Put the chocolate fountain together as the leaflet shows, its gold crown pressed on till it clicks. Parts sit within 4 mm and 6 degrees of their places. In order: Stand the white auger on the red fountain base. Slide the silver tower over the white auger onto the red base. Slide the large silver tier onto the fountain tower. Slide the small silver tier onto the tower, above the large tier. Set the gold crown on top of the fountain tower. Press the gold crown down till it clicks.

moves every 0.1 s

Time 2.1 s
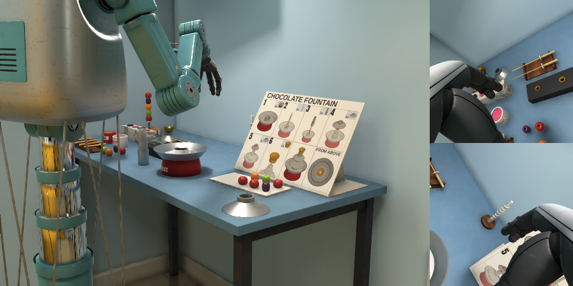C512 R491551673500600500550500587096t515488623i521606624m504606625e473543592 L404540714500600500450500413096t515512623i523394624m506394625e325510717

hold
hold
Li501500500
Li502500500m501500500
Li502500500m502500500
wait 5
B500501497
B501505490
B503510480
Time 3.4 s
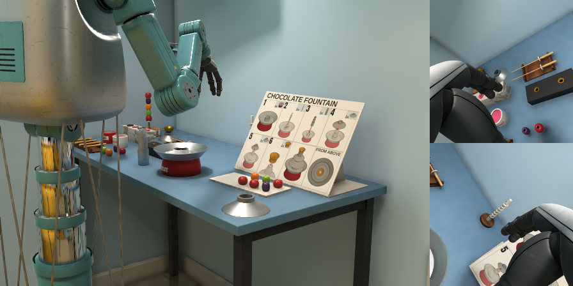C512 R492551671500600500552500586096t515488623i521606624m504606625e473543592 L405540714500600500448500414096t515512623i523394624m506394625e325510718

B504514470
B505518460
B506522452
B507526444
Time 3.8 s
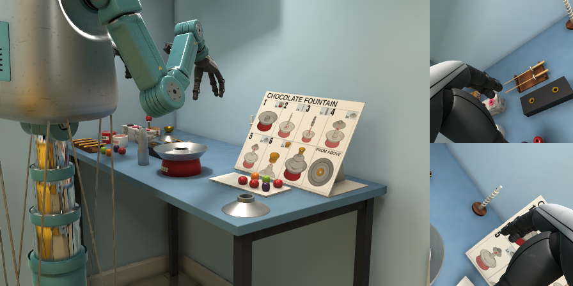C512 R492551663500600500563500578096t515488623i521606624m504606625e464543587 L412540718500600500438500422096t515512623i523394624m506394625e333510731

B509529438
B510531432
B510533428
B511535425
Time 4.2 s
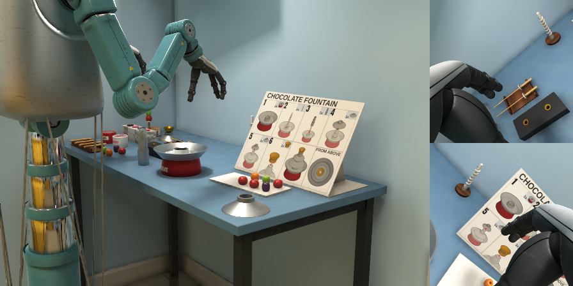C512 R491551650500600500578500563096t515488623i521606624m504606625e447543582 L424540721500600500422500437096t515512623i523394624m506394625e349510750

B511535424
B511535423
B511535424
B511534426
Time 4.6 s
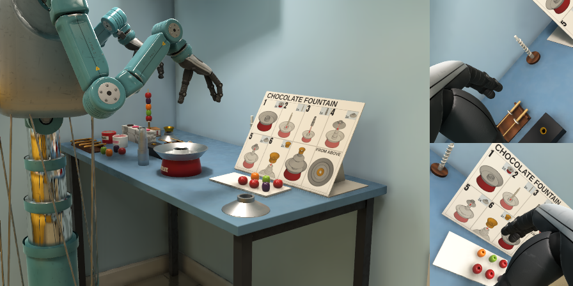C512 R486551637500600500591500542096t515488623i521606624m504606625e427543581 L438540721500600500409500458096t515512623i523394624m506394625e372510767

B510532430
B509530434
B508527440
B507524448
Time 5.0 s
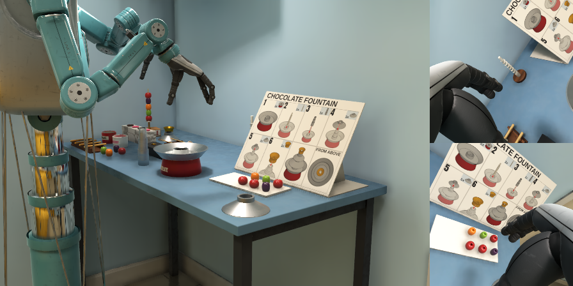C512 R479551627500600500597500523096t515488623i521606624m504606625e410543584 L449540719500600500403500476096t515512623i523394624m506394625e395510778

B506521456
B505517464
B503512473
B502507483
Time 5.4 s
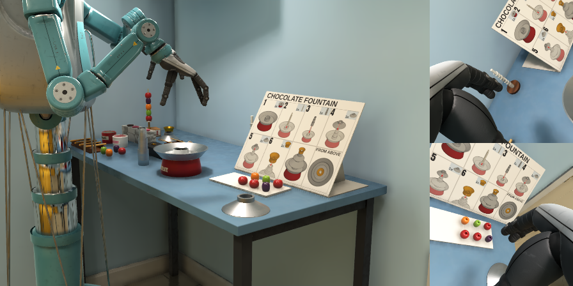C512 R475551622500600500599500513096t515488623i521606624m504606625e401543587 L455540717500600500401500487096t515512623i523394624m506394625e408510781

hold
hold
hold
hold
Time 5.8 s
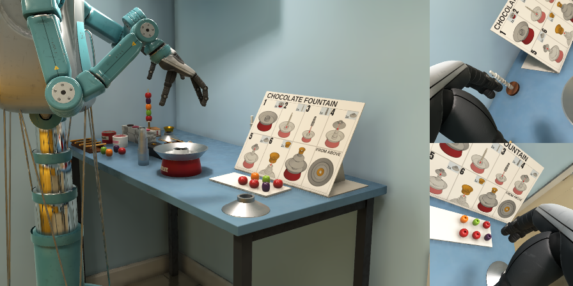C512 R475551622500600500599500513096t515488623i521606624m504606625e400543587 L455540716500600500401500487096t515512623i523394624m506394625e410510781

hold
hold
R500504500e500503499 L500503500e498509498
R500510500e501509499 L500510500e497521495
R500517500e501516498 L500517500e497532493
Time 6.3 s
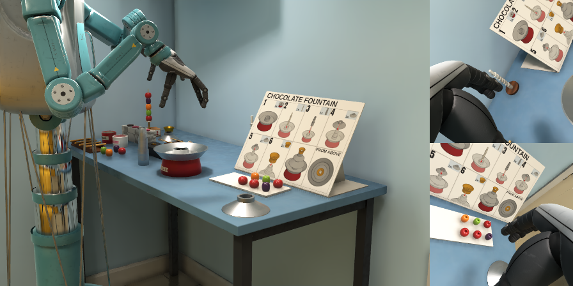C512 R475553622500600500599500513096t515488623i521606624m504606625e400545587 L455542716500600500401500487096t515512623i523394624m506394625e409514780

R500522500e501520498 L501522500e497537493
R500526500e499522498 L501527500e495538493
R500526500e499522499 L500526500e496535494
R500524500e500522499 L500524500e498533495
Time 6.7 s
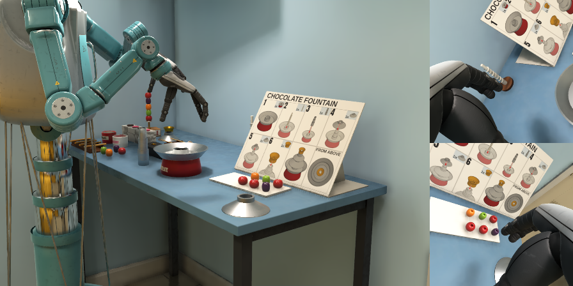C512 R475564622500600500599500513096t515488623i521606624m504606625e400554586 L455553716500600500401500487096t515512623i523394624m506394625e407530778

R500522500e502522499 L500521500500500500500e500531495
R500522500e502522499 L500522500e500531495
R500521500e503522499 L500521500e500531495
R500522500e502522499 L500522500e500532494
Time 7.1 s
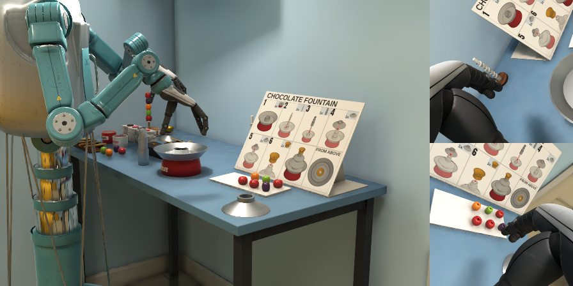C512 R475574622500600500599500513096t515488623i521606624m504606625e400564586 L455563717500600500401500487096t515512623i523394624m506394625e407544776

R500521500e502522499 L500521500e500531494
R500521500e502521499 L500521500e500531493
R500519500e503521498 L499520500e500532492
R500515500e506521498 L500515500e503532490
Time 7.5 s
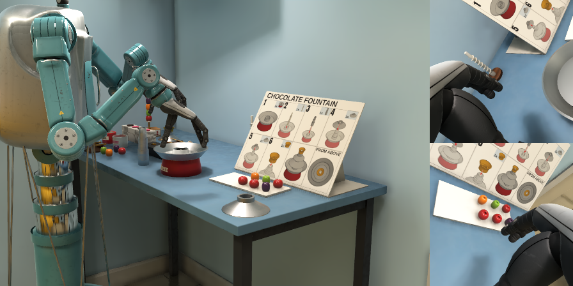C512 R475583622500600500599500513096t515488623i521606624m504606625e401574585 L455572717500600500401500487096t515512623i523394624m506394625e407558773

R500509499e506514498 L500509499e502525489
L500503500e499513491
R500499500
hold
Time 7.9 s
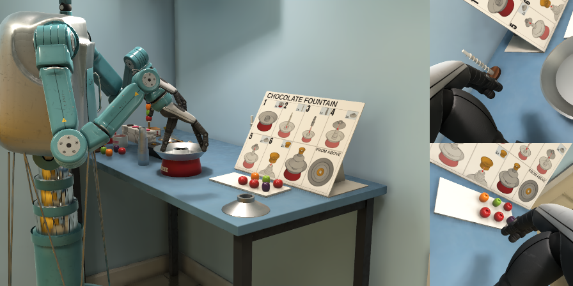C512 R475584622500600500599500513096t515488623i521606624m504606625e402577584 L455574716500600500401500487096t515512623i523394624m506394625e407565770

L500501500
hold
L505500500t500496501i501507501m500504500
L518499501500502500500t500491501i501513501m500510500
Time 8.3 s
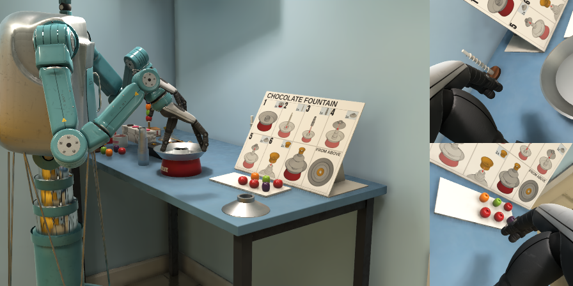C512 R475584622500600500599500513096t515488623i521606624m504606625e402577584 L456574716500600500401500487096t515511623i524397625m506395625e407565770

R500501500 L532498502500504500500t500488501i500514501m500512500
L544497503500505500500t500487500i500511500m500512500
L551497505500506499500t500488500i500511500m500512500
L554497508500507499500t500488500i500511500m500512500
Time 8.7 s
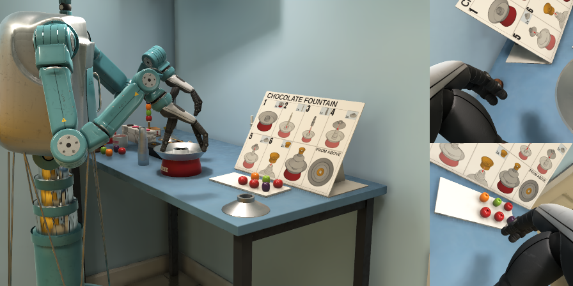C512 R475585622500600500599500513096t515488623i521606624m504606625e402577584 L474573718499600500400499494069t515496624i524413626m506410625e414561769

L554497511500507499500t500487500i500511500m500512500
L553497513500506499500t500488500i500506500m500512500
L552497514500506499500i500505500m500505500
L552497516499507499500t500498500i500504500m500505500
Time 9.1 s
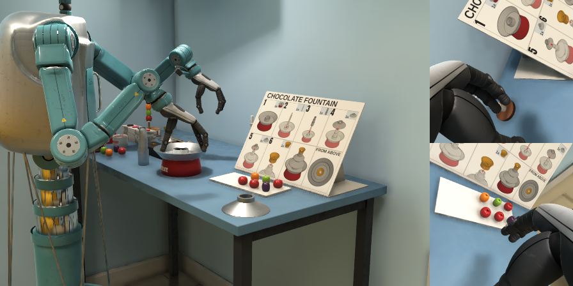C512 R475585622500600500599500513096t515488623i521606624m504606625e402577584 L497571723499600501400499504043t515482624i524424626m506424625e422554767

L552498518499507499500t500502500i500501500m501500500
L551499521500506499500t500493499i500505499m500505499
L550499522500506499500t499500500i500501500m500501500
L548500523500506499500t500495499i500503499m500503499
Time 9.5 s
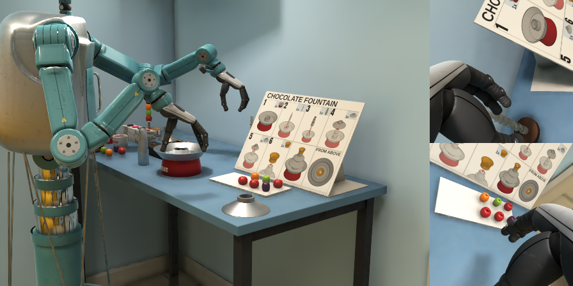C512 R475585622500600500599500513096t515488623i521606624m504606625e402577584 L519571732499600500401499514036t515479624i524428625m506427625e432545762

L543502523501506499500t500501500i500499500m500499500
L534505520501505499500
L523506514500503499500m500499501
L511504507
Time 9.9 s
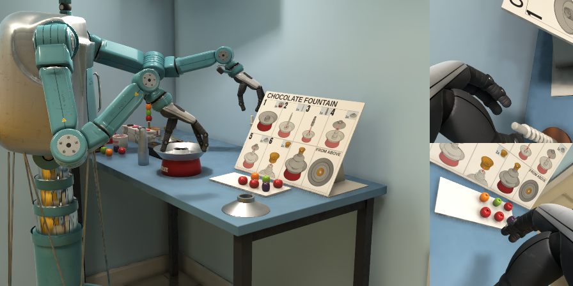C512 R475585622500600500599500513096t515488623i521606624m504606625e402577584 L533572740499600500402499521037t515479624i524427625m506426625e440533755

hold
hold
hold
L500510500
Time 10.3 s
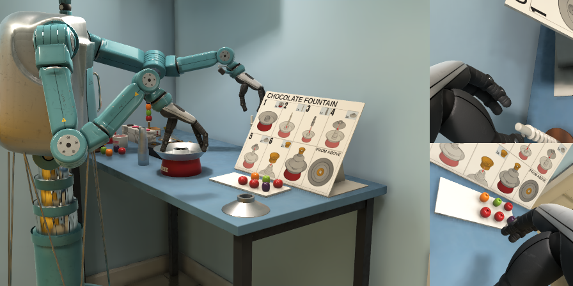C512 R475585622500600500599500513096t515488623i521606624m504606625e402577584 L534573740500600500402500521037t515479624i524427625m506426626e440533755

L500519501
L500525501
L500526500t500498500i500502500m500503499
L500526499i500501500m500502499
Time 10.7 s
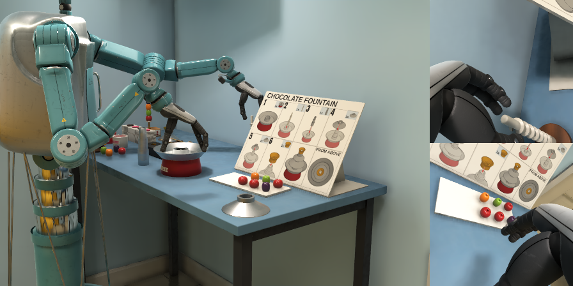C512 R475585622500600500599500513096t515488623i521606624m504606625e402577584 L534582740500600500402500521037t515479624i524428625m506427625e440536753

L500523500t500493499i500503500m500504499
L500518500t500497500i500504500m500504500
L500513500t500501500i500499500m500499500
Lt500497500i500501500m500501500
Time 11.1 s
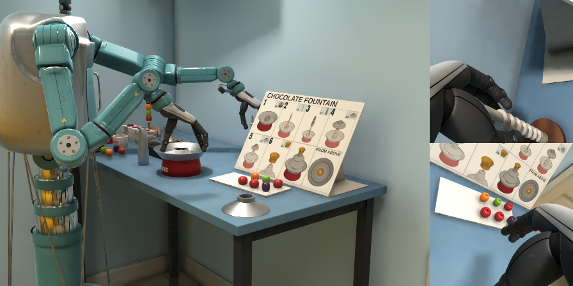C512 R475585622500600500599500513096t515488623i521606624m504606625e402577584 L534590740500600500402500521029t515475624i524431625m506431625e440538751

L500502500t500500501i500502500
Lt500499500i500501500m500501500
Lt500495499i500503500m500503500
Lt500496500i500504500m500503501
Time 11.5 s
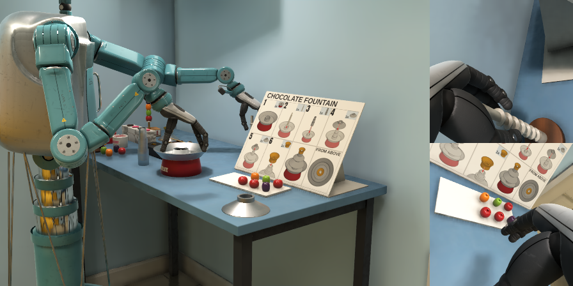C512 R475585622500600500599500513096t515488623i521606624m504606625e402577584 L534591740500600500402500521024t515472624i524433625m506432625e440538750

Lm500504500
Lt500498500i500504500m500504500
Lt500497500i500504500m500505500
Lt500497500i500504500
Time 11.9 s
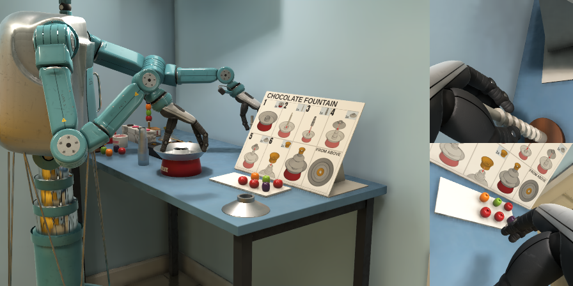C512 R475585622500600500599500513096t515488623i521606624m504606625e402577584 L534591740500600500402500521016t515469624i524438625m506438625e440538750

Lt500497500i500505500m500504500
Lt500497500i500505500m500505500
Lt500501500i500503500m500505500
Lt500498500i500501500m500500499
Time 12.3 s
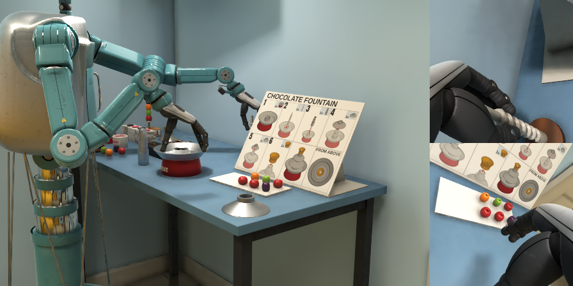C512 R475585622500600500599500513096t515488623i521606624m504606625e402577584 L534591740500600500402500521012t515469625i524441626m506441626e440538750

Lt500492498i499502499m500501499
Lt501489497i499503498m500502498
Li499504498
Li499506498m500505498
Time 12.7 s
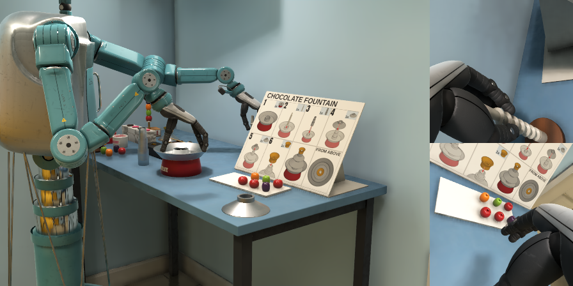C512 R475585622500600500599500513096t515488623i521606624m504606625e402577584 L534591740500600500402500521011t515466624i524441625m506440625e440538750

hold
Lt501491498
hold
L500494500t501490497
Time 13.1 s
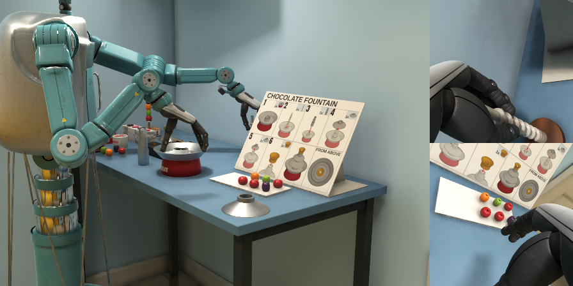C512 R475585622500600500599500513096t515488623i521606624m504606625e402577584 L534591740500600500402500521010t515467624i524442625m506441625e440538750

L500485500
L498477498500501500500t501489497m500505498
L494471495500502500500
L486469487500504500500e492504518
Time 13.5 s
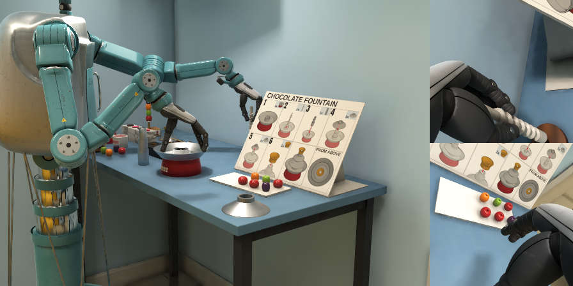C512 R475585622500600500599500513096t515488623i521606624m504606625e402577584 L533580739500600500403500523010t515467624i524442625m507441625e439538754

L475471477500507500500m499506498
L467475470500509500500t501488496i499507498
L464480466500510500500
L462485465500511501500
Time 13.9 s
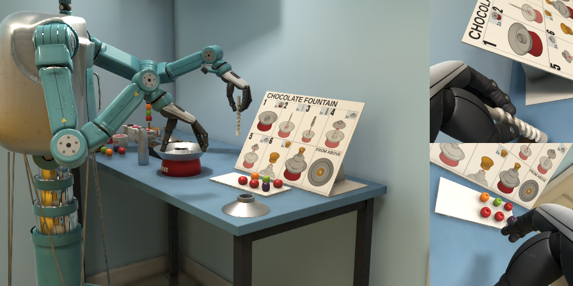C512 R475585622500600500599500513096t515488623i521606624m504606625e402577584 L519570726501600501407501536009t515466624i525442625m506441625e433543761

L461488464500512501500i498506498
L461490464499512501500
L460492464499511501500
L460494464500511501500
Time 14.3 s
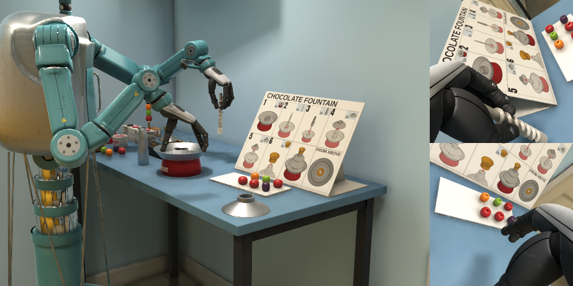C512 R475585622500600500599500513096t515488623i521606624m504606625e402577584 L501566710501600500414501551009t515466624i524442625m506441625e430548763

L460496464500512501500
L459498463499512501500
L459499464499511500500
L460501465500511500500
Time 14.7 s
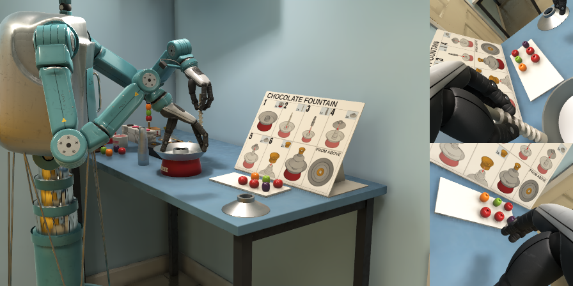C512 R475585622500600500599500513096t515488623i521606624m504606625e402577584 L484565695501600500424501565009t515466624i524442625m506441625e427552761

L461504466500511501500
L466508470500510501500
L474511478500507501500
L484510487500504501500
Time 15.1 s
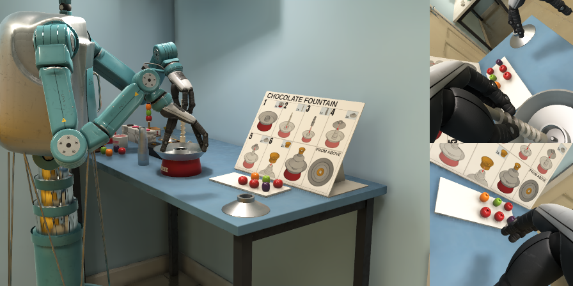C512 R475585622500600500599500513096t515488623i521606624m504606625e402577584 L470568683500600500433500574009t515466624i524442625m506441625e426557757

L494505495499502500500
L499501499499501500500
hold
hold
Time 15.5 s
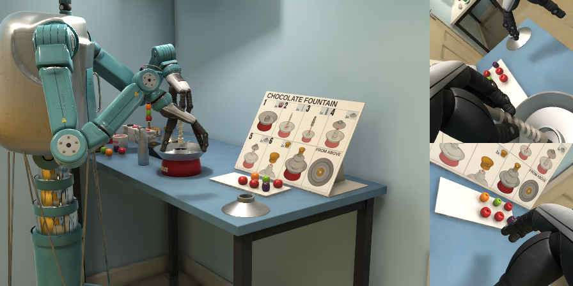C512 R475585622500600500599500513096t515488623i521606624m504606625e402577584 L469569683500600500434501575009t515466624i524442625m506441625e425558757

L501506501
L500511502499500500500
L500512501
L500511500
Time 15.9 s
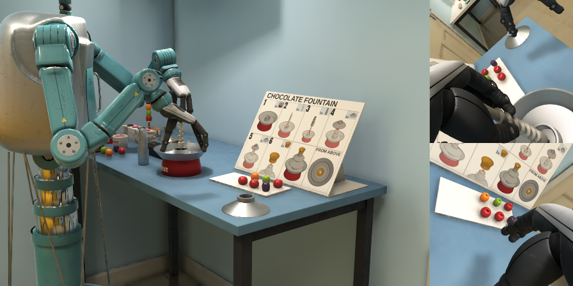C512 R475585622500600500599500513096t515488623i521606624m504606625e402577584 L470573683500600499434501575009t515466624i524442625m506441625e423559757

L500511500
L500510500
L500509500
L500509500
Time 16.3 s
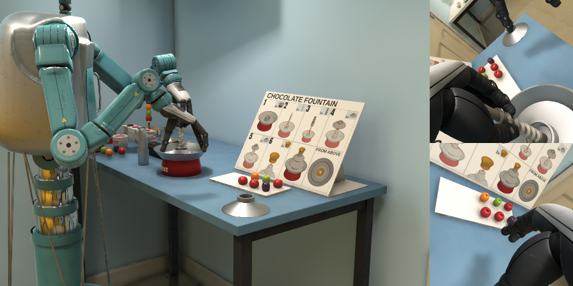C512 R475585622500600500599500513096t515488623i521606624m504606625e402577584 L470577683500600499434501575009t515466624i524442625m506441625e421561758

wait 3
Lt501494498i499503499m500503498
L500501500t500499500i500501500m500501500
Lt500501500i500499500m500499500
Lt500501500i500498500m500498500
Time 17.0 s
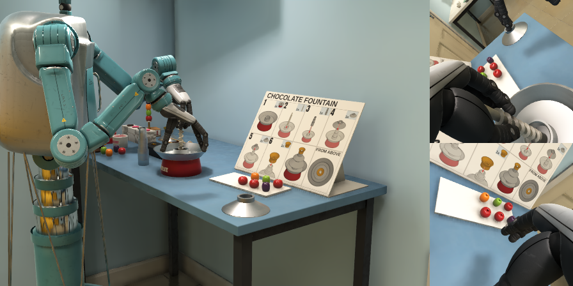C512 R475585622500600500599500513096t515488623i521606624m504606625e402577584 L469578683500600499434501575012t515468624i524441625m506440625e420561758

Lt500502500i500497500m500497500
Lt500502500i500497500m500497500
Lt500506500i500493500m500494500
Lt500504500
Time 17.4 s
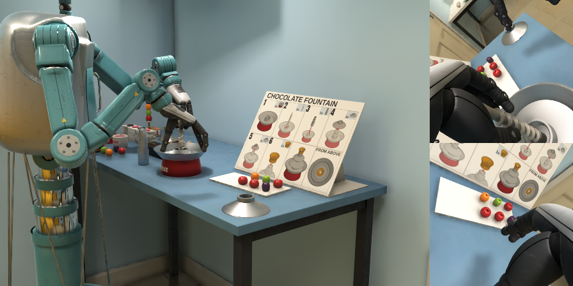C512 R475585622500600500599500513096t515488623i521606624m504606625e402577584 L469579683500600499434501575022t515472624i524436625m506435625e420561758

hold
hold
L500492500t500505500i500495500m501496500
L500478500t500510500i500490500m501490500
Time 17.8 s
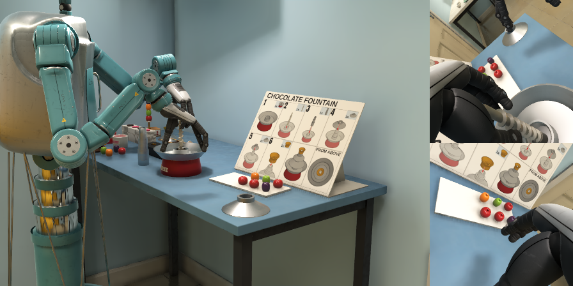C512 R475585622500600500599500513096t515488623i521606624m504606625e402577584 L469577683500600499434501575027t515474624i524432625m506432625e421561758

L497466501500501500500t500513500i500488500m500488500
L491459504500504500500m500491500
L481463510500509500500
L470475516501514500500
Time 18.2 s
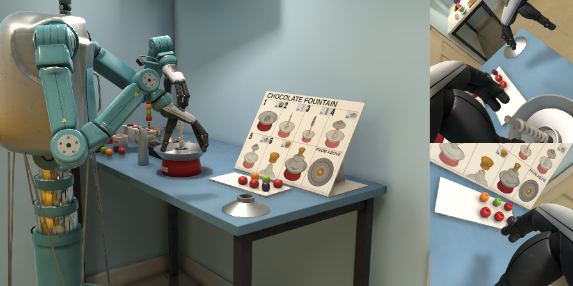C512 R475585622500600500599500513096t515488623i521606624m504606625e402577584 L464560686501600499441502581051t515486624i524420625m506420625e426555759

L463489521501518501500
L461500525500519501500
L461509527500519501500
L462516528501520501500
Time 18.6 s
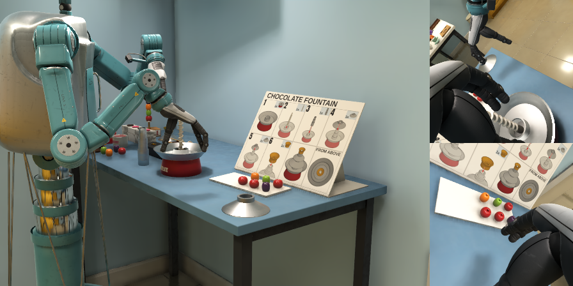C512 R475585622500600500599500513096t515488623i521606624m504606625e402577584 L447561697501600499465501594052t515487624i524420625m507420625e418555771

L465524528501519501500
L468531528500517500500
L475534523500514500500
L485532514501509501500
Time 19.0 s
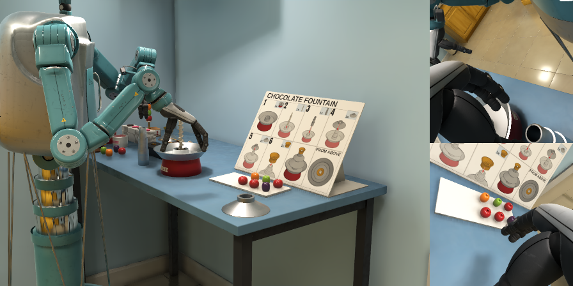C512 R475585622500600500599500513096t515488623i521606624m504606625e402577584 L435574708501600500488501599052t515487624i524420625m507420625e400557784

L494523507501504501500
L498511502
hold
L500500500
hold
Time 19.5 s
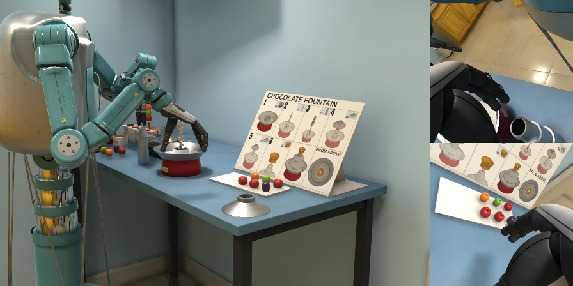C512 R475585622500600500599500513096t515488623i521606624m504606625e402577584 L434578709500600500490500600052t515487624i524420625m507420625e396558786

L501505500
L501514500
L500521500t500496500i500501500m500501500
L500525501t501491499i499504499m500504499
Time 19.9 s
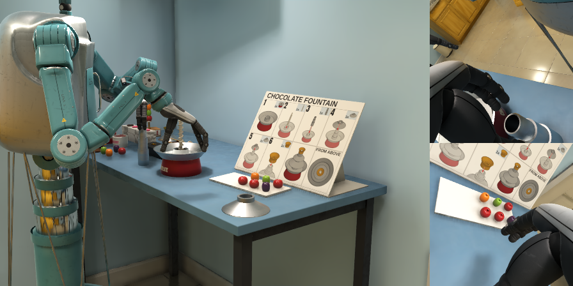C512 R475585622500600500599500513096t515488623i521606624m504606625e402577584 L434584709500600500490500600051t515486624i524420625m506420625e393559785

L500525500t500496500i500504500m500504500
L500523500t500496500i500502500m500502500
L500519500t500500501m500501500
L500514500
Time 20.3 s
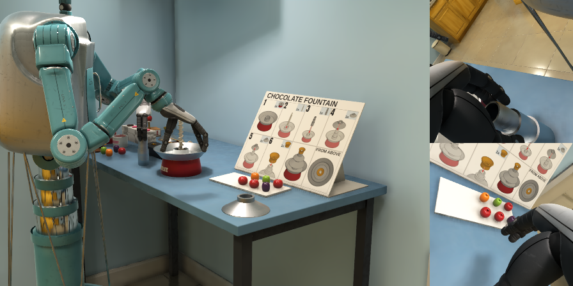C512 R475585622500600500599500513096t515488623i521606624m504606625e402577584 L434594709500600500490500599042t515480624i524424625m506423625e389561785

L500509500t500495500i500504500m500504500
Lt500499500i500502500m500502500
Lt500496499
Lt500491498i500504499m500503499
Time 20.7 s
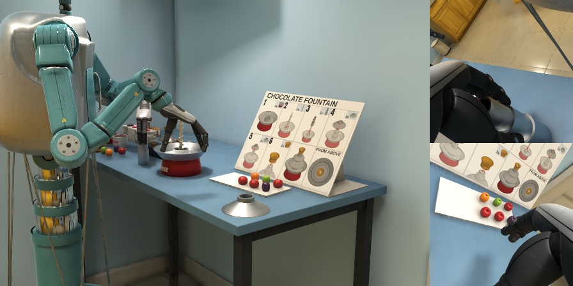C512 R475585622500600500599500513096t515488623i521606624m504606625e402577584 L434596709500600500490500600037t515478624i524426625m506426625e388561785

Lt500496500i500504500m500504500
hold
Lt500504501i500498501m500504501
Lm500504500
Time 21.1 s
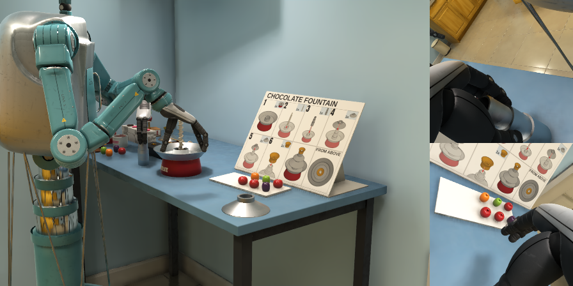C512 R475585622500600500599500513096t515488623i521606624m504606625e402577584 L434596709500600500490500600031t515475624i524429625m506430625e388561785

Lm500505500
Lm500505500
Lt500495499i500503499m500501499
Lt500490498i500505499m500502499
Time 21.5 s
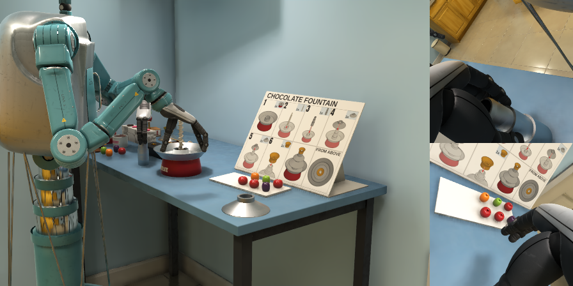C512 R475585622500600500599500513096t515488623i521606624m504606625e402577584 L434596709500600500490500600032t515477625i524427625m506434625e388561785

Lt500491498m500501499
Lt500494499m500503499
Lt500494499i499503500m500505498
Lt500493499m500506498
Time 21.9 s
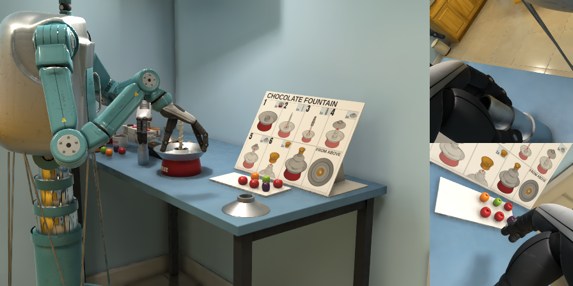C512 R475585622500600500599500513096t515488623i521606624m504606625e402577584 L434596709500600500490500600028t516474624i524430625m507432625e388561785

Lt500491498i499504499
Lt500490498
L500498500t500489498i500504499m500506498
L500486500
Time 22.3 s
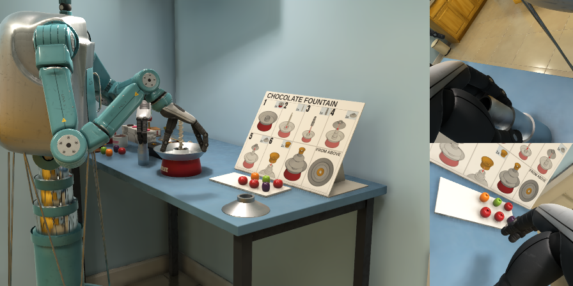C512 R475585622500600500599500513096t515488623i521606624m504606625e402577584 L434596709500600500490500600027t515474624i523431625m507433625e388561785

L501472499
L503460497
L506452495500501500500m499507498
L509449493499502500500t501487497i499505499m499508498
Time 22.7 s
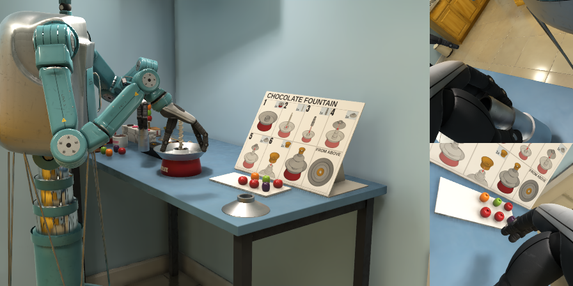C512 R475585622500600500599500513096t515488623i521606624m504606625e402577584 L435580708500600500490500600027t515474624i524431625m507433625e397558785

L512449490499503500500t501486496i499506499
L517451487500503501500t501485496m500509497
L521454484500503501500
L525458481500504500500
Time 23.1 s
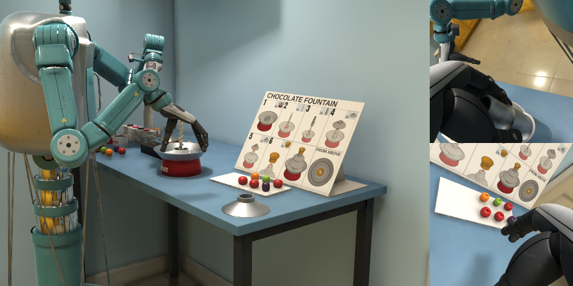C512 R475585622500600500599500513096t515488623i521606624m504606625e402577584 L442558702500600500495500600026t516473624i524431625m506433625e416551777

L528461479500505500500
L532465477499505500500e538478467
L535470475499506500500
L537477474499506500500
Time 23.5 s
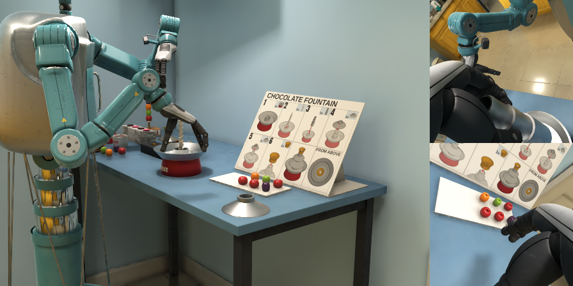C512 R475585622500600500599500513096t515488623i521606624m504606625e402577584 L456543692499600499503501600026t516473624i524431625m506433625e433541764

L537484475500506499500
L530494480500505499500
L521502487499503499500e508490488
L512504494499501499500e503495497
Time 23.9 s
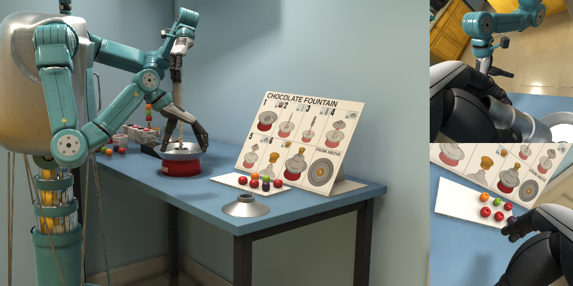C512 R475585622500600500599500513096t515488623i521606624m504606625e402577584 L469540683499600499511501599026t516473624i524431625m506433625e441533753

hold
hold
hold
L500513500
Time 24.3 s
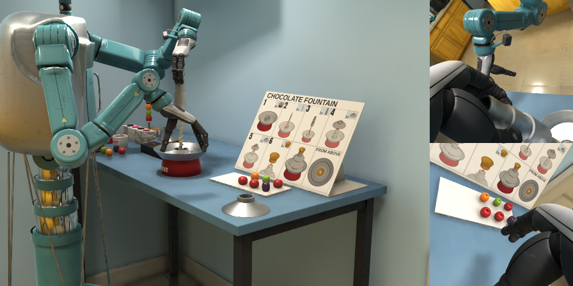C512 R475585622500600500599500513096t515488623i521606624m504606625e402577584 L470540683500600499511501599026t516473624i524431625m506433625e441533753

L500525500
L500532501
L500533501
L500534500
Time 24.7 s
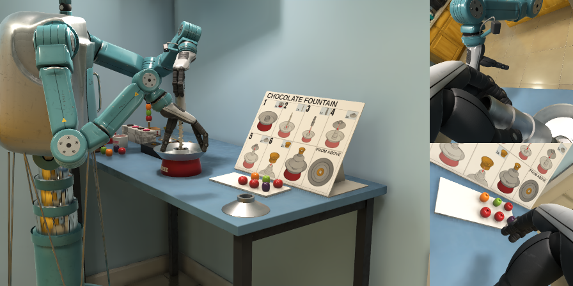C512 R475585622500600500599500513096t515488623i521606624m504606625e402577584 L470553683500600499511501599026t516473624i524431625m506433625e437540755

L500534500
L500534500
L500534500
L500530500
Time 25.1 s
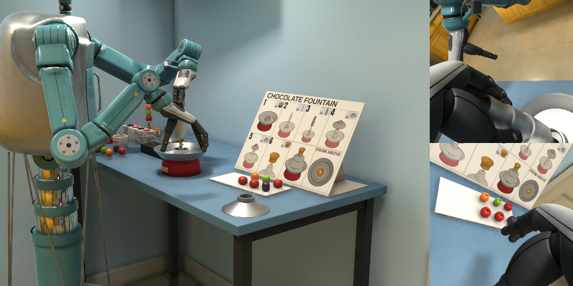C512 R475585622500600500599500513096t515488623i521606624m504606625e402577584 L470568683500600499511501599026t516473624i524431625m506433625e433548756

L500526500
L500520500
L500516500
L500513500
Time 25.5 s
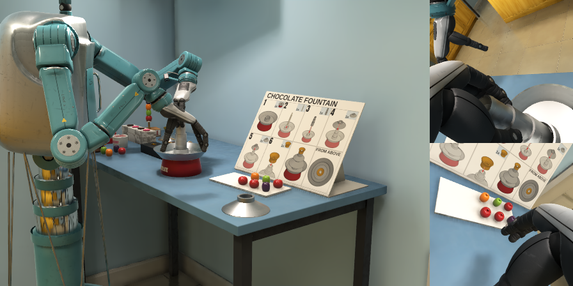C512 R475585622500600500599500513096t515488623i521606624m504606625e402577584 L470577683500600499511501599026t516473624i524431625m506433625e430552756

L500512500
L500507500t500486496
hold
hold
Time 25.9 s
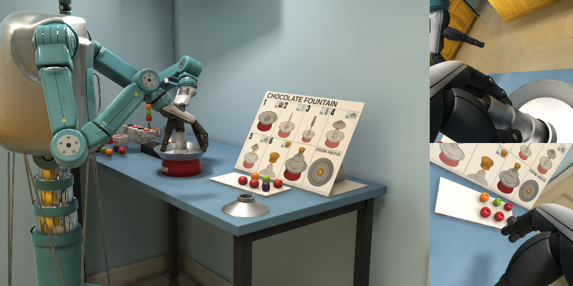C512 R475585622500600500599500513096t515488623i521606624m504606625e402577584 L470580683500600498511502599026t515473624i524432625m506433625e429553756

hold
Ri501500500
Ri502500500m501500500
Rm502500500
Rm502500500 L500501500
Ri501500500
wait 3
Lt500493498i500503499m500504498
Lt500500501i500501500m500501500
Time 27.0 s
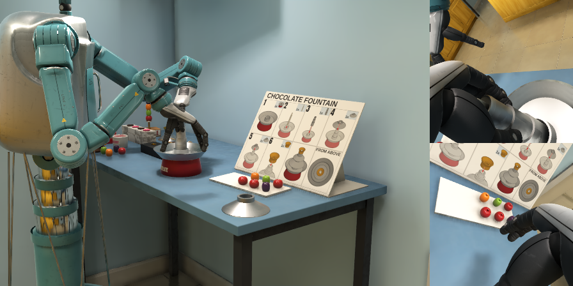C512 R475585622500600500599500513096t515488623i524605624m506606625e402577584 L470581683500600499511502599026t515474624i524432625m506433625e429553756

Lt500501500i500499500m500499500
Lt500501500i500498500m500498500
Lt500501499i500497500m500497500
Lt500502500i500497500m500497500
Lt500503500m500497500
Lm500497500
hold
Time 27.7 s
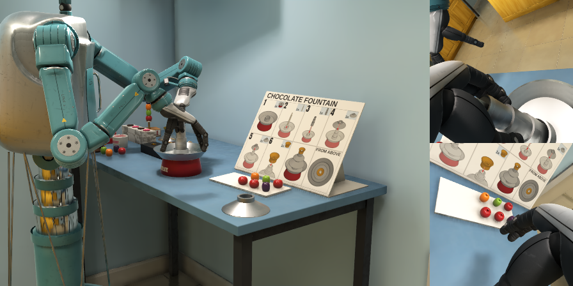C512 R475585622500600500599500513096t515488623i524605624m506606625e402577584 L470581683500600499511501599035t515478624i524428625m506429625e429553756

hold
R506501495t500505501i500492501m500494500 L500492500t500505500i500495500m500495500
R516502487500499500500t500510501i500486501m500489500 L500479500t500511500i500489500m500490500
R527505478t500512501i500486500m500488500 L500466502500499500500t500511500i500489500m500490500
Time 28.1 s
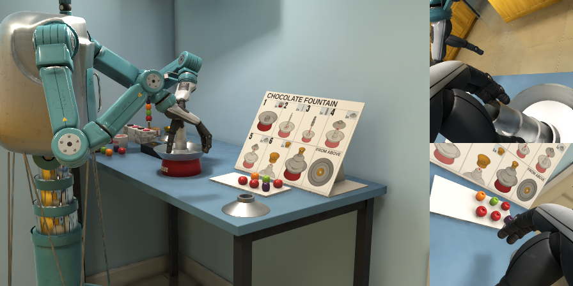C512 R480585618500600500599500514085t515495624i524594626m506598625e404577583 L470575683500600499511501599050t515486624i524420625m506420625e430552756

R536509471500498500500t500513500i500489500m500488500 L499458506500497500500
R540511467t500510500i500495500m500494500 L496460514500492500500
R541513466500498500500t500505500i500497500m500495500 L494469524500486501500
R540514465500498499500t500505500i500497500 L493479531500483501500
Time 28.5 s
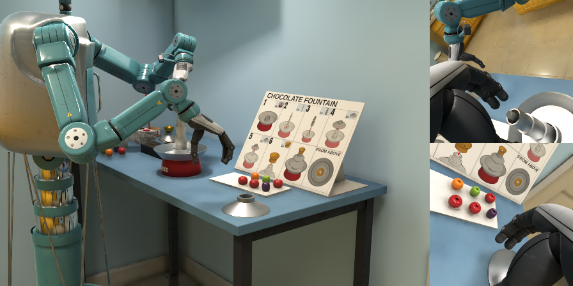C512 R497591604499600500599501517066t515506624i524586625m506589625e411572579 L468559691500600499495501600060t515491624i524416625m506416625e431546762

R540514465500498499500t500516499i500492500m500492499 L493486533500481500500
R539516465500498499500t500502500i500499500m500499500 L493490534500481500500
R537517465t500496500i500503500m500499500 L494493534500481500500
R532517470499499499500m500502500 L494494534500481501500
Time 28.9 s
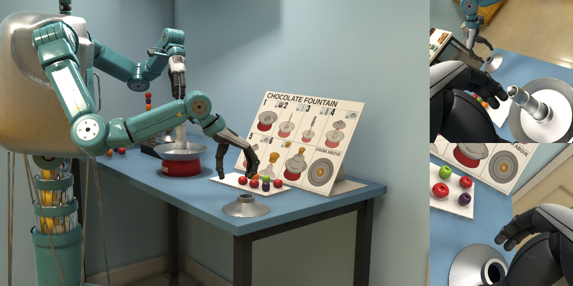C512 R513597589500600501598500519061t515510624i524585625m506586625e420567577 L465555706501600498467502594060t515491624i524416625m506416625e423546775

R525517477 L494496533500481501500
R516513486500499500500 L495497533501481500500
R506507494 L496498534501481500500
R501502499 L496499534500481500500
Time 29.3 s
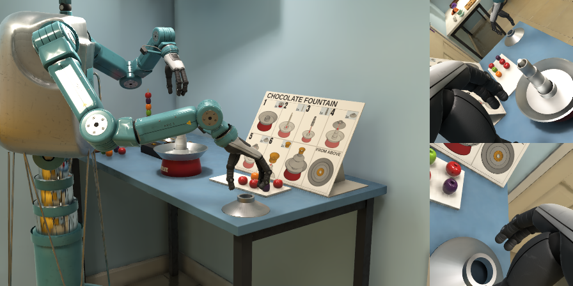C512 R519602584499600501598501520064t515507624i524586625m506587625e425564577 L463554719501600499444501583060t515491624i524416625m506416625e413545786

R500500501499500499500 L496500534500482500500
L497500534501482501500
L498501533500481501500
L498501533500481500500
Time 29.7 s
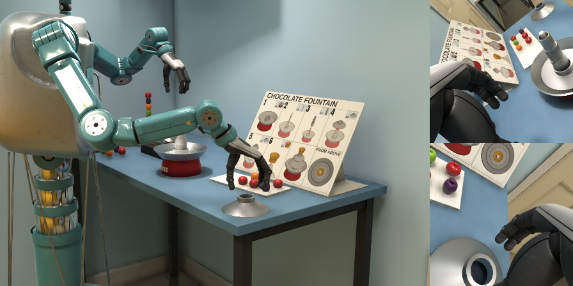C512 R519602584500600500598500520064t515507624i524586625m506587625e425564577 L462554735500600499421501561060t515491624i524416625m506416625e401542795

L498502534501481500500
L499502534501481500500
L500503534500481500500
L500504534500481500500
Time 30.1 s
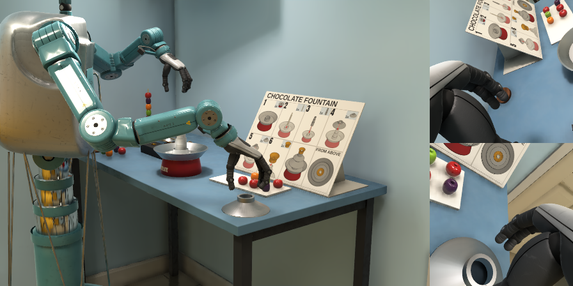C512 R519602584500600500598500520064t515507624i524586625m506587625e425564577 L461555750501600499407501536060t515491624i524416625m506416625e389537801

L500504534500481500500
L501504534500481500500
L501505534501481500500
L502506534501481501500
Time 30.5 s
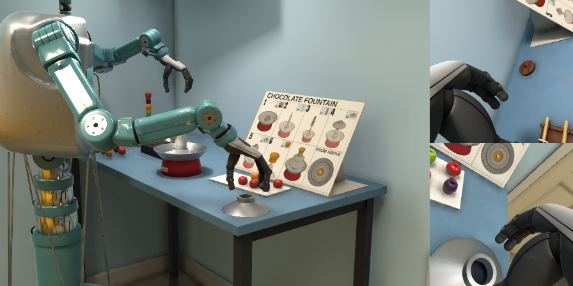C512 R519602584500600500598500520064t515507624i524586625m506587625e425564577 L462557765501600500400501508060t515491624i524416625m506416625e380531805

L502507534500481501500
L503508534500481500500
L503509533501481500500
L503511529501484500500
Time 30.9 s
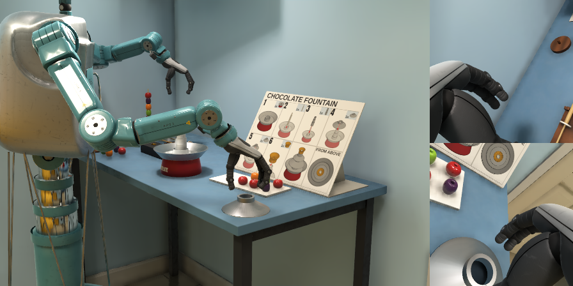C512 R519602584500600500598500520064t515507624i524586625m506587625e425564577 L463561779500600500402500480060t515491624i524416625m506416625e375527806

L503512523500487500500
L502510515500492500500
L500505506501496500500
L500501501501499500500
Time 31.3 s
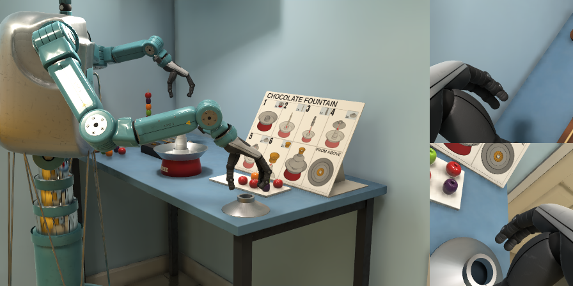C512 R519602584500600500598500520064t515507624i524586625m506587625e425564577 L464564785500600500405500470060t515491624i524416625m506416625e374528806

L500500500
hold
hold
R499510499t500505500i500495500m500495500
R499519499i500498500m500498500
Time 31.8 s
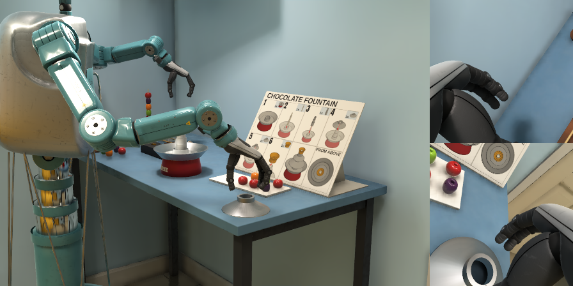C512 R519603584500600500598500520062t515508624i524585625m506586625e425564577 L464564785500600500405500470060t515491624i524416625m506416625e374528806

R500519500t500502500
R500514501t500504500i500495500m500495500
R500508501i500495500m500495500
R500503500
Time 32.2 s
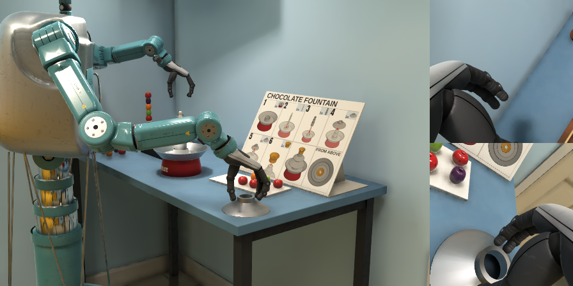C512 R519610584500600500598500520052t515513624i524580625m506581625e424565579 L464564785500600500405500470060t515491624i524416625m506416625e374528806

Rt500506500i500498500m500498500
Rt500501500i500498500
Rt500504500i500495500m500496500
Rt500504500i500495500m500496500
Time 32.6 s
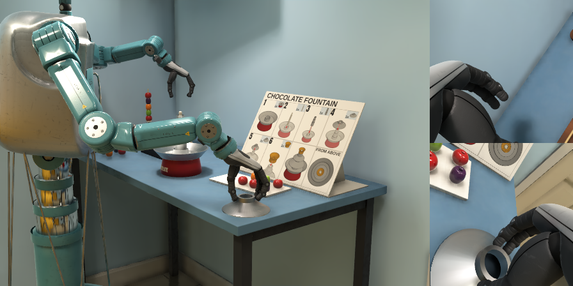C512 R519610584500600500598500520046t515516624i524577625m506578625e424565579 L464564785500600500405500470060t515491624i524416625m506416625e374528806

Ri500495500m500495500
Rt500499500i500500499m500496500
Rt500501500i500499500m501500500
Rt500508499i500496500m500499500
Rt501515498i499493500m500496499
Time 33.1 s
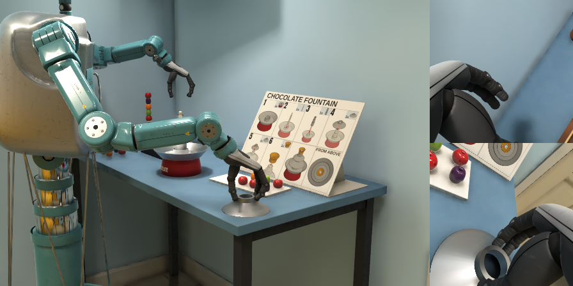C512 R519610584500600500598500520041t515518625i524575626m506575625e424565579 L464564785500600500405500470060t515491624i524416625m506416625e374528806

Rt501517496i499492498m500493498
Rt501516497i499491498
Rt501516497i499490498m500492498
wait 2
R500486501
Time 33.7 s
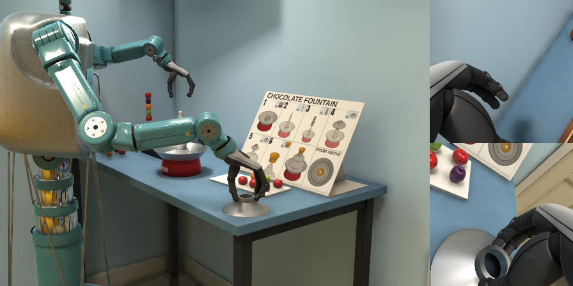C512 R519610584500600500598500520040t515519624i524574625m506574625e424565579 L464564785500600500405500470060t515491624i524416625m506416625e374528806

R499472502500499500500
R496460507500497500500
R492455514500495500500
R489454521500492500500
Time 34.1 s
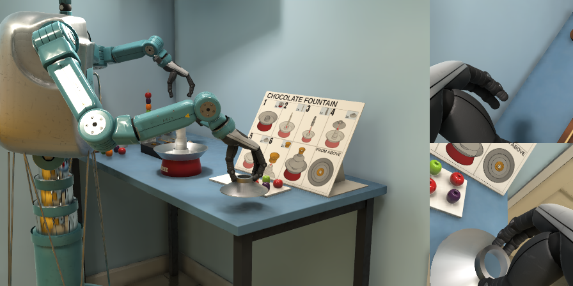C512 R517594587501600500597500524040t515519624i524574625m506574625e425563576 L464564785500600500405500470060t515491624i524416625m506416625e374528806

R486458527500490501500
R484462532500488501500
R483465535501487500500
R481468537501486500500e508498506
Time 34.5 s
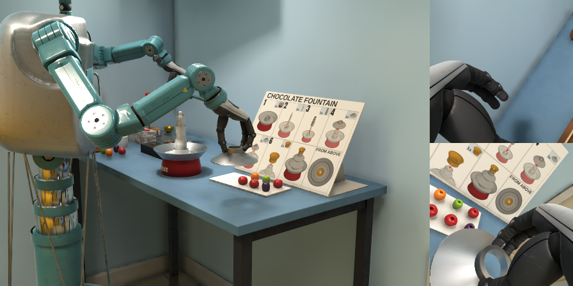C512 R510577600500600500592500540040t515519624i524574625m506574625e427561574 L464564785500600500405500470060t515491624i524416625m506416625e374528806

R480471540500485501500
R479474542500485501500
R479475542501485500500
R479478543501484500500
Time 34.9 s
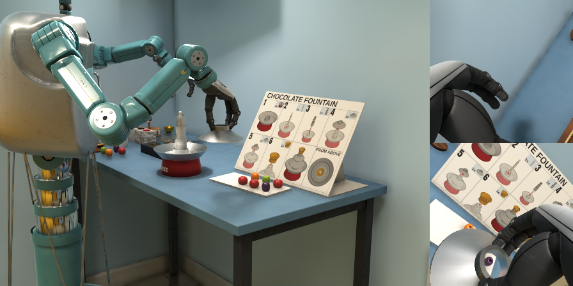C512 R501566618501600500581500559040t515519624i524574625m506574625e431560578 L464564785500600500405500470060t515491624i524416625m506416625e374528806

R479480544500484501500
R479481545500484501500t502517497e516493512
R478482545501484500500e516489507
R477485545501483500500e516486505
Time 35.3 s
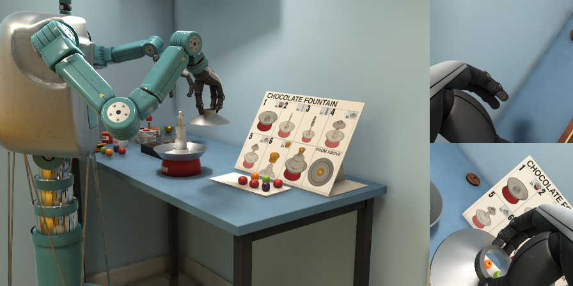C512 R492557637500600499564500577040t515519624i524574625m506574625e438557583 L464564785500600500405500470060t515491624i524416625m506416625e374528806

R478487545500483500500e517488512
R478488546501483500500e518488516
R478489547501483501500e518488518
R478492546501483501500
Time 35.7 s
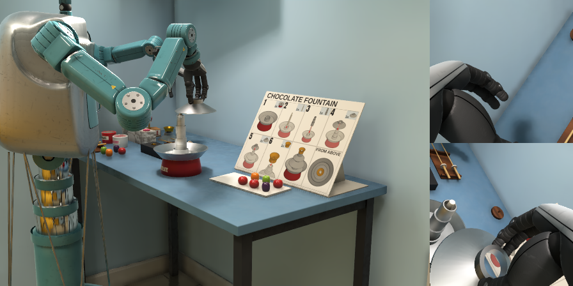C512 R482552657500600499542500591040t516519624i524574625m506574625e446551589 L464564785500600500405500470060t515491624i524416625m506416625e374528806

R478494546501483500500
R478498547500484500500
R479501544500485500500
R484507534501488500500
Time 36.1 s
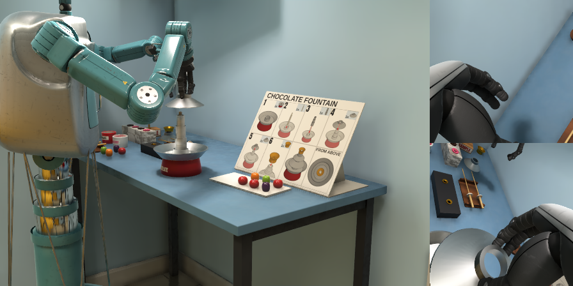C512 R473551677500600499519501598040t516519624i524574625m506574625e451549603 L464564785500600501405500470060t515491624i524416625m506416625e374528806

R489511523501491500500
R494509511
hold
hold
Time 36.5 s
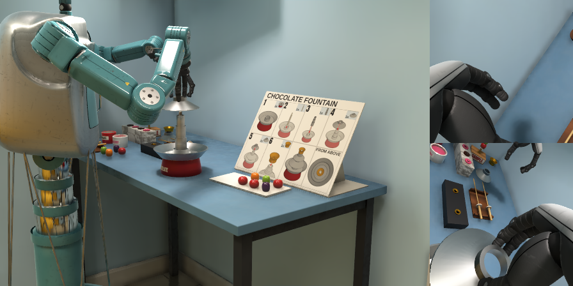C512 R470554683500600500511500599040t516519624i524574625m506574625e450551607 L464564785500600500405500470060t515491624i524416625m506416625e374528806

hold
R500500500
R500502500
R501513500
R501525500
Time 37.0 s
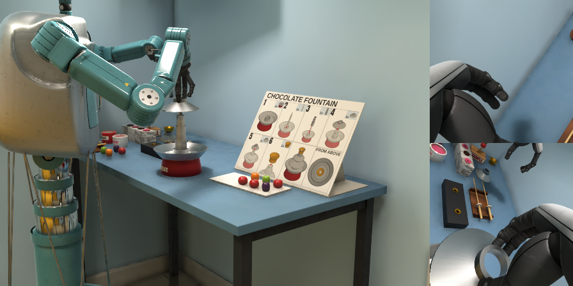C512 R470557683500600500511500599040t516519624i524574625m506574625e450552606 L464564785500600500405500470060t515491624i524416625m506416625e374528806

R500532500
R500533500
R500530500
R500523500
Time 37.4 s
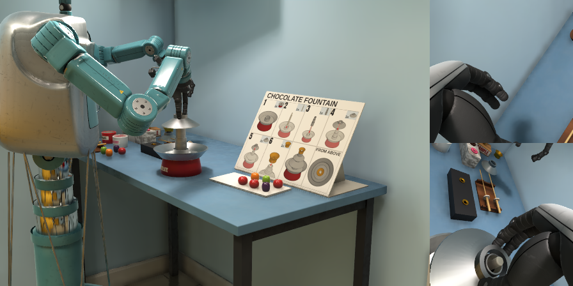C512 R470570683500600500511500599040t516519624i524574625m506574625e444558603 L464564785500600500405500470060t515491624i524416625m506416625e374528806

R500513500
hold
hold
hold
R500501500
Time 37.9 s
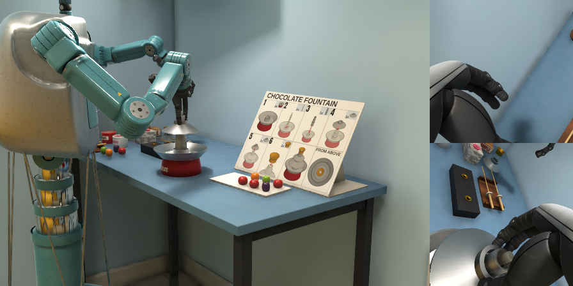C512 R470574683500600500511500599040t516519624i524574625m506574625e443560603 L464564785500600500405500470060t515491624i524416625m506416625e374528806

R499504500
R499505500
R500504500
R500503500
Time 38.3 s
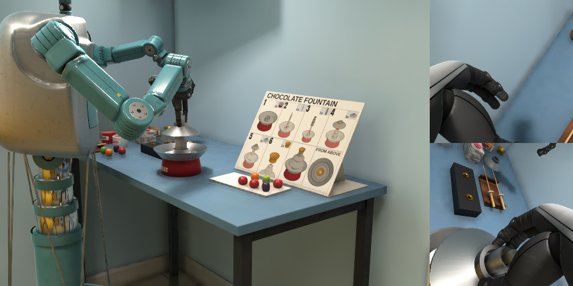C512 R470576683500600500511500599040t516519624i524574625m506574625e442561602 L464564785500600500405500470060t515491624i524416625m506416625e374528806

hold
hold
hold
R500507500
R500514500
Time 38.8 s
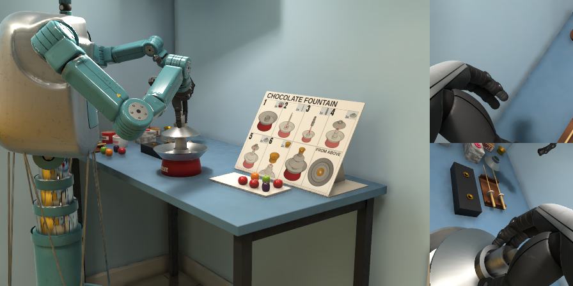C512 R470577683500600500511500599040t516519624i524574625m506574625e441561602 L464564785500600500405500470060t515491624i524416625m506416625e374528806

R500517500
R500516500
R500514500
R500510500t502513498i499493499m499494499
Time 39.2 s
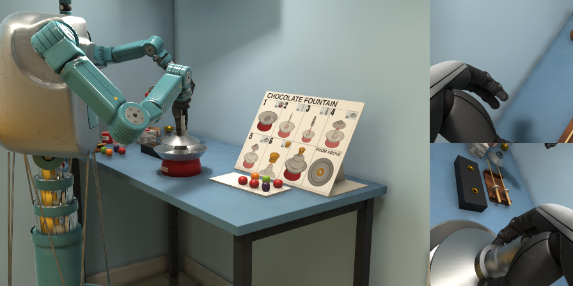C512 R470584683500600500511500599040t516519624i524574625m506574625e439563601 L464564785500600500405500470060t515491624i524416625m506416625e374528806

Rt501504500i500498500m500498500
Rt500499500i500501500m500501500
Ri500501500
Rt500499500i500502500m500502500
Rt500498500i500502500m500503500
Rt500497500i500503500m500503500
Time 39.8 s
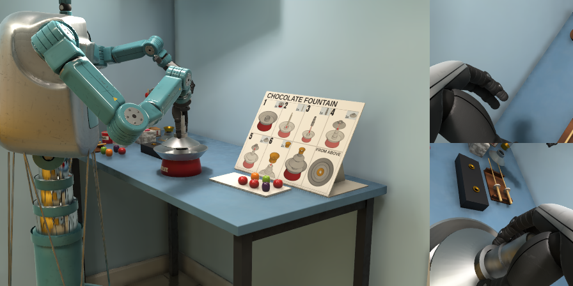C512 R470585683500600500511500599044t516517625i524576626m506576625e438564601 L464564785500600500405500470060t515491624i524416625m506416625e374528806

hold
hold
Rt499500500
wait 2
R500486500t500495500i500505500m500505500 L501496507500498500500t500499500i500501500
R500470500m500506500 L501494515500495500500
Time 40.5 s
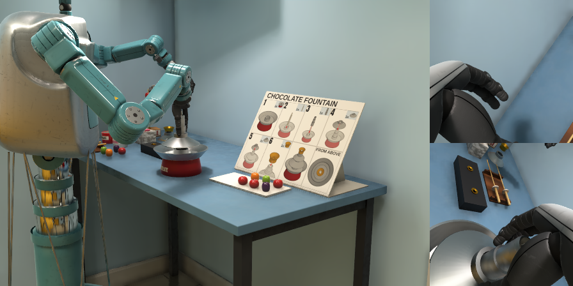C512 R470583683500600500512500599051t515514625i524580626m506580625e439563601 L464563786500600500405500469059t515491624i524416625m506416625e374527806

R501457499 L500502526500491500500
R502453496499501501500i500502500 L498515535500488500500e491496501
R506456485500507501500 L495524540500486500500e488499500
R510464472500513500500e507488488 L492529539500486500500m500501500e487502499
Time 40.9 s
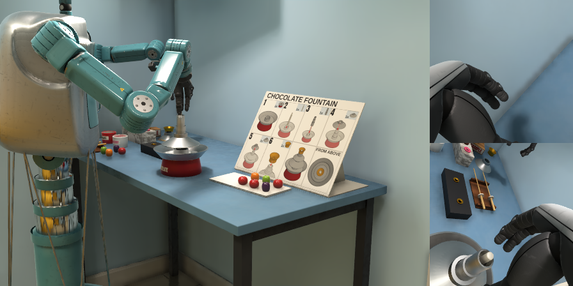C512 R472562678500600500519500598059t515510625i524584626m506584625e446556602 L462570802500600500413500451058t515490624i524416625m506416625e370525807

R514474463500517500500e501493480 L487531536500486500500e486507497
R515483460500519501500 L484534533500487500500
R514489459500519500500 L481536530501487500500
R513493458499519500500 L480537527501488500500
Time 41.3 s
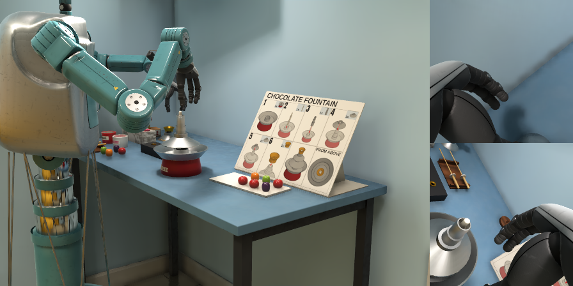C512 R478555661500600500545500589059t515510625i524584626m506584625e445553592 L455585816500600500424500435058t515490624i524416625m506417625e364531805

R513495458499519500500 L479538523501489500500
R512497458500519500500 L481538519501491500500
R511499458500519500500 L486533512500494500500
R510500457500519500500 L492526506500497500500
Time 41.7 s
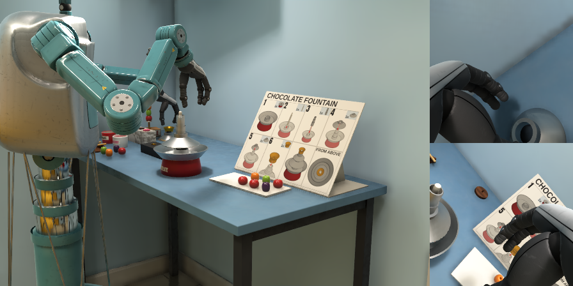C512 R483554643500600500569500573059t515510625i524584626m506584625e439552579 L448600823500600500432500427058t515490624i524416625m506417625e359539801

R510501457499519500500 L496515503
R509502458499519500500e482500479 L499505501
R508503458500519500500 L500500500500499500500
R507504457500519500500
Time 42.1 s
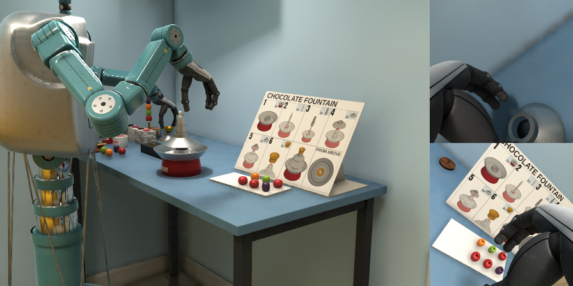C512 R486555624500600501587500550059t515510625i524584626m506584625e431552569 L447603824500600500433500426058t515490624i524416625m506417625e359541800

R506505456499519500500
R505506457499519500500
R505507457500519500500 L500500500
R504508456500520500500
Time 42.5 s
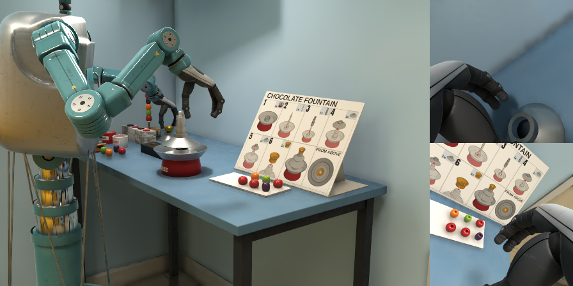C512 R489558605500600501597500523059t515510625i524584626m506584625e422551560 L448603824500600500433500426058t515490624i524416625m506417625e359541800

R503510456499519500500
R502511459499518500500
R501513466500515500500
R501514475500511500500e486506498
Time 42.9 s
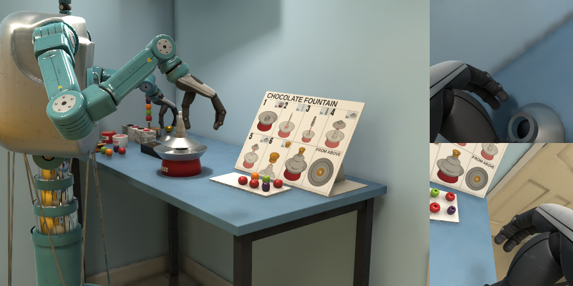C512 R489563589500600501600500499059t515510625i524584626m506584625e412551555 L447603823500600500433500426058t515490624i524416625m506417625e359541800

R500509487499506500500
R500503496
hold
hold
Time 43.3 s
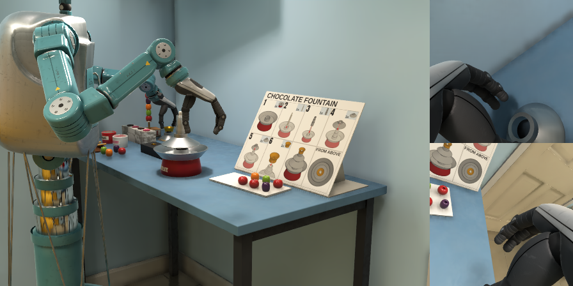C512 R489564586500600500600500495059t515510625i524584626m506584625e410552555 L447603824500600500433500426058t515490624i524416625m506417625e359541800

L501510500t500499500i500501500
L501520500t500495500i500503500m500502500
L500520500t500498500
L500515500t500495500i500505500m500505500
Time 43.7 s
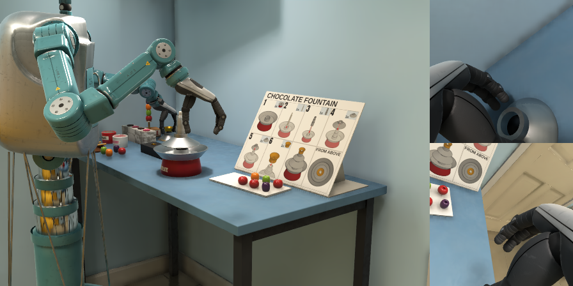C512 R489564586500600500600500495059t515510625i524584626m506584625e411552555 L448609824500600500433500426053t515487624i524419625m506419625e360545798

L500508500t500498500i500501500m500501500
Lt500492499i499504500m500504499
Lt500501500i499500500m500501500
Lt500496500i500503500m500503500
Lt500499500
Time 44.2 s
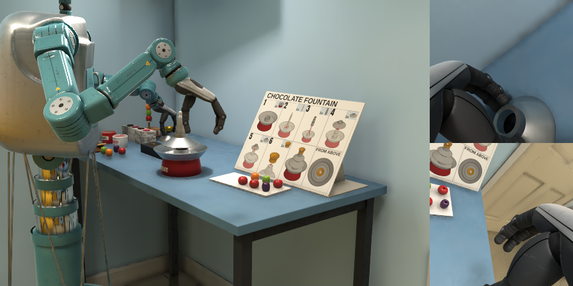C512 R489564586500600500600500495059t515510625i524584626m506584625e411552555 L448611823500600500433500426046t515483624i523422625m506422625e360546798

Lt500496500i501505500m500505500
Lt500496500i500505500m500505500
Li500505500m500505500
Lt500496500i500505500m500505500
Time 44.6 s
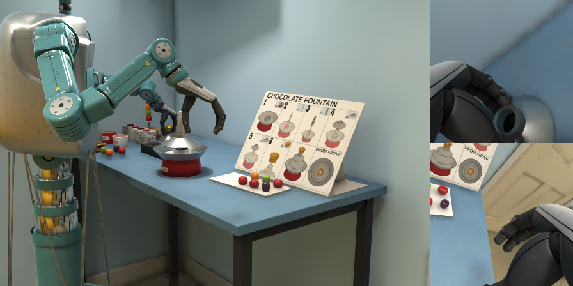C512 R489564586500600500600500495059t515510625i524584626m506584625e411552555 L448611823500600500433500426037t515479624i524427625m506427625e360546798

Lt500499500i500501500m500501500
Lt500493499i499502500m500502499
Lt501487497i499504499m500505498
Lt501484497i499506499m500507498
Li499507498m500507498
Lt501485497i499508498m500509498
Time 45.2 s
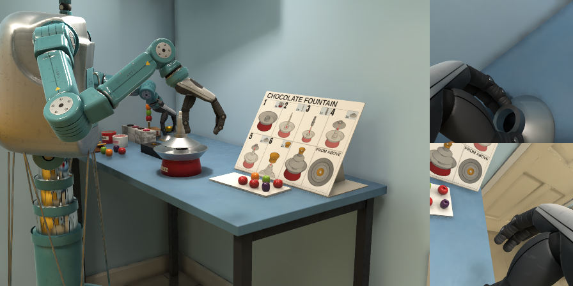C512 R489564586500600500600500495059t515510625i524584626m506584625e411552555 L448611823500600500433500426034t516477624i524429625m506428625e360546798

hold
hold
L500486499e498489506
L501471497500501500500e497480510
L504460489500502500500
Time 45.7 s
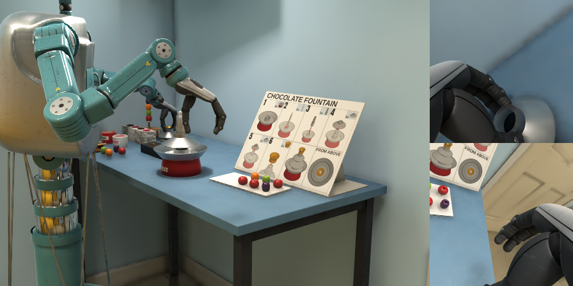C512 R489564587500600500600500495059t515510625i524584626m506584625e411552555 L448605823500600500432500426034t516478624i524429625m506429625e359542800

L508455480500503500500
L512455472500503500500
L514460466500504501500
L515464462500505500500
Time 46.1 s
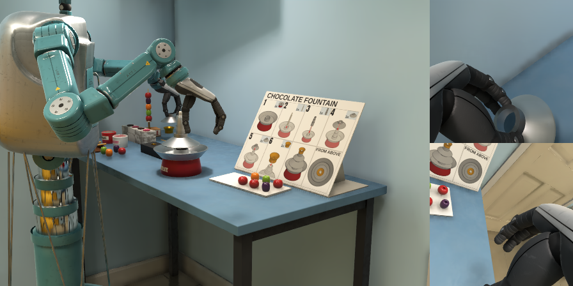C512 R489564586500600500600500495059t515510625i524584626m506584625e411552555 L453586812500600501429500430034t516478624i524429625m506429625e362535803

L515468459500506500500
L515472456499506500500
L515474454499506500500
L514477453500506500500
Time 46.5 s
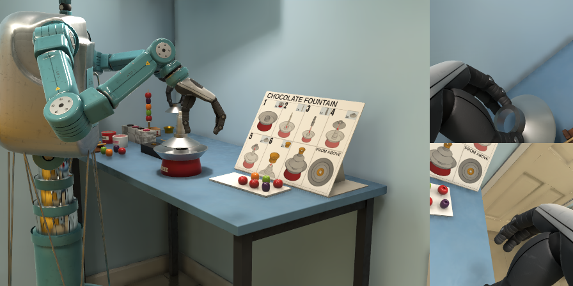C512 R489564586500600500600500495059t515510625i524584626m506584625e411552555 L459573793500600500423500436034t516478624i524429625m506429625e372534804

L514478452500507500500
L514480450499507500500
L513481450499507500500
L512482449500507500500
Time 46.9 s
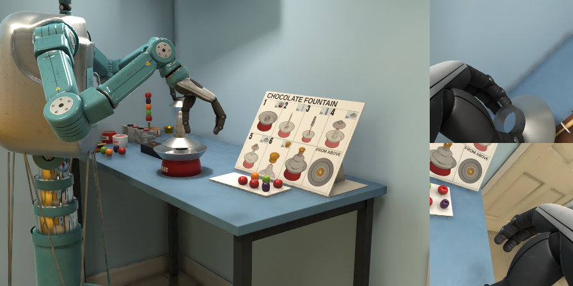C512 R489564586500600500600500495059t515510625i524584626m506584625e411552555 L465565771500600500417500444034t516478624i524429625m506429625e389544798

L510484448500507500500e545502483
L509486448500506500500e544489487
L508486448500506500500e543484486
L507487447499507500500e542483482
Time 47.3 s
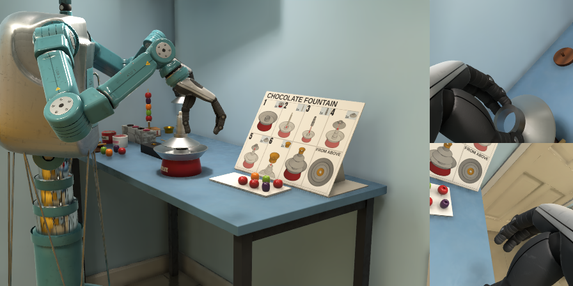C512 R489564586500600500600500495059t515510625i524584626m506584625e411552555 L469558749500600501412501452034t516478624i524429625m506429625e409542790

L506489447499507500500e541481480
L505490447499507501500e540476478
L504491446499507500500e538473475
L502492446500507500500e535475471
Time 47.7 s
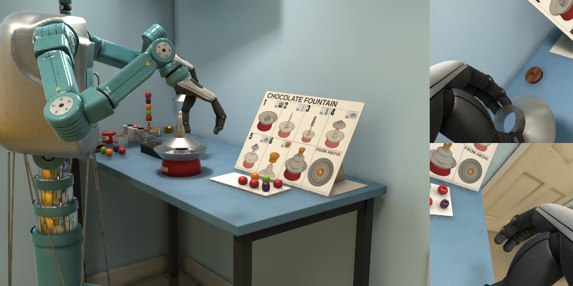C512 R489564586500600500600500495059t515510625i524584626m506584625e411552555 L471554725500600501408500462034t516478624i524429625m506429625e426532780

L500493446500507500500e533479466
L500495445499507500500e529479464
L499497445499507500500e526474463
L498499446499507500500t500485497e522470464
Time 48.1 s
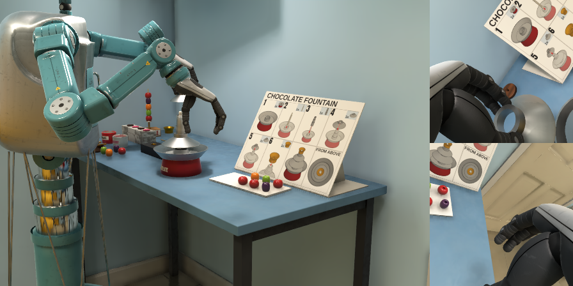C512 R489564586500600500600500495059t515510625i524584626m506584625e411552555 L471552701500600501404500472034t516478624i524429625m506429625e440521765

L497502450499507500500e518470464
L497507460499505500500e512477471
L497511473500504500500e507487479
L498507486e503494489
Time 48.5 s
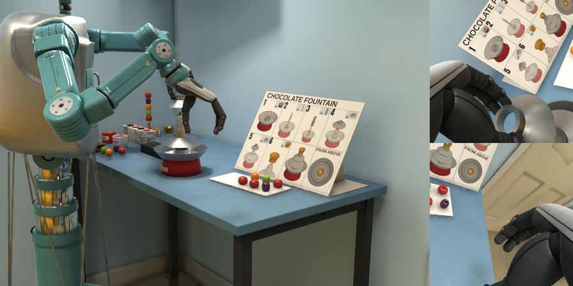C512 R489564586500600500600500495059t515510625i524584626m506584625e411552555 L470555684500600501402500479034t515478624i524429625m506429625e445511752

hold
hold
hold
L501509500500500501500e500497500
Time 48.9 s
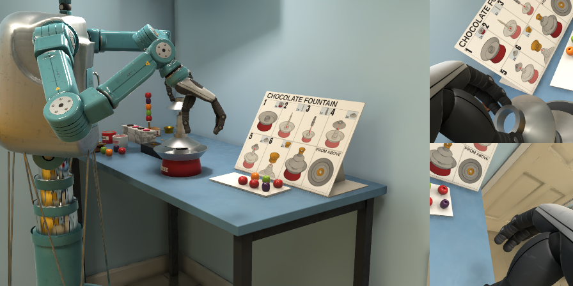C512 R489564586500600500600500495059t515510625i524584626m506584625e411552555 L469555683500600501402500480034t515478624i524429625m506429625e446511751

L501517500502500502500e501495498
L501520501e501500498
L501519500
L500514500
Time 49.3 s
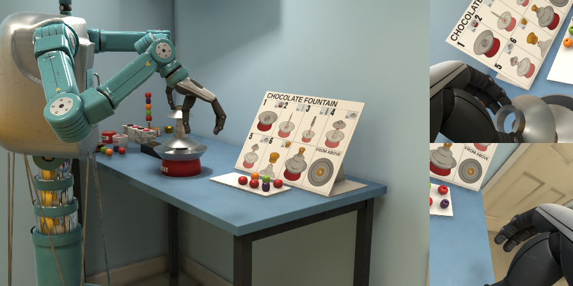C512 R489564586500600500600500495059t515510625i524584626m506584625e411552555 L470563683498600503402499480034t515478624i524429625m506429625e446511750

L500510500
L500508500
L500506500
L500503500
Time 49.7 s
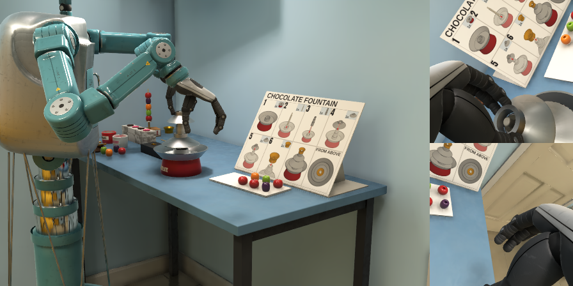C512 R489564586500600500600500495059t515510625i524584626m506584625e411552555 L470567683498600502402499480034t515478624i524429625m506429625e446513750

hold
hold
L500510500
L500519500
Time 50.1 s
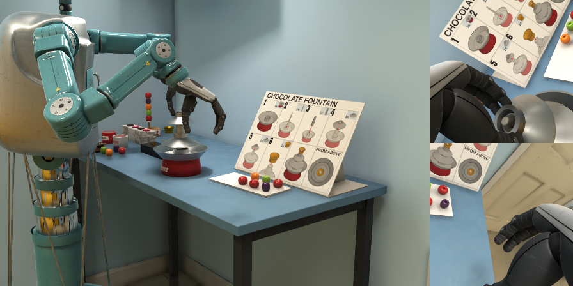C512 R489564586500600500600500495059t515510625i524584626m506584625e411552555 L470569683499600503402499480034t515478624i524429625m506429625e446515750

L499519500
L500513500t500488498i500505500m500506498
L500507500t500496500i500502500m500502500
Lt500501500i500499500m500499500
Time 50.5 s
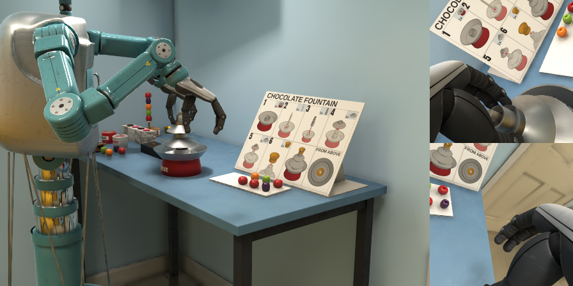C512 R489564586500600500600500495059t515510625i524584626m506584625e411552555 L470575683499600502402499480035t515478625i524429626m506428626e445518750

Lt500501500m500499500
Lt500501500i500498500m500498500
Lt500502500i500497500m500498500
Lt500504500i500496500m500496500
hold
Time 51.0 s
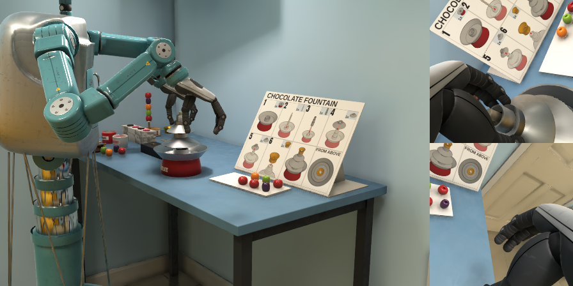C512 R489564586500600500600500495059t515510625i524584626m506584625e411552555 L470575683498600502402499480043t515482625i524424625m506424626e445518750

hold
hold
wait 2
L500489500t500504500i500495500m500496500
L500479502500499500500t500510500i500490500m500490500e500486502
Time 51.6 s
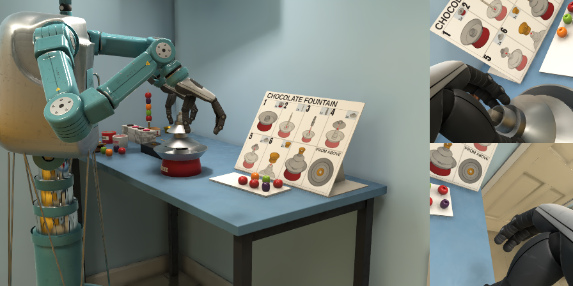C512 R489564586500600500600500495059t515510625i524584626m506584625e411552555 L470573683498600502402499480047t515485625i524422625m506422626e446518750

L501482512500497500500i500490500e498486510
L501490525500494500500
L502497539500490500500
L502501549500487500500
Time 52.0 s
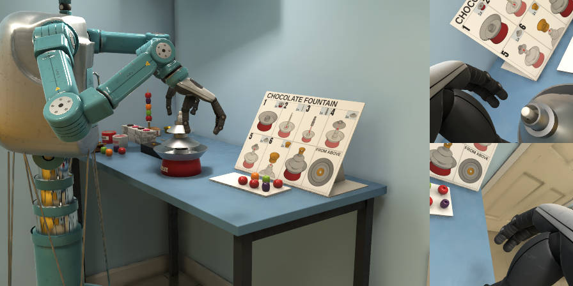C512 R489564586500600500600500495059t515510625i524584626m506584625e410552555 L470568693499600502404499471065t515493625i524413625m506413626e443514758

L500504553500486500500e483501540
L500505554500486500500e480499539
L500506554500486500500e478499536
L499507554500486500500
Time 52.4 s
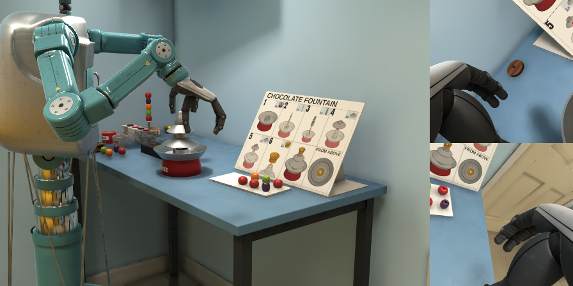C512 R489564586500600500600500495059t515510625i524584626m506584625e411552555 L470570716498600501412499452066t515494625i524413625m506413626e435514775

L499507553500486500500
L498507553500486500500
L497507553501486500500
L497508553501486500500e470499526
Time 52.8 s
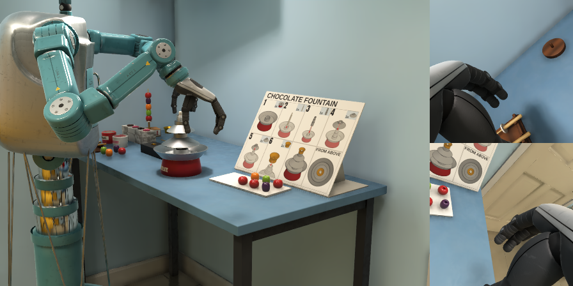C512 R489564586500600500600500495059t515510625i524584626m506584625e411552555 L469573740498600501425499434066t515494625i524413625m506413626e422516789

L496508553500485500500e470497523
L495508553500485499500e469498521
L495509553501486500500
L495509553501486500500
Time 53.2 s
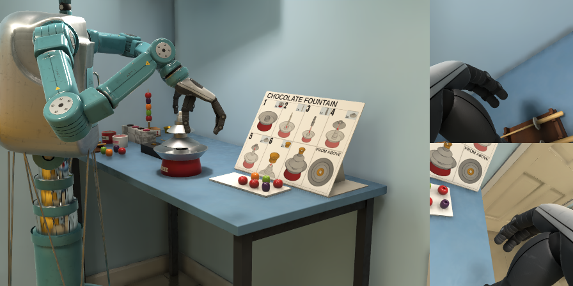C512 R489564586500600500600500495059t515510625i524584626m506584625e410552555 L467577763498600500441499419066t515494625i524413625m506413626e408515799

L494509553500486500500
L493509552500486499500
L492510552500486499500
L491511552500486500500
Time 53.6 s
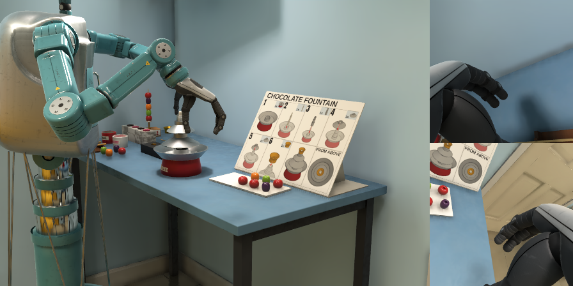C512 R489564586500600500600500495059t515510625i524584626m506584625e410552555 L464581786499600500459499409066t515494625i524413625m506413626e396515804

L491510552501486500500e482497506
L491510552501486500500e484497505
L490511552500486500500e488500503
L489511551500486499500e490501502
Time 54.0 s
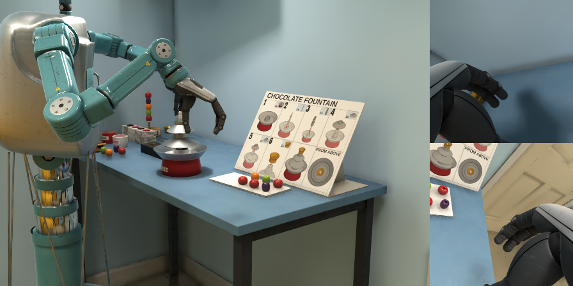C512 R489564586500600500600500495059t515510625i524584626m506584625e411552555 L460586809498600499479499402066t515494625i524413625m506413626e389515806

L489511551501487499500e491499502
L488512551501487500500
L488513550501486500500
L487514550500486499500
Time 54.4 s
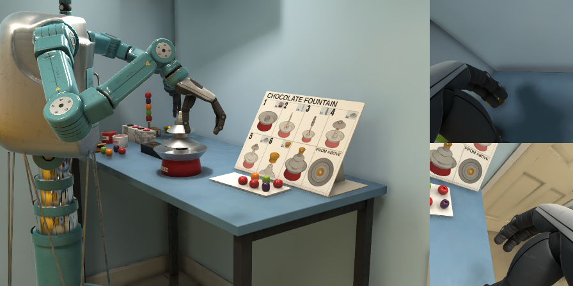C512 R489564586500600500600500495059t515510625i524584626m506584625e411552555 L455591831499600500500500400066t515494625i524413625m506413626e387515807

L487514550500487499500
L487515549501487500500
L487517548501487500500
L487518545501488500500
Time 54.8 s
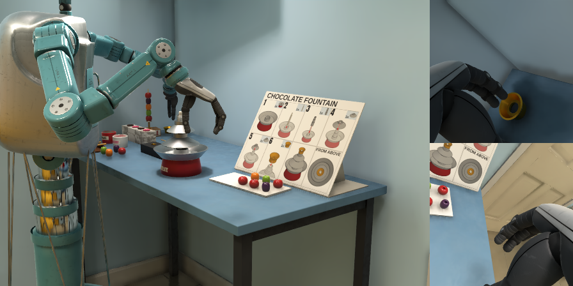C512 R489564586500600500600500495059t515510625i524584626m506584625e411552555 L449598852500600499520499402066t515494625i524413625m506413626e391519805

L489518535501490500500
L493518523501493500500
L497511512
hold
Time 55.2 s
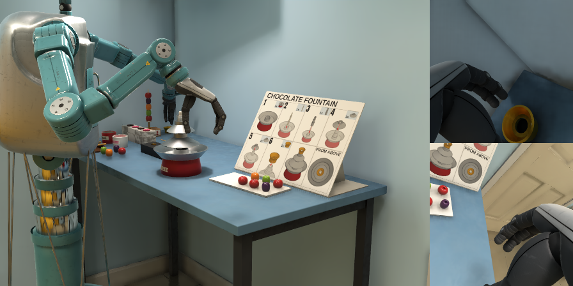C512 R489564586500600500600500495059t515510625i524584626m506584625e411552555 L446604864499600500530500405066t515494625i524413625m506413626e399525802

L500500500
hold
L500502500t500499500i500501500m500501500
L497508502t501495500i499503500m500503499
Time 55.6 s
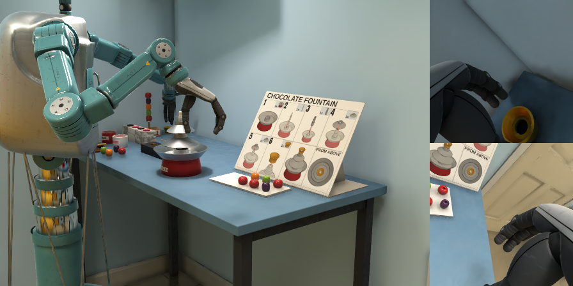C512 R489564586500600500600500495059t515510625i524584626m506584625e411552555 L446605864499600500530500405065t515494625i524413625m506413626e399525802

L495515504t500499500i500502500m500502500
L496519504i500501500m500501500
L499521501t500493500i500505500m500505500
L500517500t500499500i500502500m500502500
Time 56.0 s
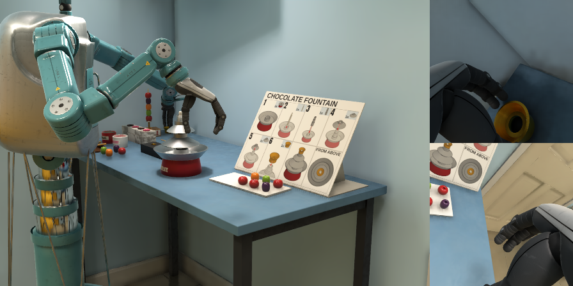C512 R489564586500600500600500495059t515510625i524584626m506584625e411552555 L444611865499600500530500405061t515492625i524415625m506415625e402531799

L500512500t500497500i500504500m500503500
L500506500t500494499i500504500m500504499
Lt501484498i499509499m500509498
Lt500499500i500501500m500501500
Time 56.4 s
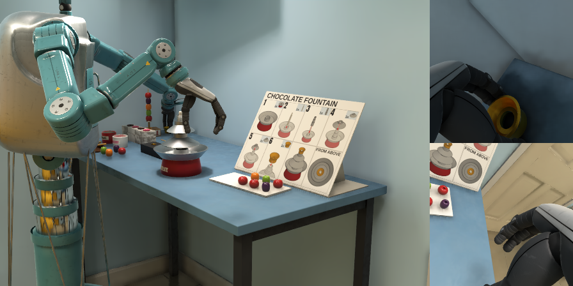C512 R489564586500600500600500495059t515510625i524584626m506584625e411552555 L444616865500600500530500405045t515482624i524422625m506422624e404534797

Lt500501500i500501500m500501501
Lt499499500i500504500m500503501
Lt500496500i500505500
Li500504500m500505500
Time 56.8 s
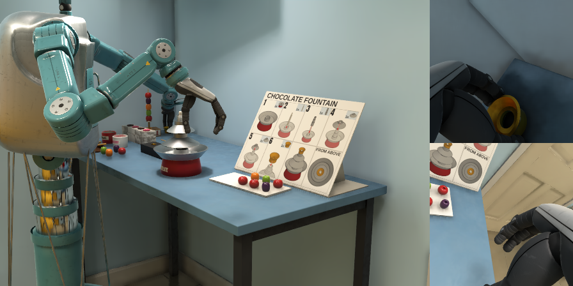C512 R489564586500600500600500495059t515510625i524584626m506584625e411552555 L444616865499600500530500405039t515480624i523426625m506426625e404534797

Lt500497500i500504500m500505500
Lt500501500i500499500m500505500
Lt500499500i500499500m500501500
Lt501489498i500504499m500503498
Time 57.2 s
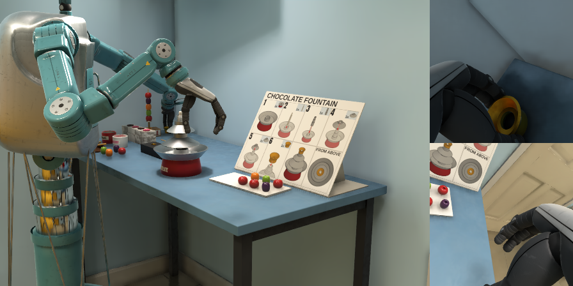C512 R489564586500600500600500495059t515510625i524584626m506584625e411552555 L444616865499600500530500405037t515480624i524427625m506429626e404533797

Lt501481496i499509498m500506497
Lt501489498i500505499m500505498
Lt501489497i499507499m500506498
Lt501486497i499508499m500507498
Lt501484497m500508498
Lt501483496i499510498m500509497
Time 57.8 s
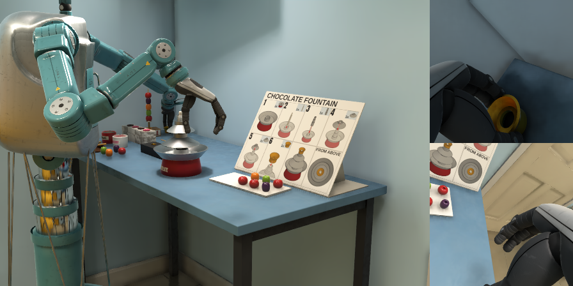C512 R489564586500600500600500495059t515510625i524584626m506584625e411552555 L444616865499600500530500405033t515476624i524428625m506430625e404534797

Lt501482496
L500498500t502477493i498513497m499512496
L501486499t504463485i497520494m499519493
L502472495500501500500t505455479i497524492m499523490e483473516
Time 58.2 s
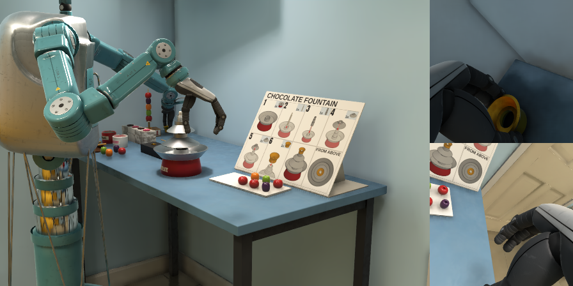C512 R489564586500600500600500495059t515510625i524584626m506584625e411552555 L445613865499600500530500405031t515476624i524429625m506430625e402531798

L505461486500504499500t506454478i497526492m500524490e474465520
L509458475500507500500t507450473i496529490m500526488
L512460466500509500500t507448470i496530489m499528487
L515465461500511500500m496529486
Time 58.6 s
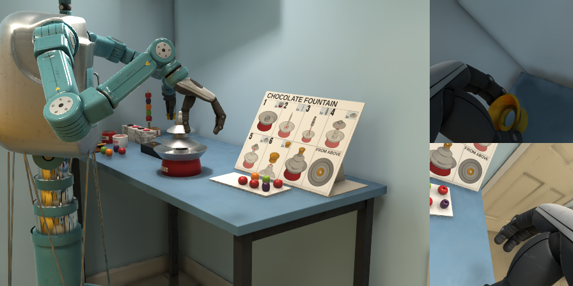C512 R489564586500600500600500495059t515510625i524584626m506584625e411552555 L448596855500600501521501402030t515475624i525429625m509430625e391518805

L516470457500512500500
L516473454499512500500t510450470i491530488m499526486
L516475452499513500500
L515478451500513501500
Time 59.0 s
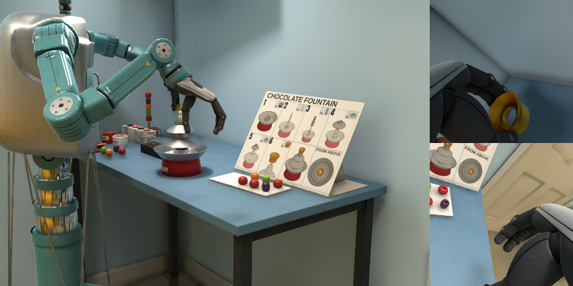C512 R489564586500600500600500495059t515510625i524584626m506584625e411552555 L455584836500600501503501400027t511473623i526429625m511432625e385514807

L515480450500513501500t513451471i494532488
L515482450499514500500
L514483450500514500500t510460476i498528490m496518492e508494499
L513484449500514500500t508465479m498509498
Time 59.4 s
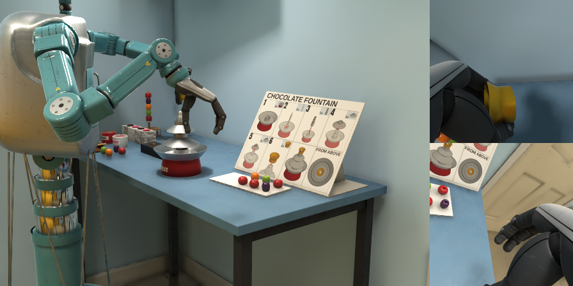C512 R489564586500600500600500495059t515510625i524584626m506584625e411552555 L461576814501600502483502402000t516459618i520440621m506450616e387512807

L512485448500514500500
L511486448500514500500
L510487448500514500500
L510488447499514501500
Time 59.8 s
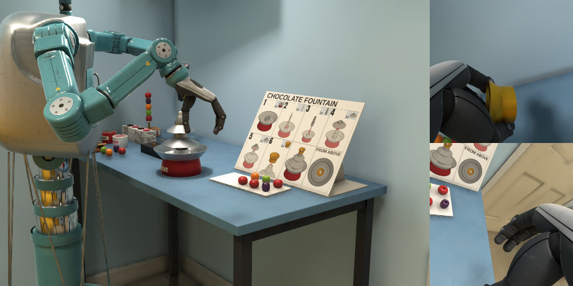C512 R489564586500600500600500495059t515510625i524584626m506584625e411552555 L466570791501600502462503407000t516459619i522439621m504455616e394512805

L509489447499514501500e527496490
L508489447500514500500e527496489
L507489447500514500500e528495488
L506491446500514500500m501504497
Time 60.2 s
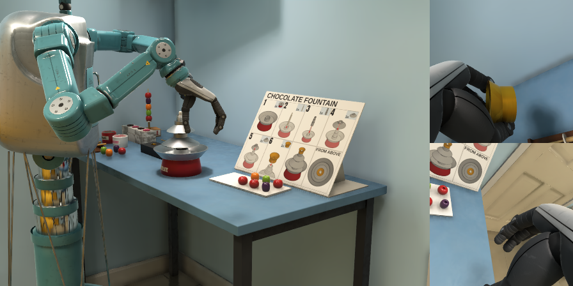C512 R489564586500600500600500495059t515510625i524584626m506584625e411552555 L469565768501600502443503418000t516459619i522439621m504455616e406510801

L505491446500514500500
L504491446500514500500t507464479m501505496
L503492446499514500500t505468482i497522492e531496477
L503493446499514500500e531495474
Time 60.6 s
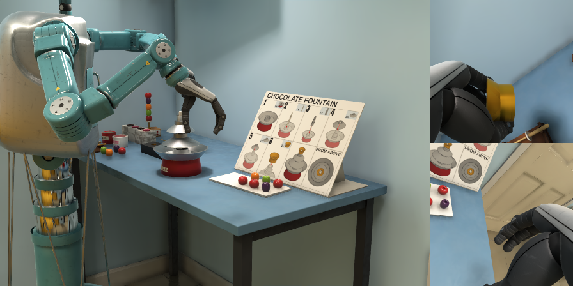C512 R489564586500600500600500495059t515510625i524584626m506584625e411552555 L471561744502600502427503431000t516457618i524440621m505456615e420509792

L502494445500515500500t506468481m500502500e531496472
L501495445500515500500t507470483i493520492m500500501e530498469
L500494446500514500500t506476488i493517494m501497502e528496467
L499495446500514499500t505482493i497515496m501495503e526487464
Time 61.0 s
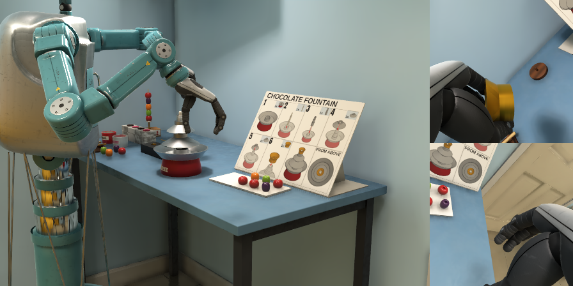C512 R489564586500600500600500495059t515510625i524584626m506584625e411552555 L472559721502600502414503449000t517457619i518440621m505455616e433508778

L498497445499514499500t503488497i503512498m501494503e523486462
L498498445499514500500t503483494i500514497m500499501e520492463
L497499447500514500500t504478490i498517494e518498461
L496501450500513500500t505474487i498518493m500503498e515501463
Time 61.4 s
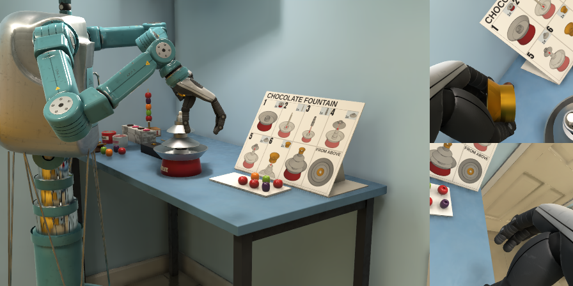C512 R489564586500600500600500495059t515510625i524584626m506584625e411552555 L471558697503600502405504468000t516459620i523439622m505452618e442504761

L496505459499511500500t505476488e510504470
L497508470499508500500t504477489e507505479
L498506485t505474486i497518493m500503498
Lt504479490i497515495m500501500
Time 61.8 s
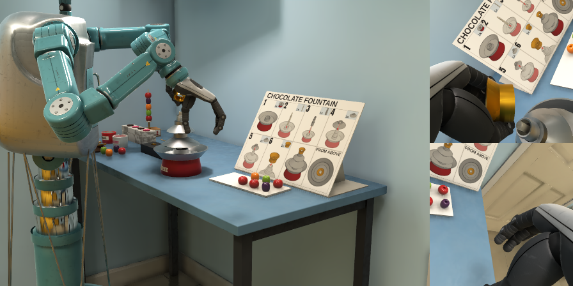C512 R489564586500600500600500495059t515510625i524584626m506584625e411552555 L469560683503600501402503479000t516458619i524441621m505453617e446505751

Lt504485494i497512497m500497501
Lt503492498i498508499m500494503
L500500500500501499500t503494499m500494503
L501501501503503498500
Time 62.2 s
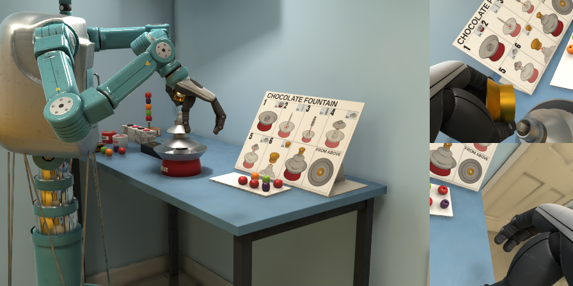C512 R489564586500600500600500495059t515510625i524584626m506584625e411552555 L469560683504600501402504480002t516461621i523440622m505448620e446505751

L501501502506506497500
L502501503508509495500t503489497i498509498
L502502503510510494500
L503502503510510493500
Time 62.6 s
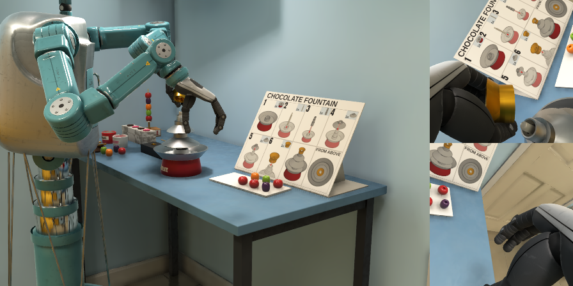C512 R489564586500600500600500495059t515510625i524584626m506584625e411552555 L470561685511599512401512492003t517461621i522441622m505446621e446503750

L502502502510510494500
L502502502510510494500
L502502502510510494500
L502502502510509494500
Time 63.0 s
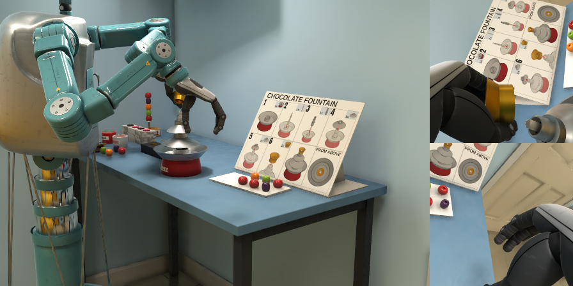C512 R489564586500600500600500495059t515510625i524584626m506584625e411552555 L472562686523594524403521510003t517461621i522441623m505446621e446501747

L502502502510509494500
L502502502509510495500e499491494
L501502502509510495500
L501501502509509494500t501490497i499509497m500501500
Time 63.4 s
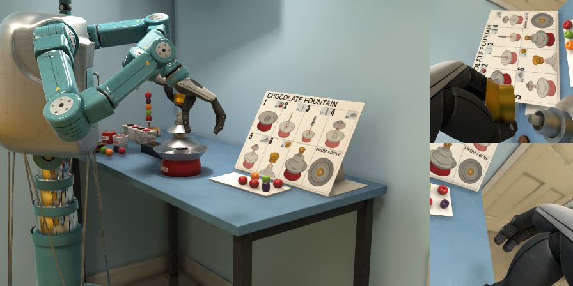C512 R489564586500600500600500495059t515510625i524584626m506584625e411552555 L473562687534589532407526525003t517461621i522441623m505446621e446498745

L501502501509509494500
L502502501509509495500
L501502501509509495500
L501501501509509495500
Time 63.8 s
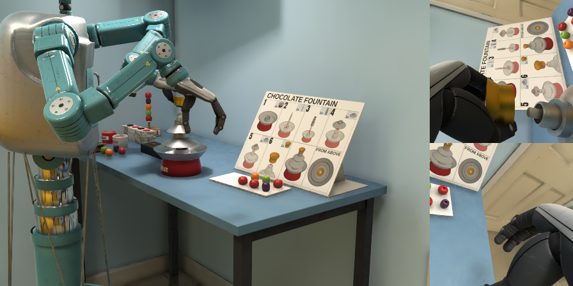C512 R489564586500600500600500495059t515510625i524584626m506584625e411552555 L474563688547579539415529543002t516461621i522442622m505447621e446496743

L501501501509509494500
L501502501509509494500e500501496
L501502500509508495500e501508500
L500502500507507496500
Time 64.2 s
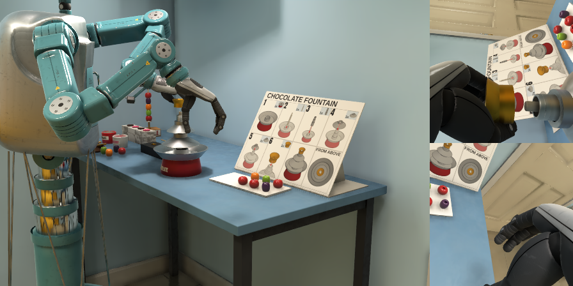C512 R489564586500600500600500495059t515510625i524584626m506584625e410552556 L475563689559569542424529558002t516461621i522442622m505447621e446496742

L500502501505505497500e501506503
hold
L500500500501501500500
hold
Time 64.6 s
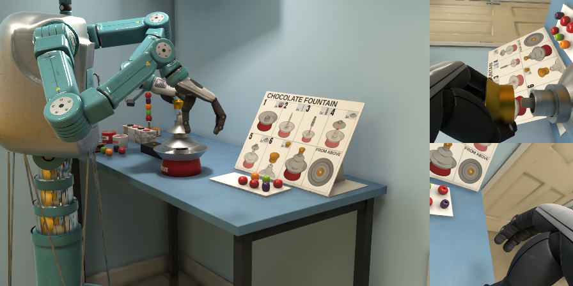C512 R489564586500600500600500495059t515510625i524584626m506584625e411552555 L475563689563565542428528563002t516461621i522442622m505447621e446498742

hold
L500507500e501513503
L501514499e502524506
L501514500e501523505
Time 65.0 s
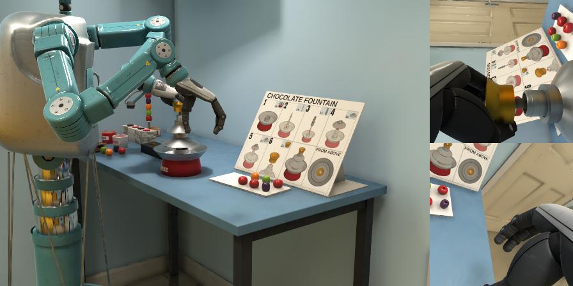C512 R489564586500600500600500495059t515510625i524584626m506584625e411552555 L475566689563566542428528563002t516461621i522442622m505447621e447503744

L500509500499500499500e500516504
L499507500e500513504
L500506500500500500500e500512504
L501504500
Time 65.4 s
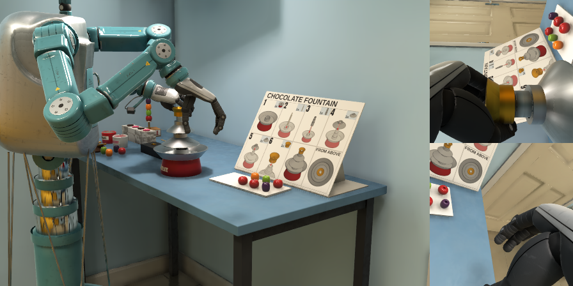C512 R489564586500600500600500495059t515510625i524584626m506584625e411552555 L475570689563565542428529563002t516461621i522442622m505447621e447509745

hold
L499500500
hold
hold
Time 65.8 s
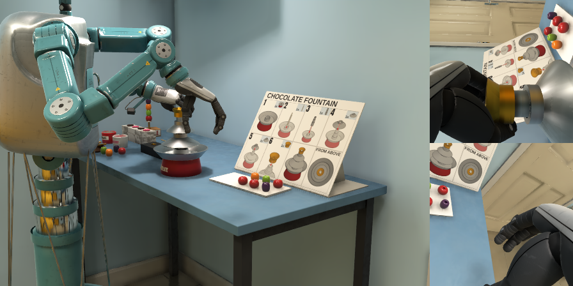C512 R489564586500600500600500495059t515510625i524584626m506584625e411552555 L475570689563565542428529563002t516461621i522442622m505447621e447510745

L500501500e499504502
L500502500t501493498i499506498e499507503
Lt500497499i500502499e499506502
Lt500501500i500499500m500499500
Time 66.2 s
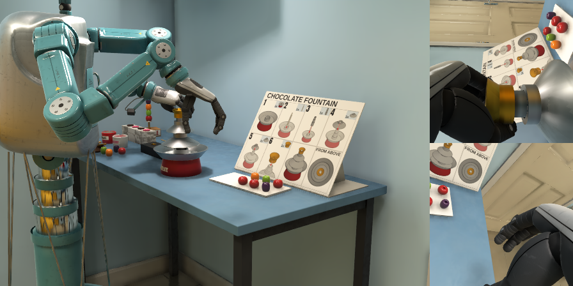C512 R489564586500600500600500495059t515510625i524584626m506584625e411552555 L475571689563565542428529563002t516461622i522441622m505447621e447512746

Lt500501500i500499500m500498500
Lt501502500i500498500m500497500
Lt501502500i500498500m500497500
Lt500508501i500493502m500492502
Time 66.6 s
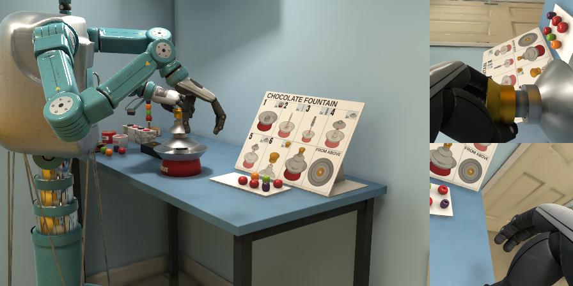C512 R489564586500600500600500495059t515510625i524584626m506584625e411552555 L475571689563565542428529563008t516464622i522438622m505444621e446512746

Lt499517502i501482503m500483503
Lt499521502i501478503m501478504
Lt499517501i501484501m501482502
Li500494500
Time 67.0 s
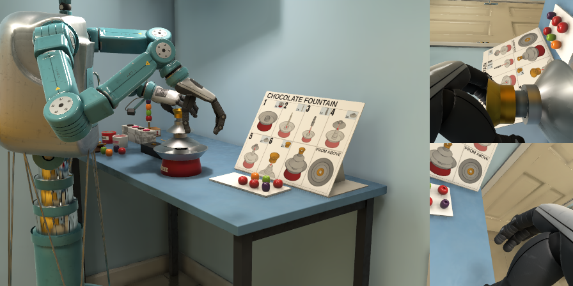C512 R489564586500600500600500495059t515510625i524584626m506584625e411552555 L475571689563565542428529563049t515484624i524417625m506423625e447512746

Li500501500m500495500
hold
hold
L500499500
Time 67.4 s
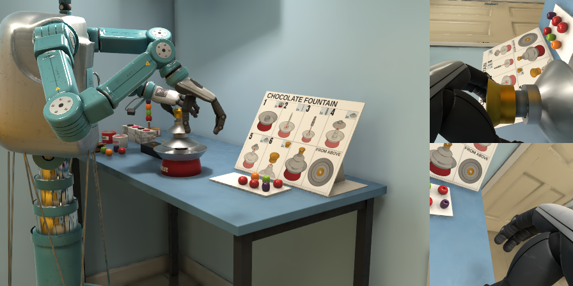C512 R489564586500600500600500495059t515510625i524584626m506584625e411552555 L475571689563565542428529563055t515488624i523418625m506418625e447512746

L498494501498500503500e498502511
L496488502496500507500e496503520
L495485502494500510500
L496485499492500511500
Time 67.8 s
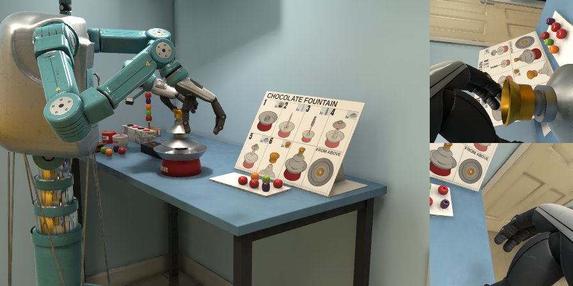C512 R489564587500600500600500495059t515510625i524584626m506584625e411552555 L473566689555575537425525561055t515488624i524418625m506418625e445512753

L497486496491500512500
L497489496491500513500
L497491496491500513500
L497493495491499513500
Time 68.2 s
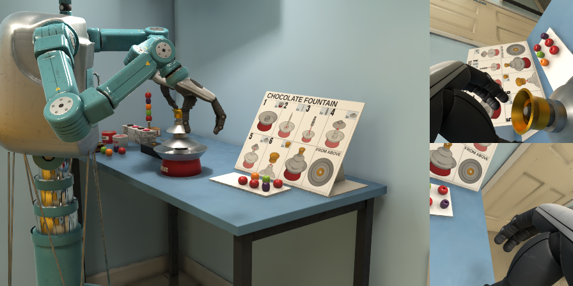C512 R489564586500600500600500495059t515510625i524584626m506584625e411552555 L471562687539588526421518558055t515488624i524418625m506418625e443509760

L497494495491499513500
L498495496491500514500
L499497496491500514500e495498511
L499498497491500513500t500496501i500503500m500502501e495499510
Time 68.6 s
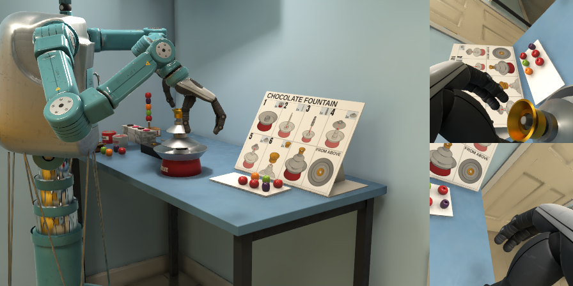C512 R489564586500600500600500495059t515510625i524584626m506584625e411552555 L470560684520597514417509556055t515488624i524418625m506418625e441509764

L500498498491500513500t500490501i500508500m500508501
L500499499491500513500t500489500i500511500m500512500
L501500499492500511500t501486497i500507499m500506498
L501500499494500508500t501500500i500501500m500501500
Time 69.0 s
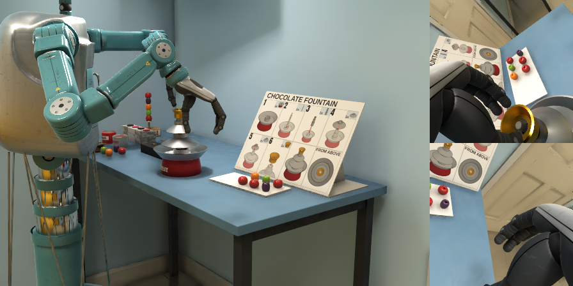C512 R489564586500600500600500495059t515510625i524584626m506584625e411552555 L469560683502600502417501555032t515475623i523428625m506427624e439510769

L501500500t500497500i500503500m500503500
L501500500499500501500t502478494i499513498m500513497
L500500500t500501500i500501500m500501500
Lt499506501i500498500m500498501
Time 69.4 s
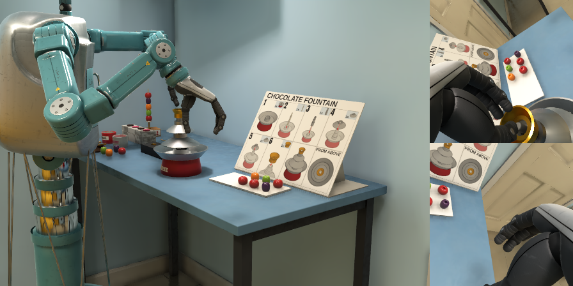C512 R489564586500600500600500495059t515510625i524584626m506584625e411552555 L469560683500600500417500555020t516468622i523433625m506433624e438511770

Li501494501
hold
L500501500
L500503500
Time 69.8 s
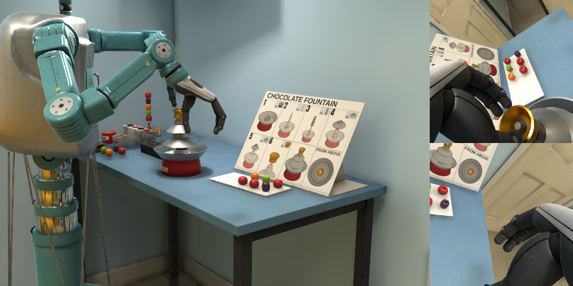C512 R489564586500600500600500495059t515510625i524584626m506584625e411552555 L469560683500600500417500555031t515476624i524430625m506430625e438511770

L500506500
L500508500
L500507500
L499508501
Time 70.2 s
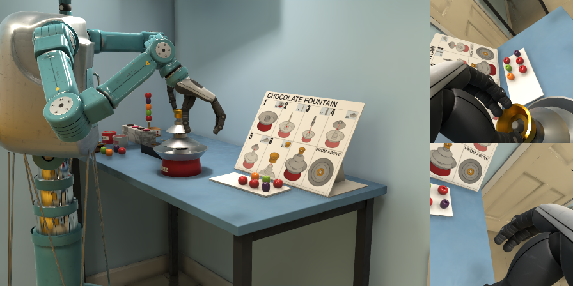C512 R489564586500600500600500495059t515510625i524584626m506584625e411552555 L469562683501600500417501555031t515477624i524430625m506431625e438512770

L499510501t501500500
L499513501
L499515501m500498501
Lm500499501
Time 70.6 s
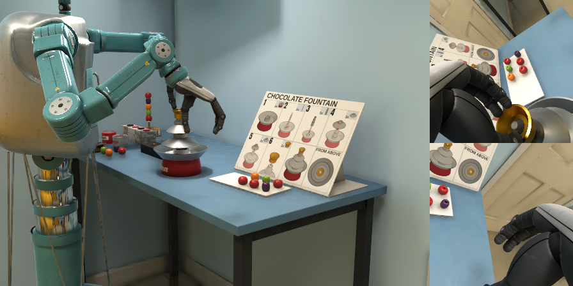C512 R489564586500600500600500495059t515510625i524584626m506584625e411552555 L469562683502600499417502555032t514477624i524430625m506431624e438513770

Lt501491499i499504500m500502500
Lt502482496i499508498m500507498
Lt503475493i499511497m500510497
Lt503478495i499511498m500507498
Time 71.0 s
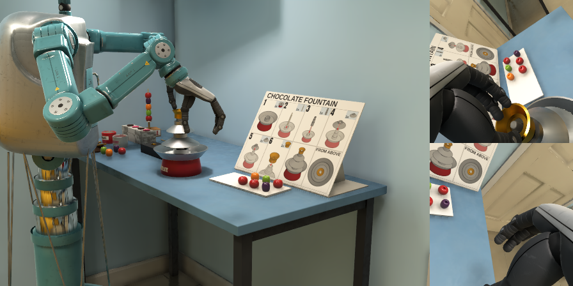C512 R489564587500600500600500495059t515510625i524584626m506584625e411552555 L469562683501600499417501555026t514475623i524428625m506439622e438513770

L500508501t503482496i499511498m500502500
L501503501t502487498i499510499m500497502
L501499501t502494499i499508499m500495502e500494500
L501495500t500504501i500499500m500495501
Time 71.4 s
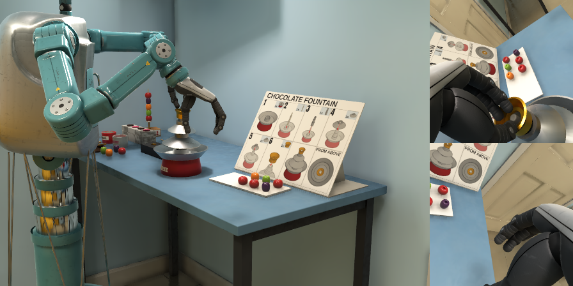C512 R489564586500600500600500495059t515510625i524584626m506584625e411552555 L469562683500600500417500555012t516463622i523436624m506436624e438511770

L500495500t500510502i501493501m500493501
Lt499518502i501486501m500487501
Lt499522502i501483501m500484501
Lt500518501i500487500m500487501
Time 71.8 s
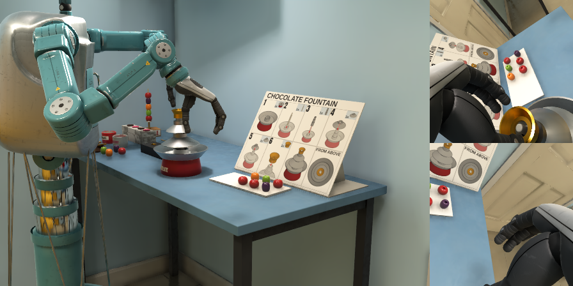C512 R489564586500600500600500495059t515510625i524584626m506584625e411552555 L469561683500600500417500555048t515484624i524421625m506421625e438510770

hold
Lt500504500
L500500500
hold
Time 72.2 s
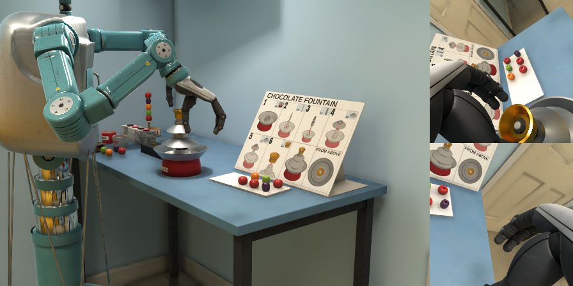C512 R489564586500600500600500495059t515510625i524584626m506584625e411552555 L469561683500600500417500555059t515490624i524417625m506416625e438510770

hold
L500501500
L500507500
L500514500
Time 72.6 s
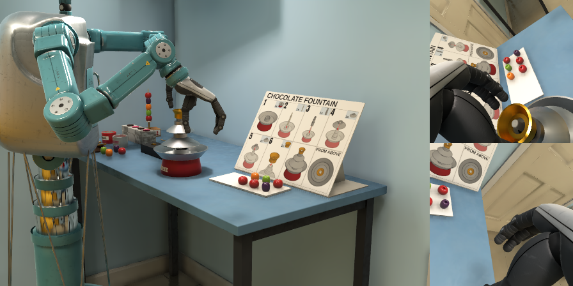C512 R489564586500600500600500495059t515510625i524584626m506584625e411552555 L469563683500600500417500555059t515490624i524417625m506416625e438511770

L500518500
L500518500
L500511500
hold
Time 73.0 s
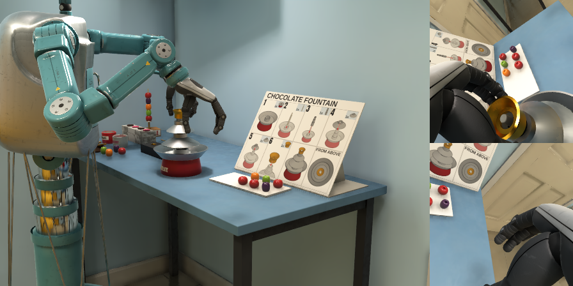C512 R489564586500600500600500495059t515510625i524584626m506584625e411552555 L469568683500600500417500555059t515490624i524417625m506416625e438515770

hold
Lt500496500i500503500m500503500
Lt500490500i500509500m500508500
Lt500488500i500512500m500512500
Lt500494499i500503500m500502499
Lt500501500i500501500m500501500
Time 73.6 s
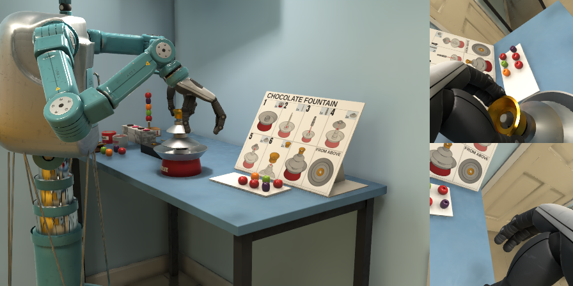C512 R489564586500600500600500495059t515510625i524584626m506584625e411552555 L469568683500600500417500555039t515480624i524426625m506426625e438515770

Lt500498500i500503500m500503500
hold
Lt500496500
Lt500494499m500502499
Lt501487498i499506499m500505498
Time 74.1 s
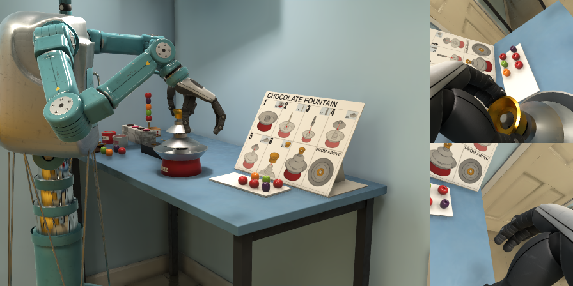C512 R489564586500600500600500495059t515510625i524584626m506584625e411552555 L469568683500600500417500555035t515478624i524427625m506428625e438515770

Lt502482496i499509498m500508497
Li499510498
L500498500t501481495i499513497m500511497
L500497500
L500497500
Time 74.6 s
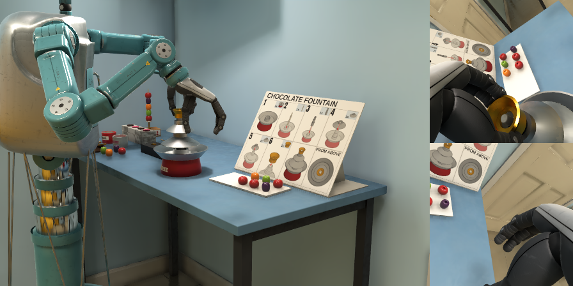C512 R489564586500600500600500495059t515510625i524584626m506584625e411552555 L469568683500600500417500555032t515476624i525429625m506429625e438515770

Lm500510497
Lt502483496i498511498m500509497
Lt502485497i498510498m500508498
Lt501486497
Lt501484497
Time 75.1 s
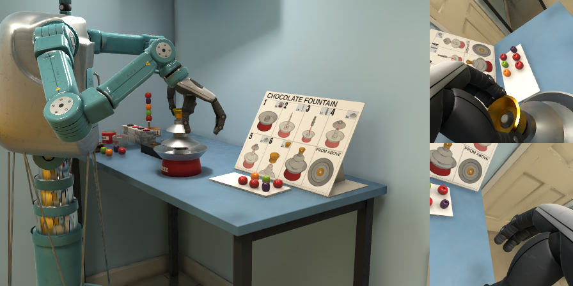C512 R489564586500600500600500495059t515510625i524584626m506584625e411552555 L469568683500600500417501555033t515476624i524428625m506429625e438515770

L500500500t502480494i498513497m500510496
L500502500t501484496i498510498m500508497
Lt500495499i499503499m500503499
Lt500501500i500499500m500499500
Lt500501500i500499500m500498500
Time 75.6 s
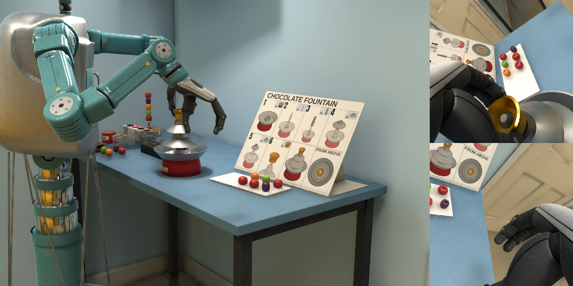C512 R489564586500600500600500495059t515510625i524584626m506584625e411552555 L469568683500600500417501555035t515478624i524427625m506428625e438515770

Lt500502500i500498500m500498500
Lt500502500i500498500m500498500
Lt500506500i500495500m500494500
Lt500510500i500491500m500491500
Li500493500m500492500
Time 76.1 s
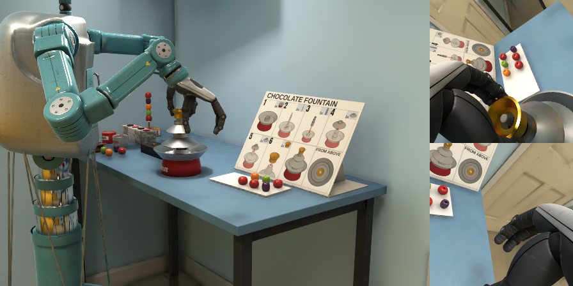C512 R489564586500600500600500495059t515510625i524584626m506584625e411552555 L469568683500600500417500555051t515486624i524420625m506420625e438515770

hold
hold
hold
L500499500t500502500i500498500m500498500
L499490500t500507500i500493500m500493500
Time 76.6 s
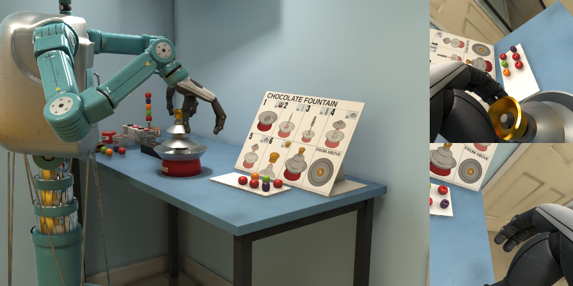C512 R489564586500600500600500495059t515510625i524584626m506584625e411552555 L469568683500600500417500555059t515490624i524417625m506416625e438515770

L500479501t500509500i500491500m500491500
L501470507
L501467515m500497500
L503465525e486477521
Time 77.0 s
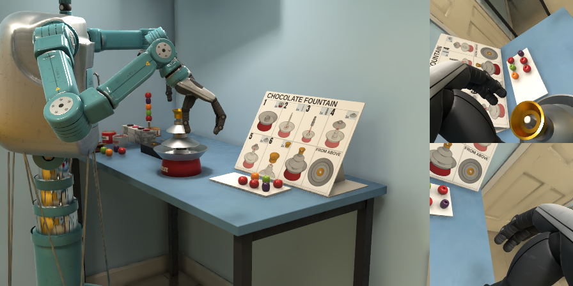C512 R489564586500600500600500495059t515510625i524584626m506584625e411552555 L470557687500600500417500555074t515498624i524409625m506408625e436509773

L506466531
L508469532
L509474531
L508484526
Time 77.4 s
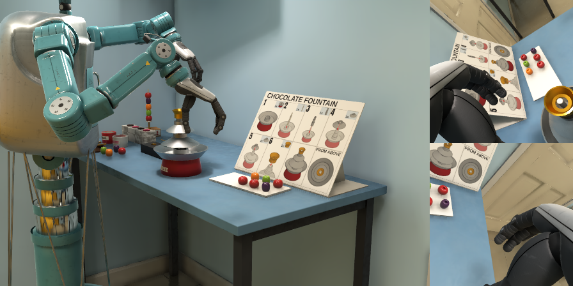C512 R489564586500600500600500495059t515510625i524584626m506584625e410552555 L473542701501600500417501555075t515498624i524408625m506408625e428502783

L507494519
L504499510
hold
hold
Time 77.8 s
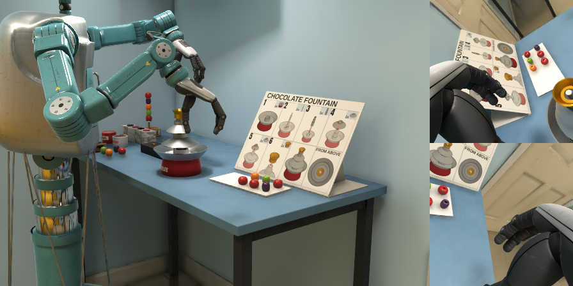C512 R489564586500600500600500495059t515510625i524584626m506584625e410552555 L474542705500600500417500555075t515498624i524408625m506408625e425502786

hold
hold
hold
hold
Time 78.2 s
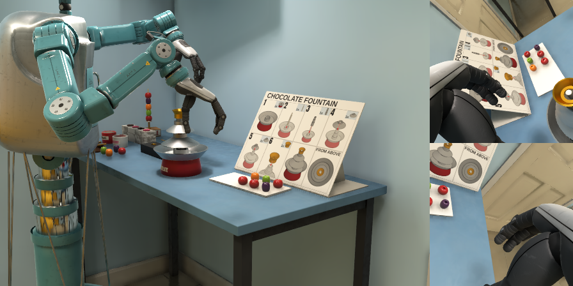C512 R489564586500600500600500495059t515510625i524584626m506584625e411552555 L474542705500600500417500555075t515498624i524408625m506408625e426502786

hold
hold
hold
hold
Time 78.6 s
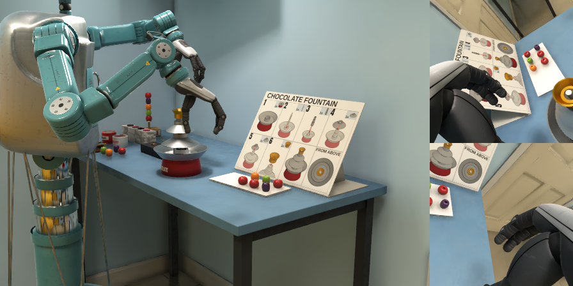C512 R489564586500600500600500495059t515510625i524584626m506584625e411552555 L474542705500600500417500555075t515498624i524408625m506408625e426502786

done
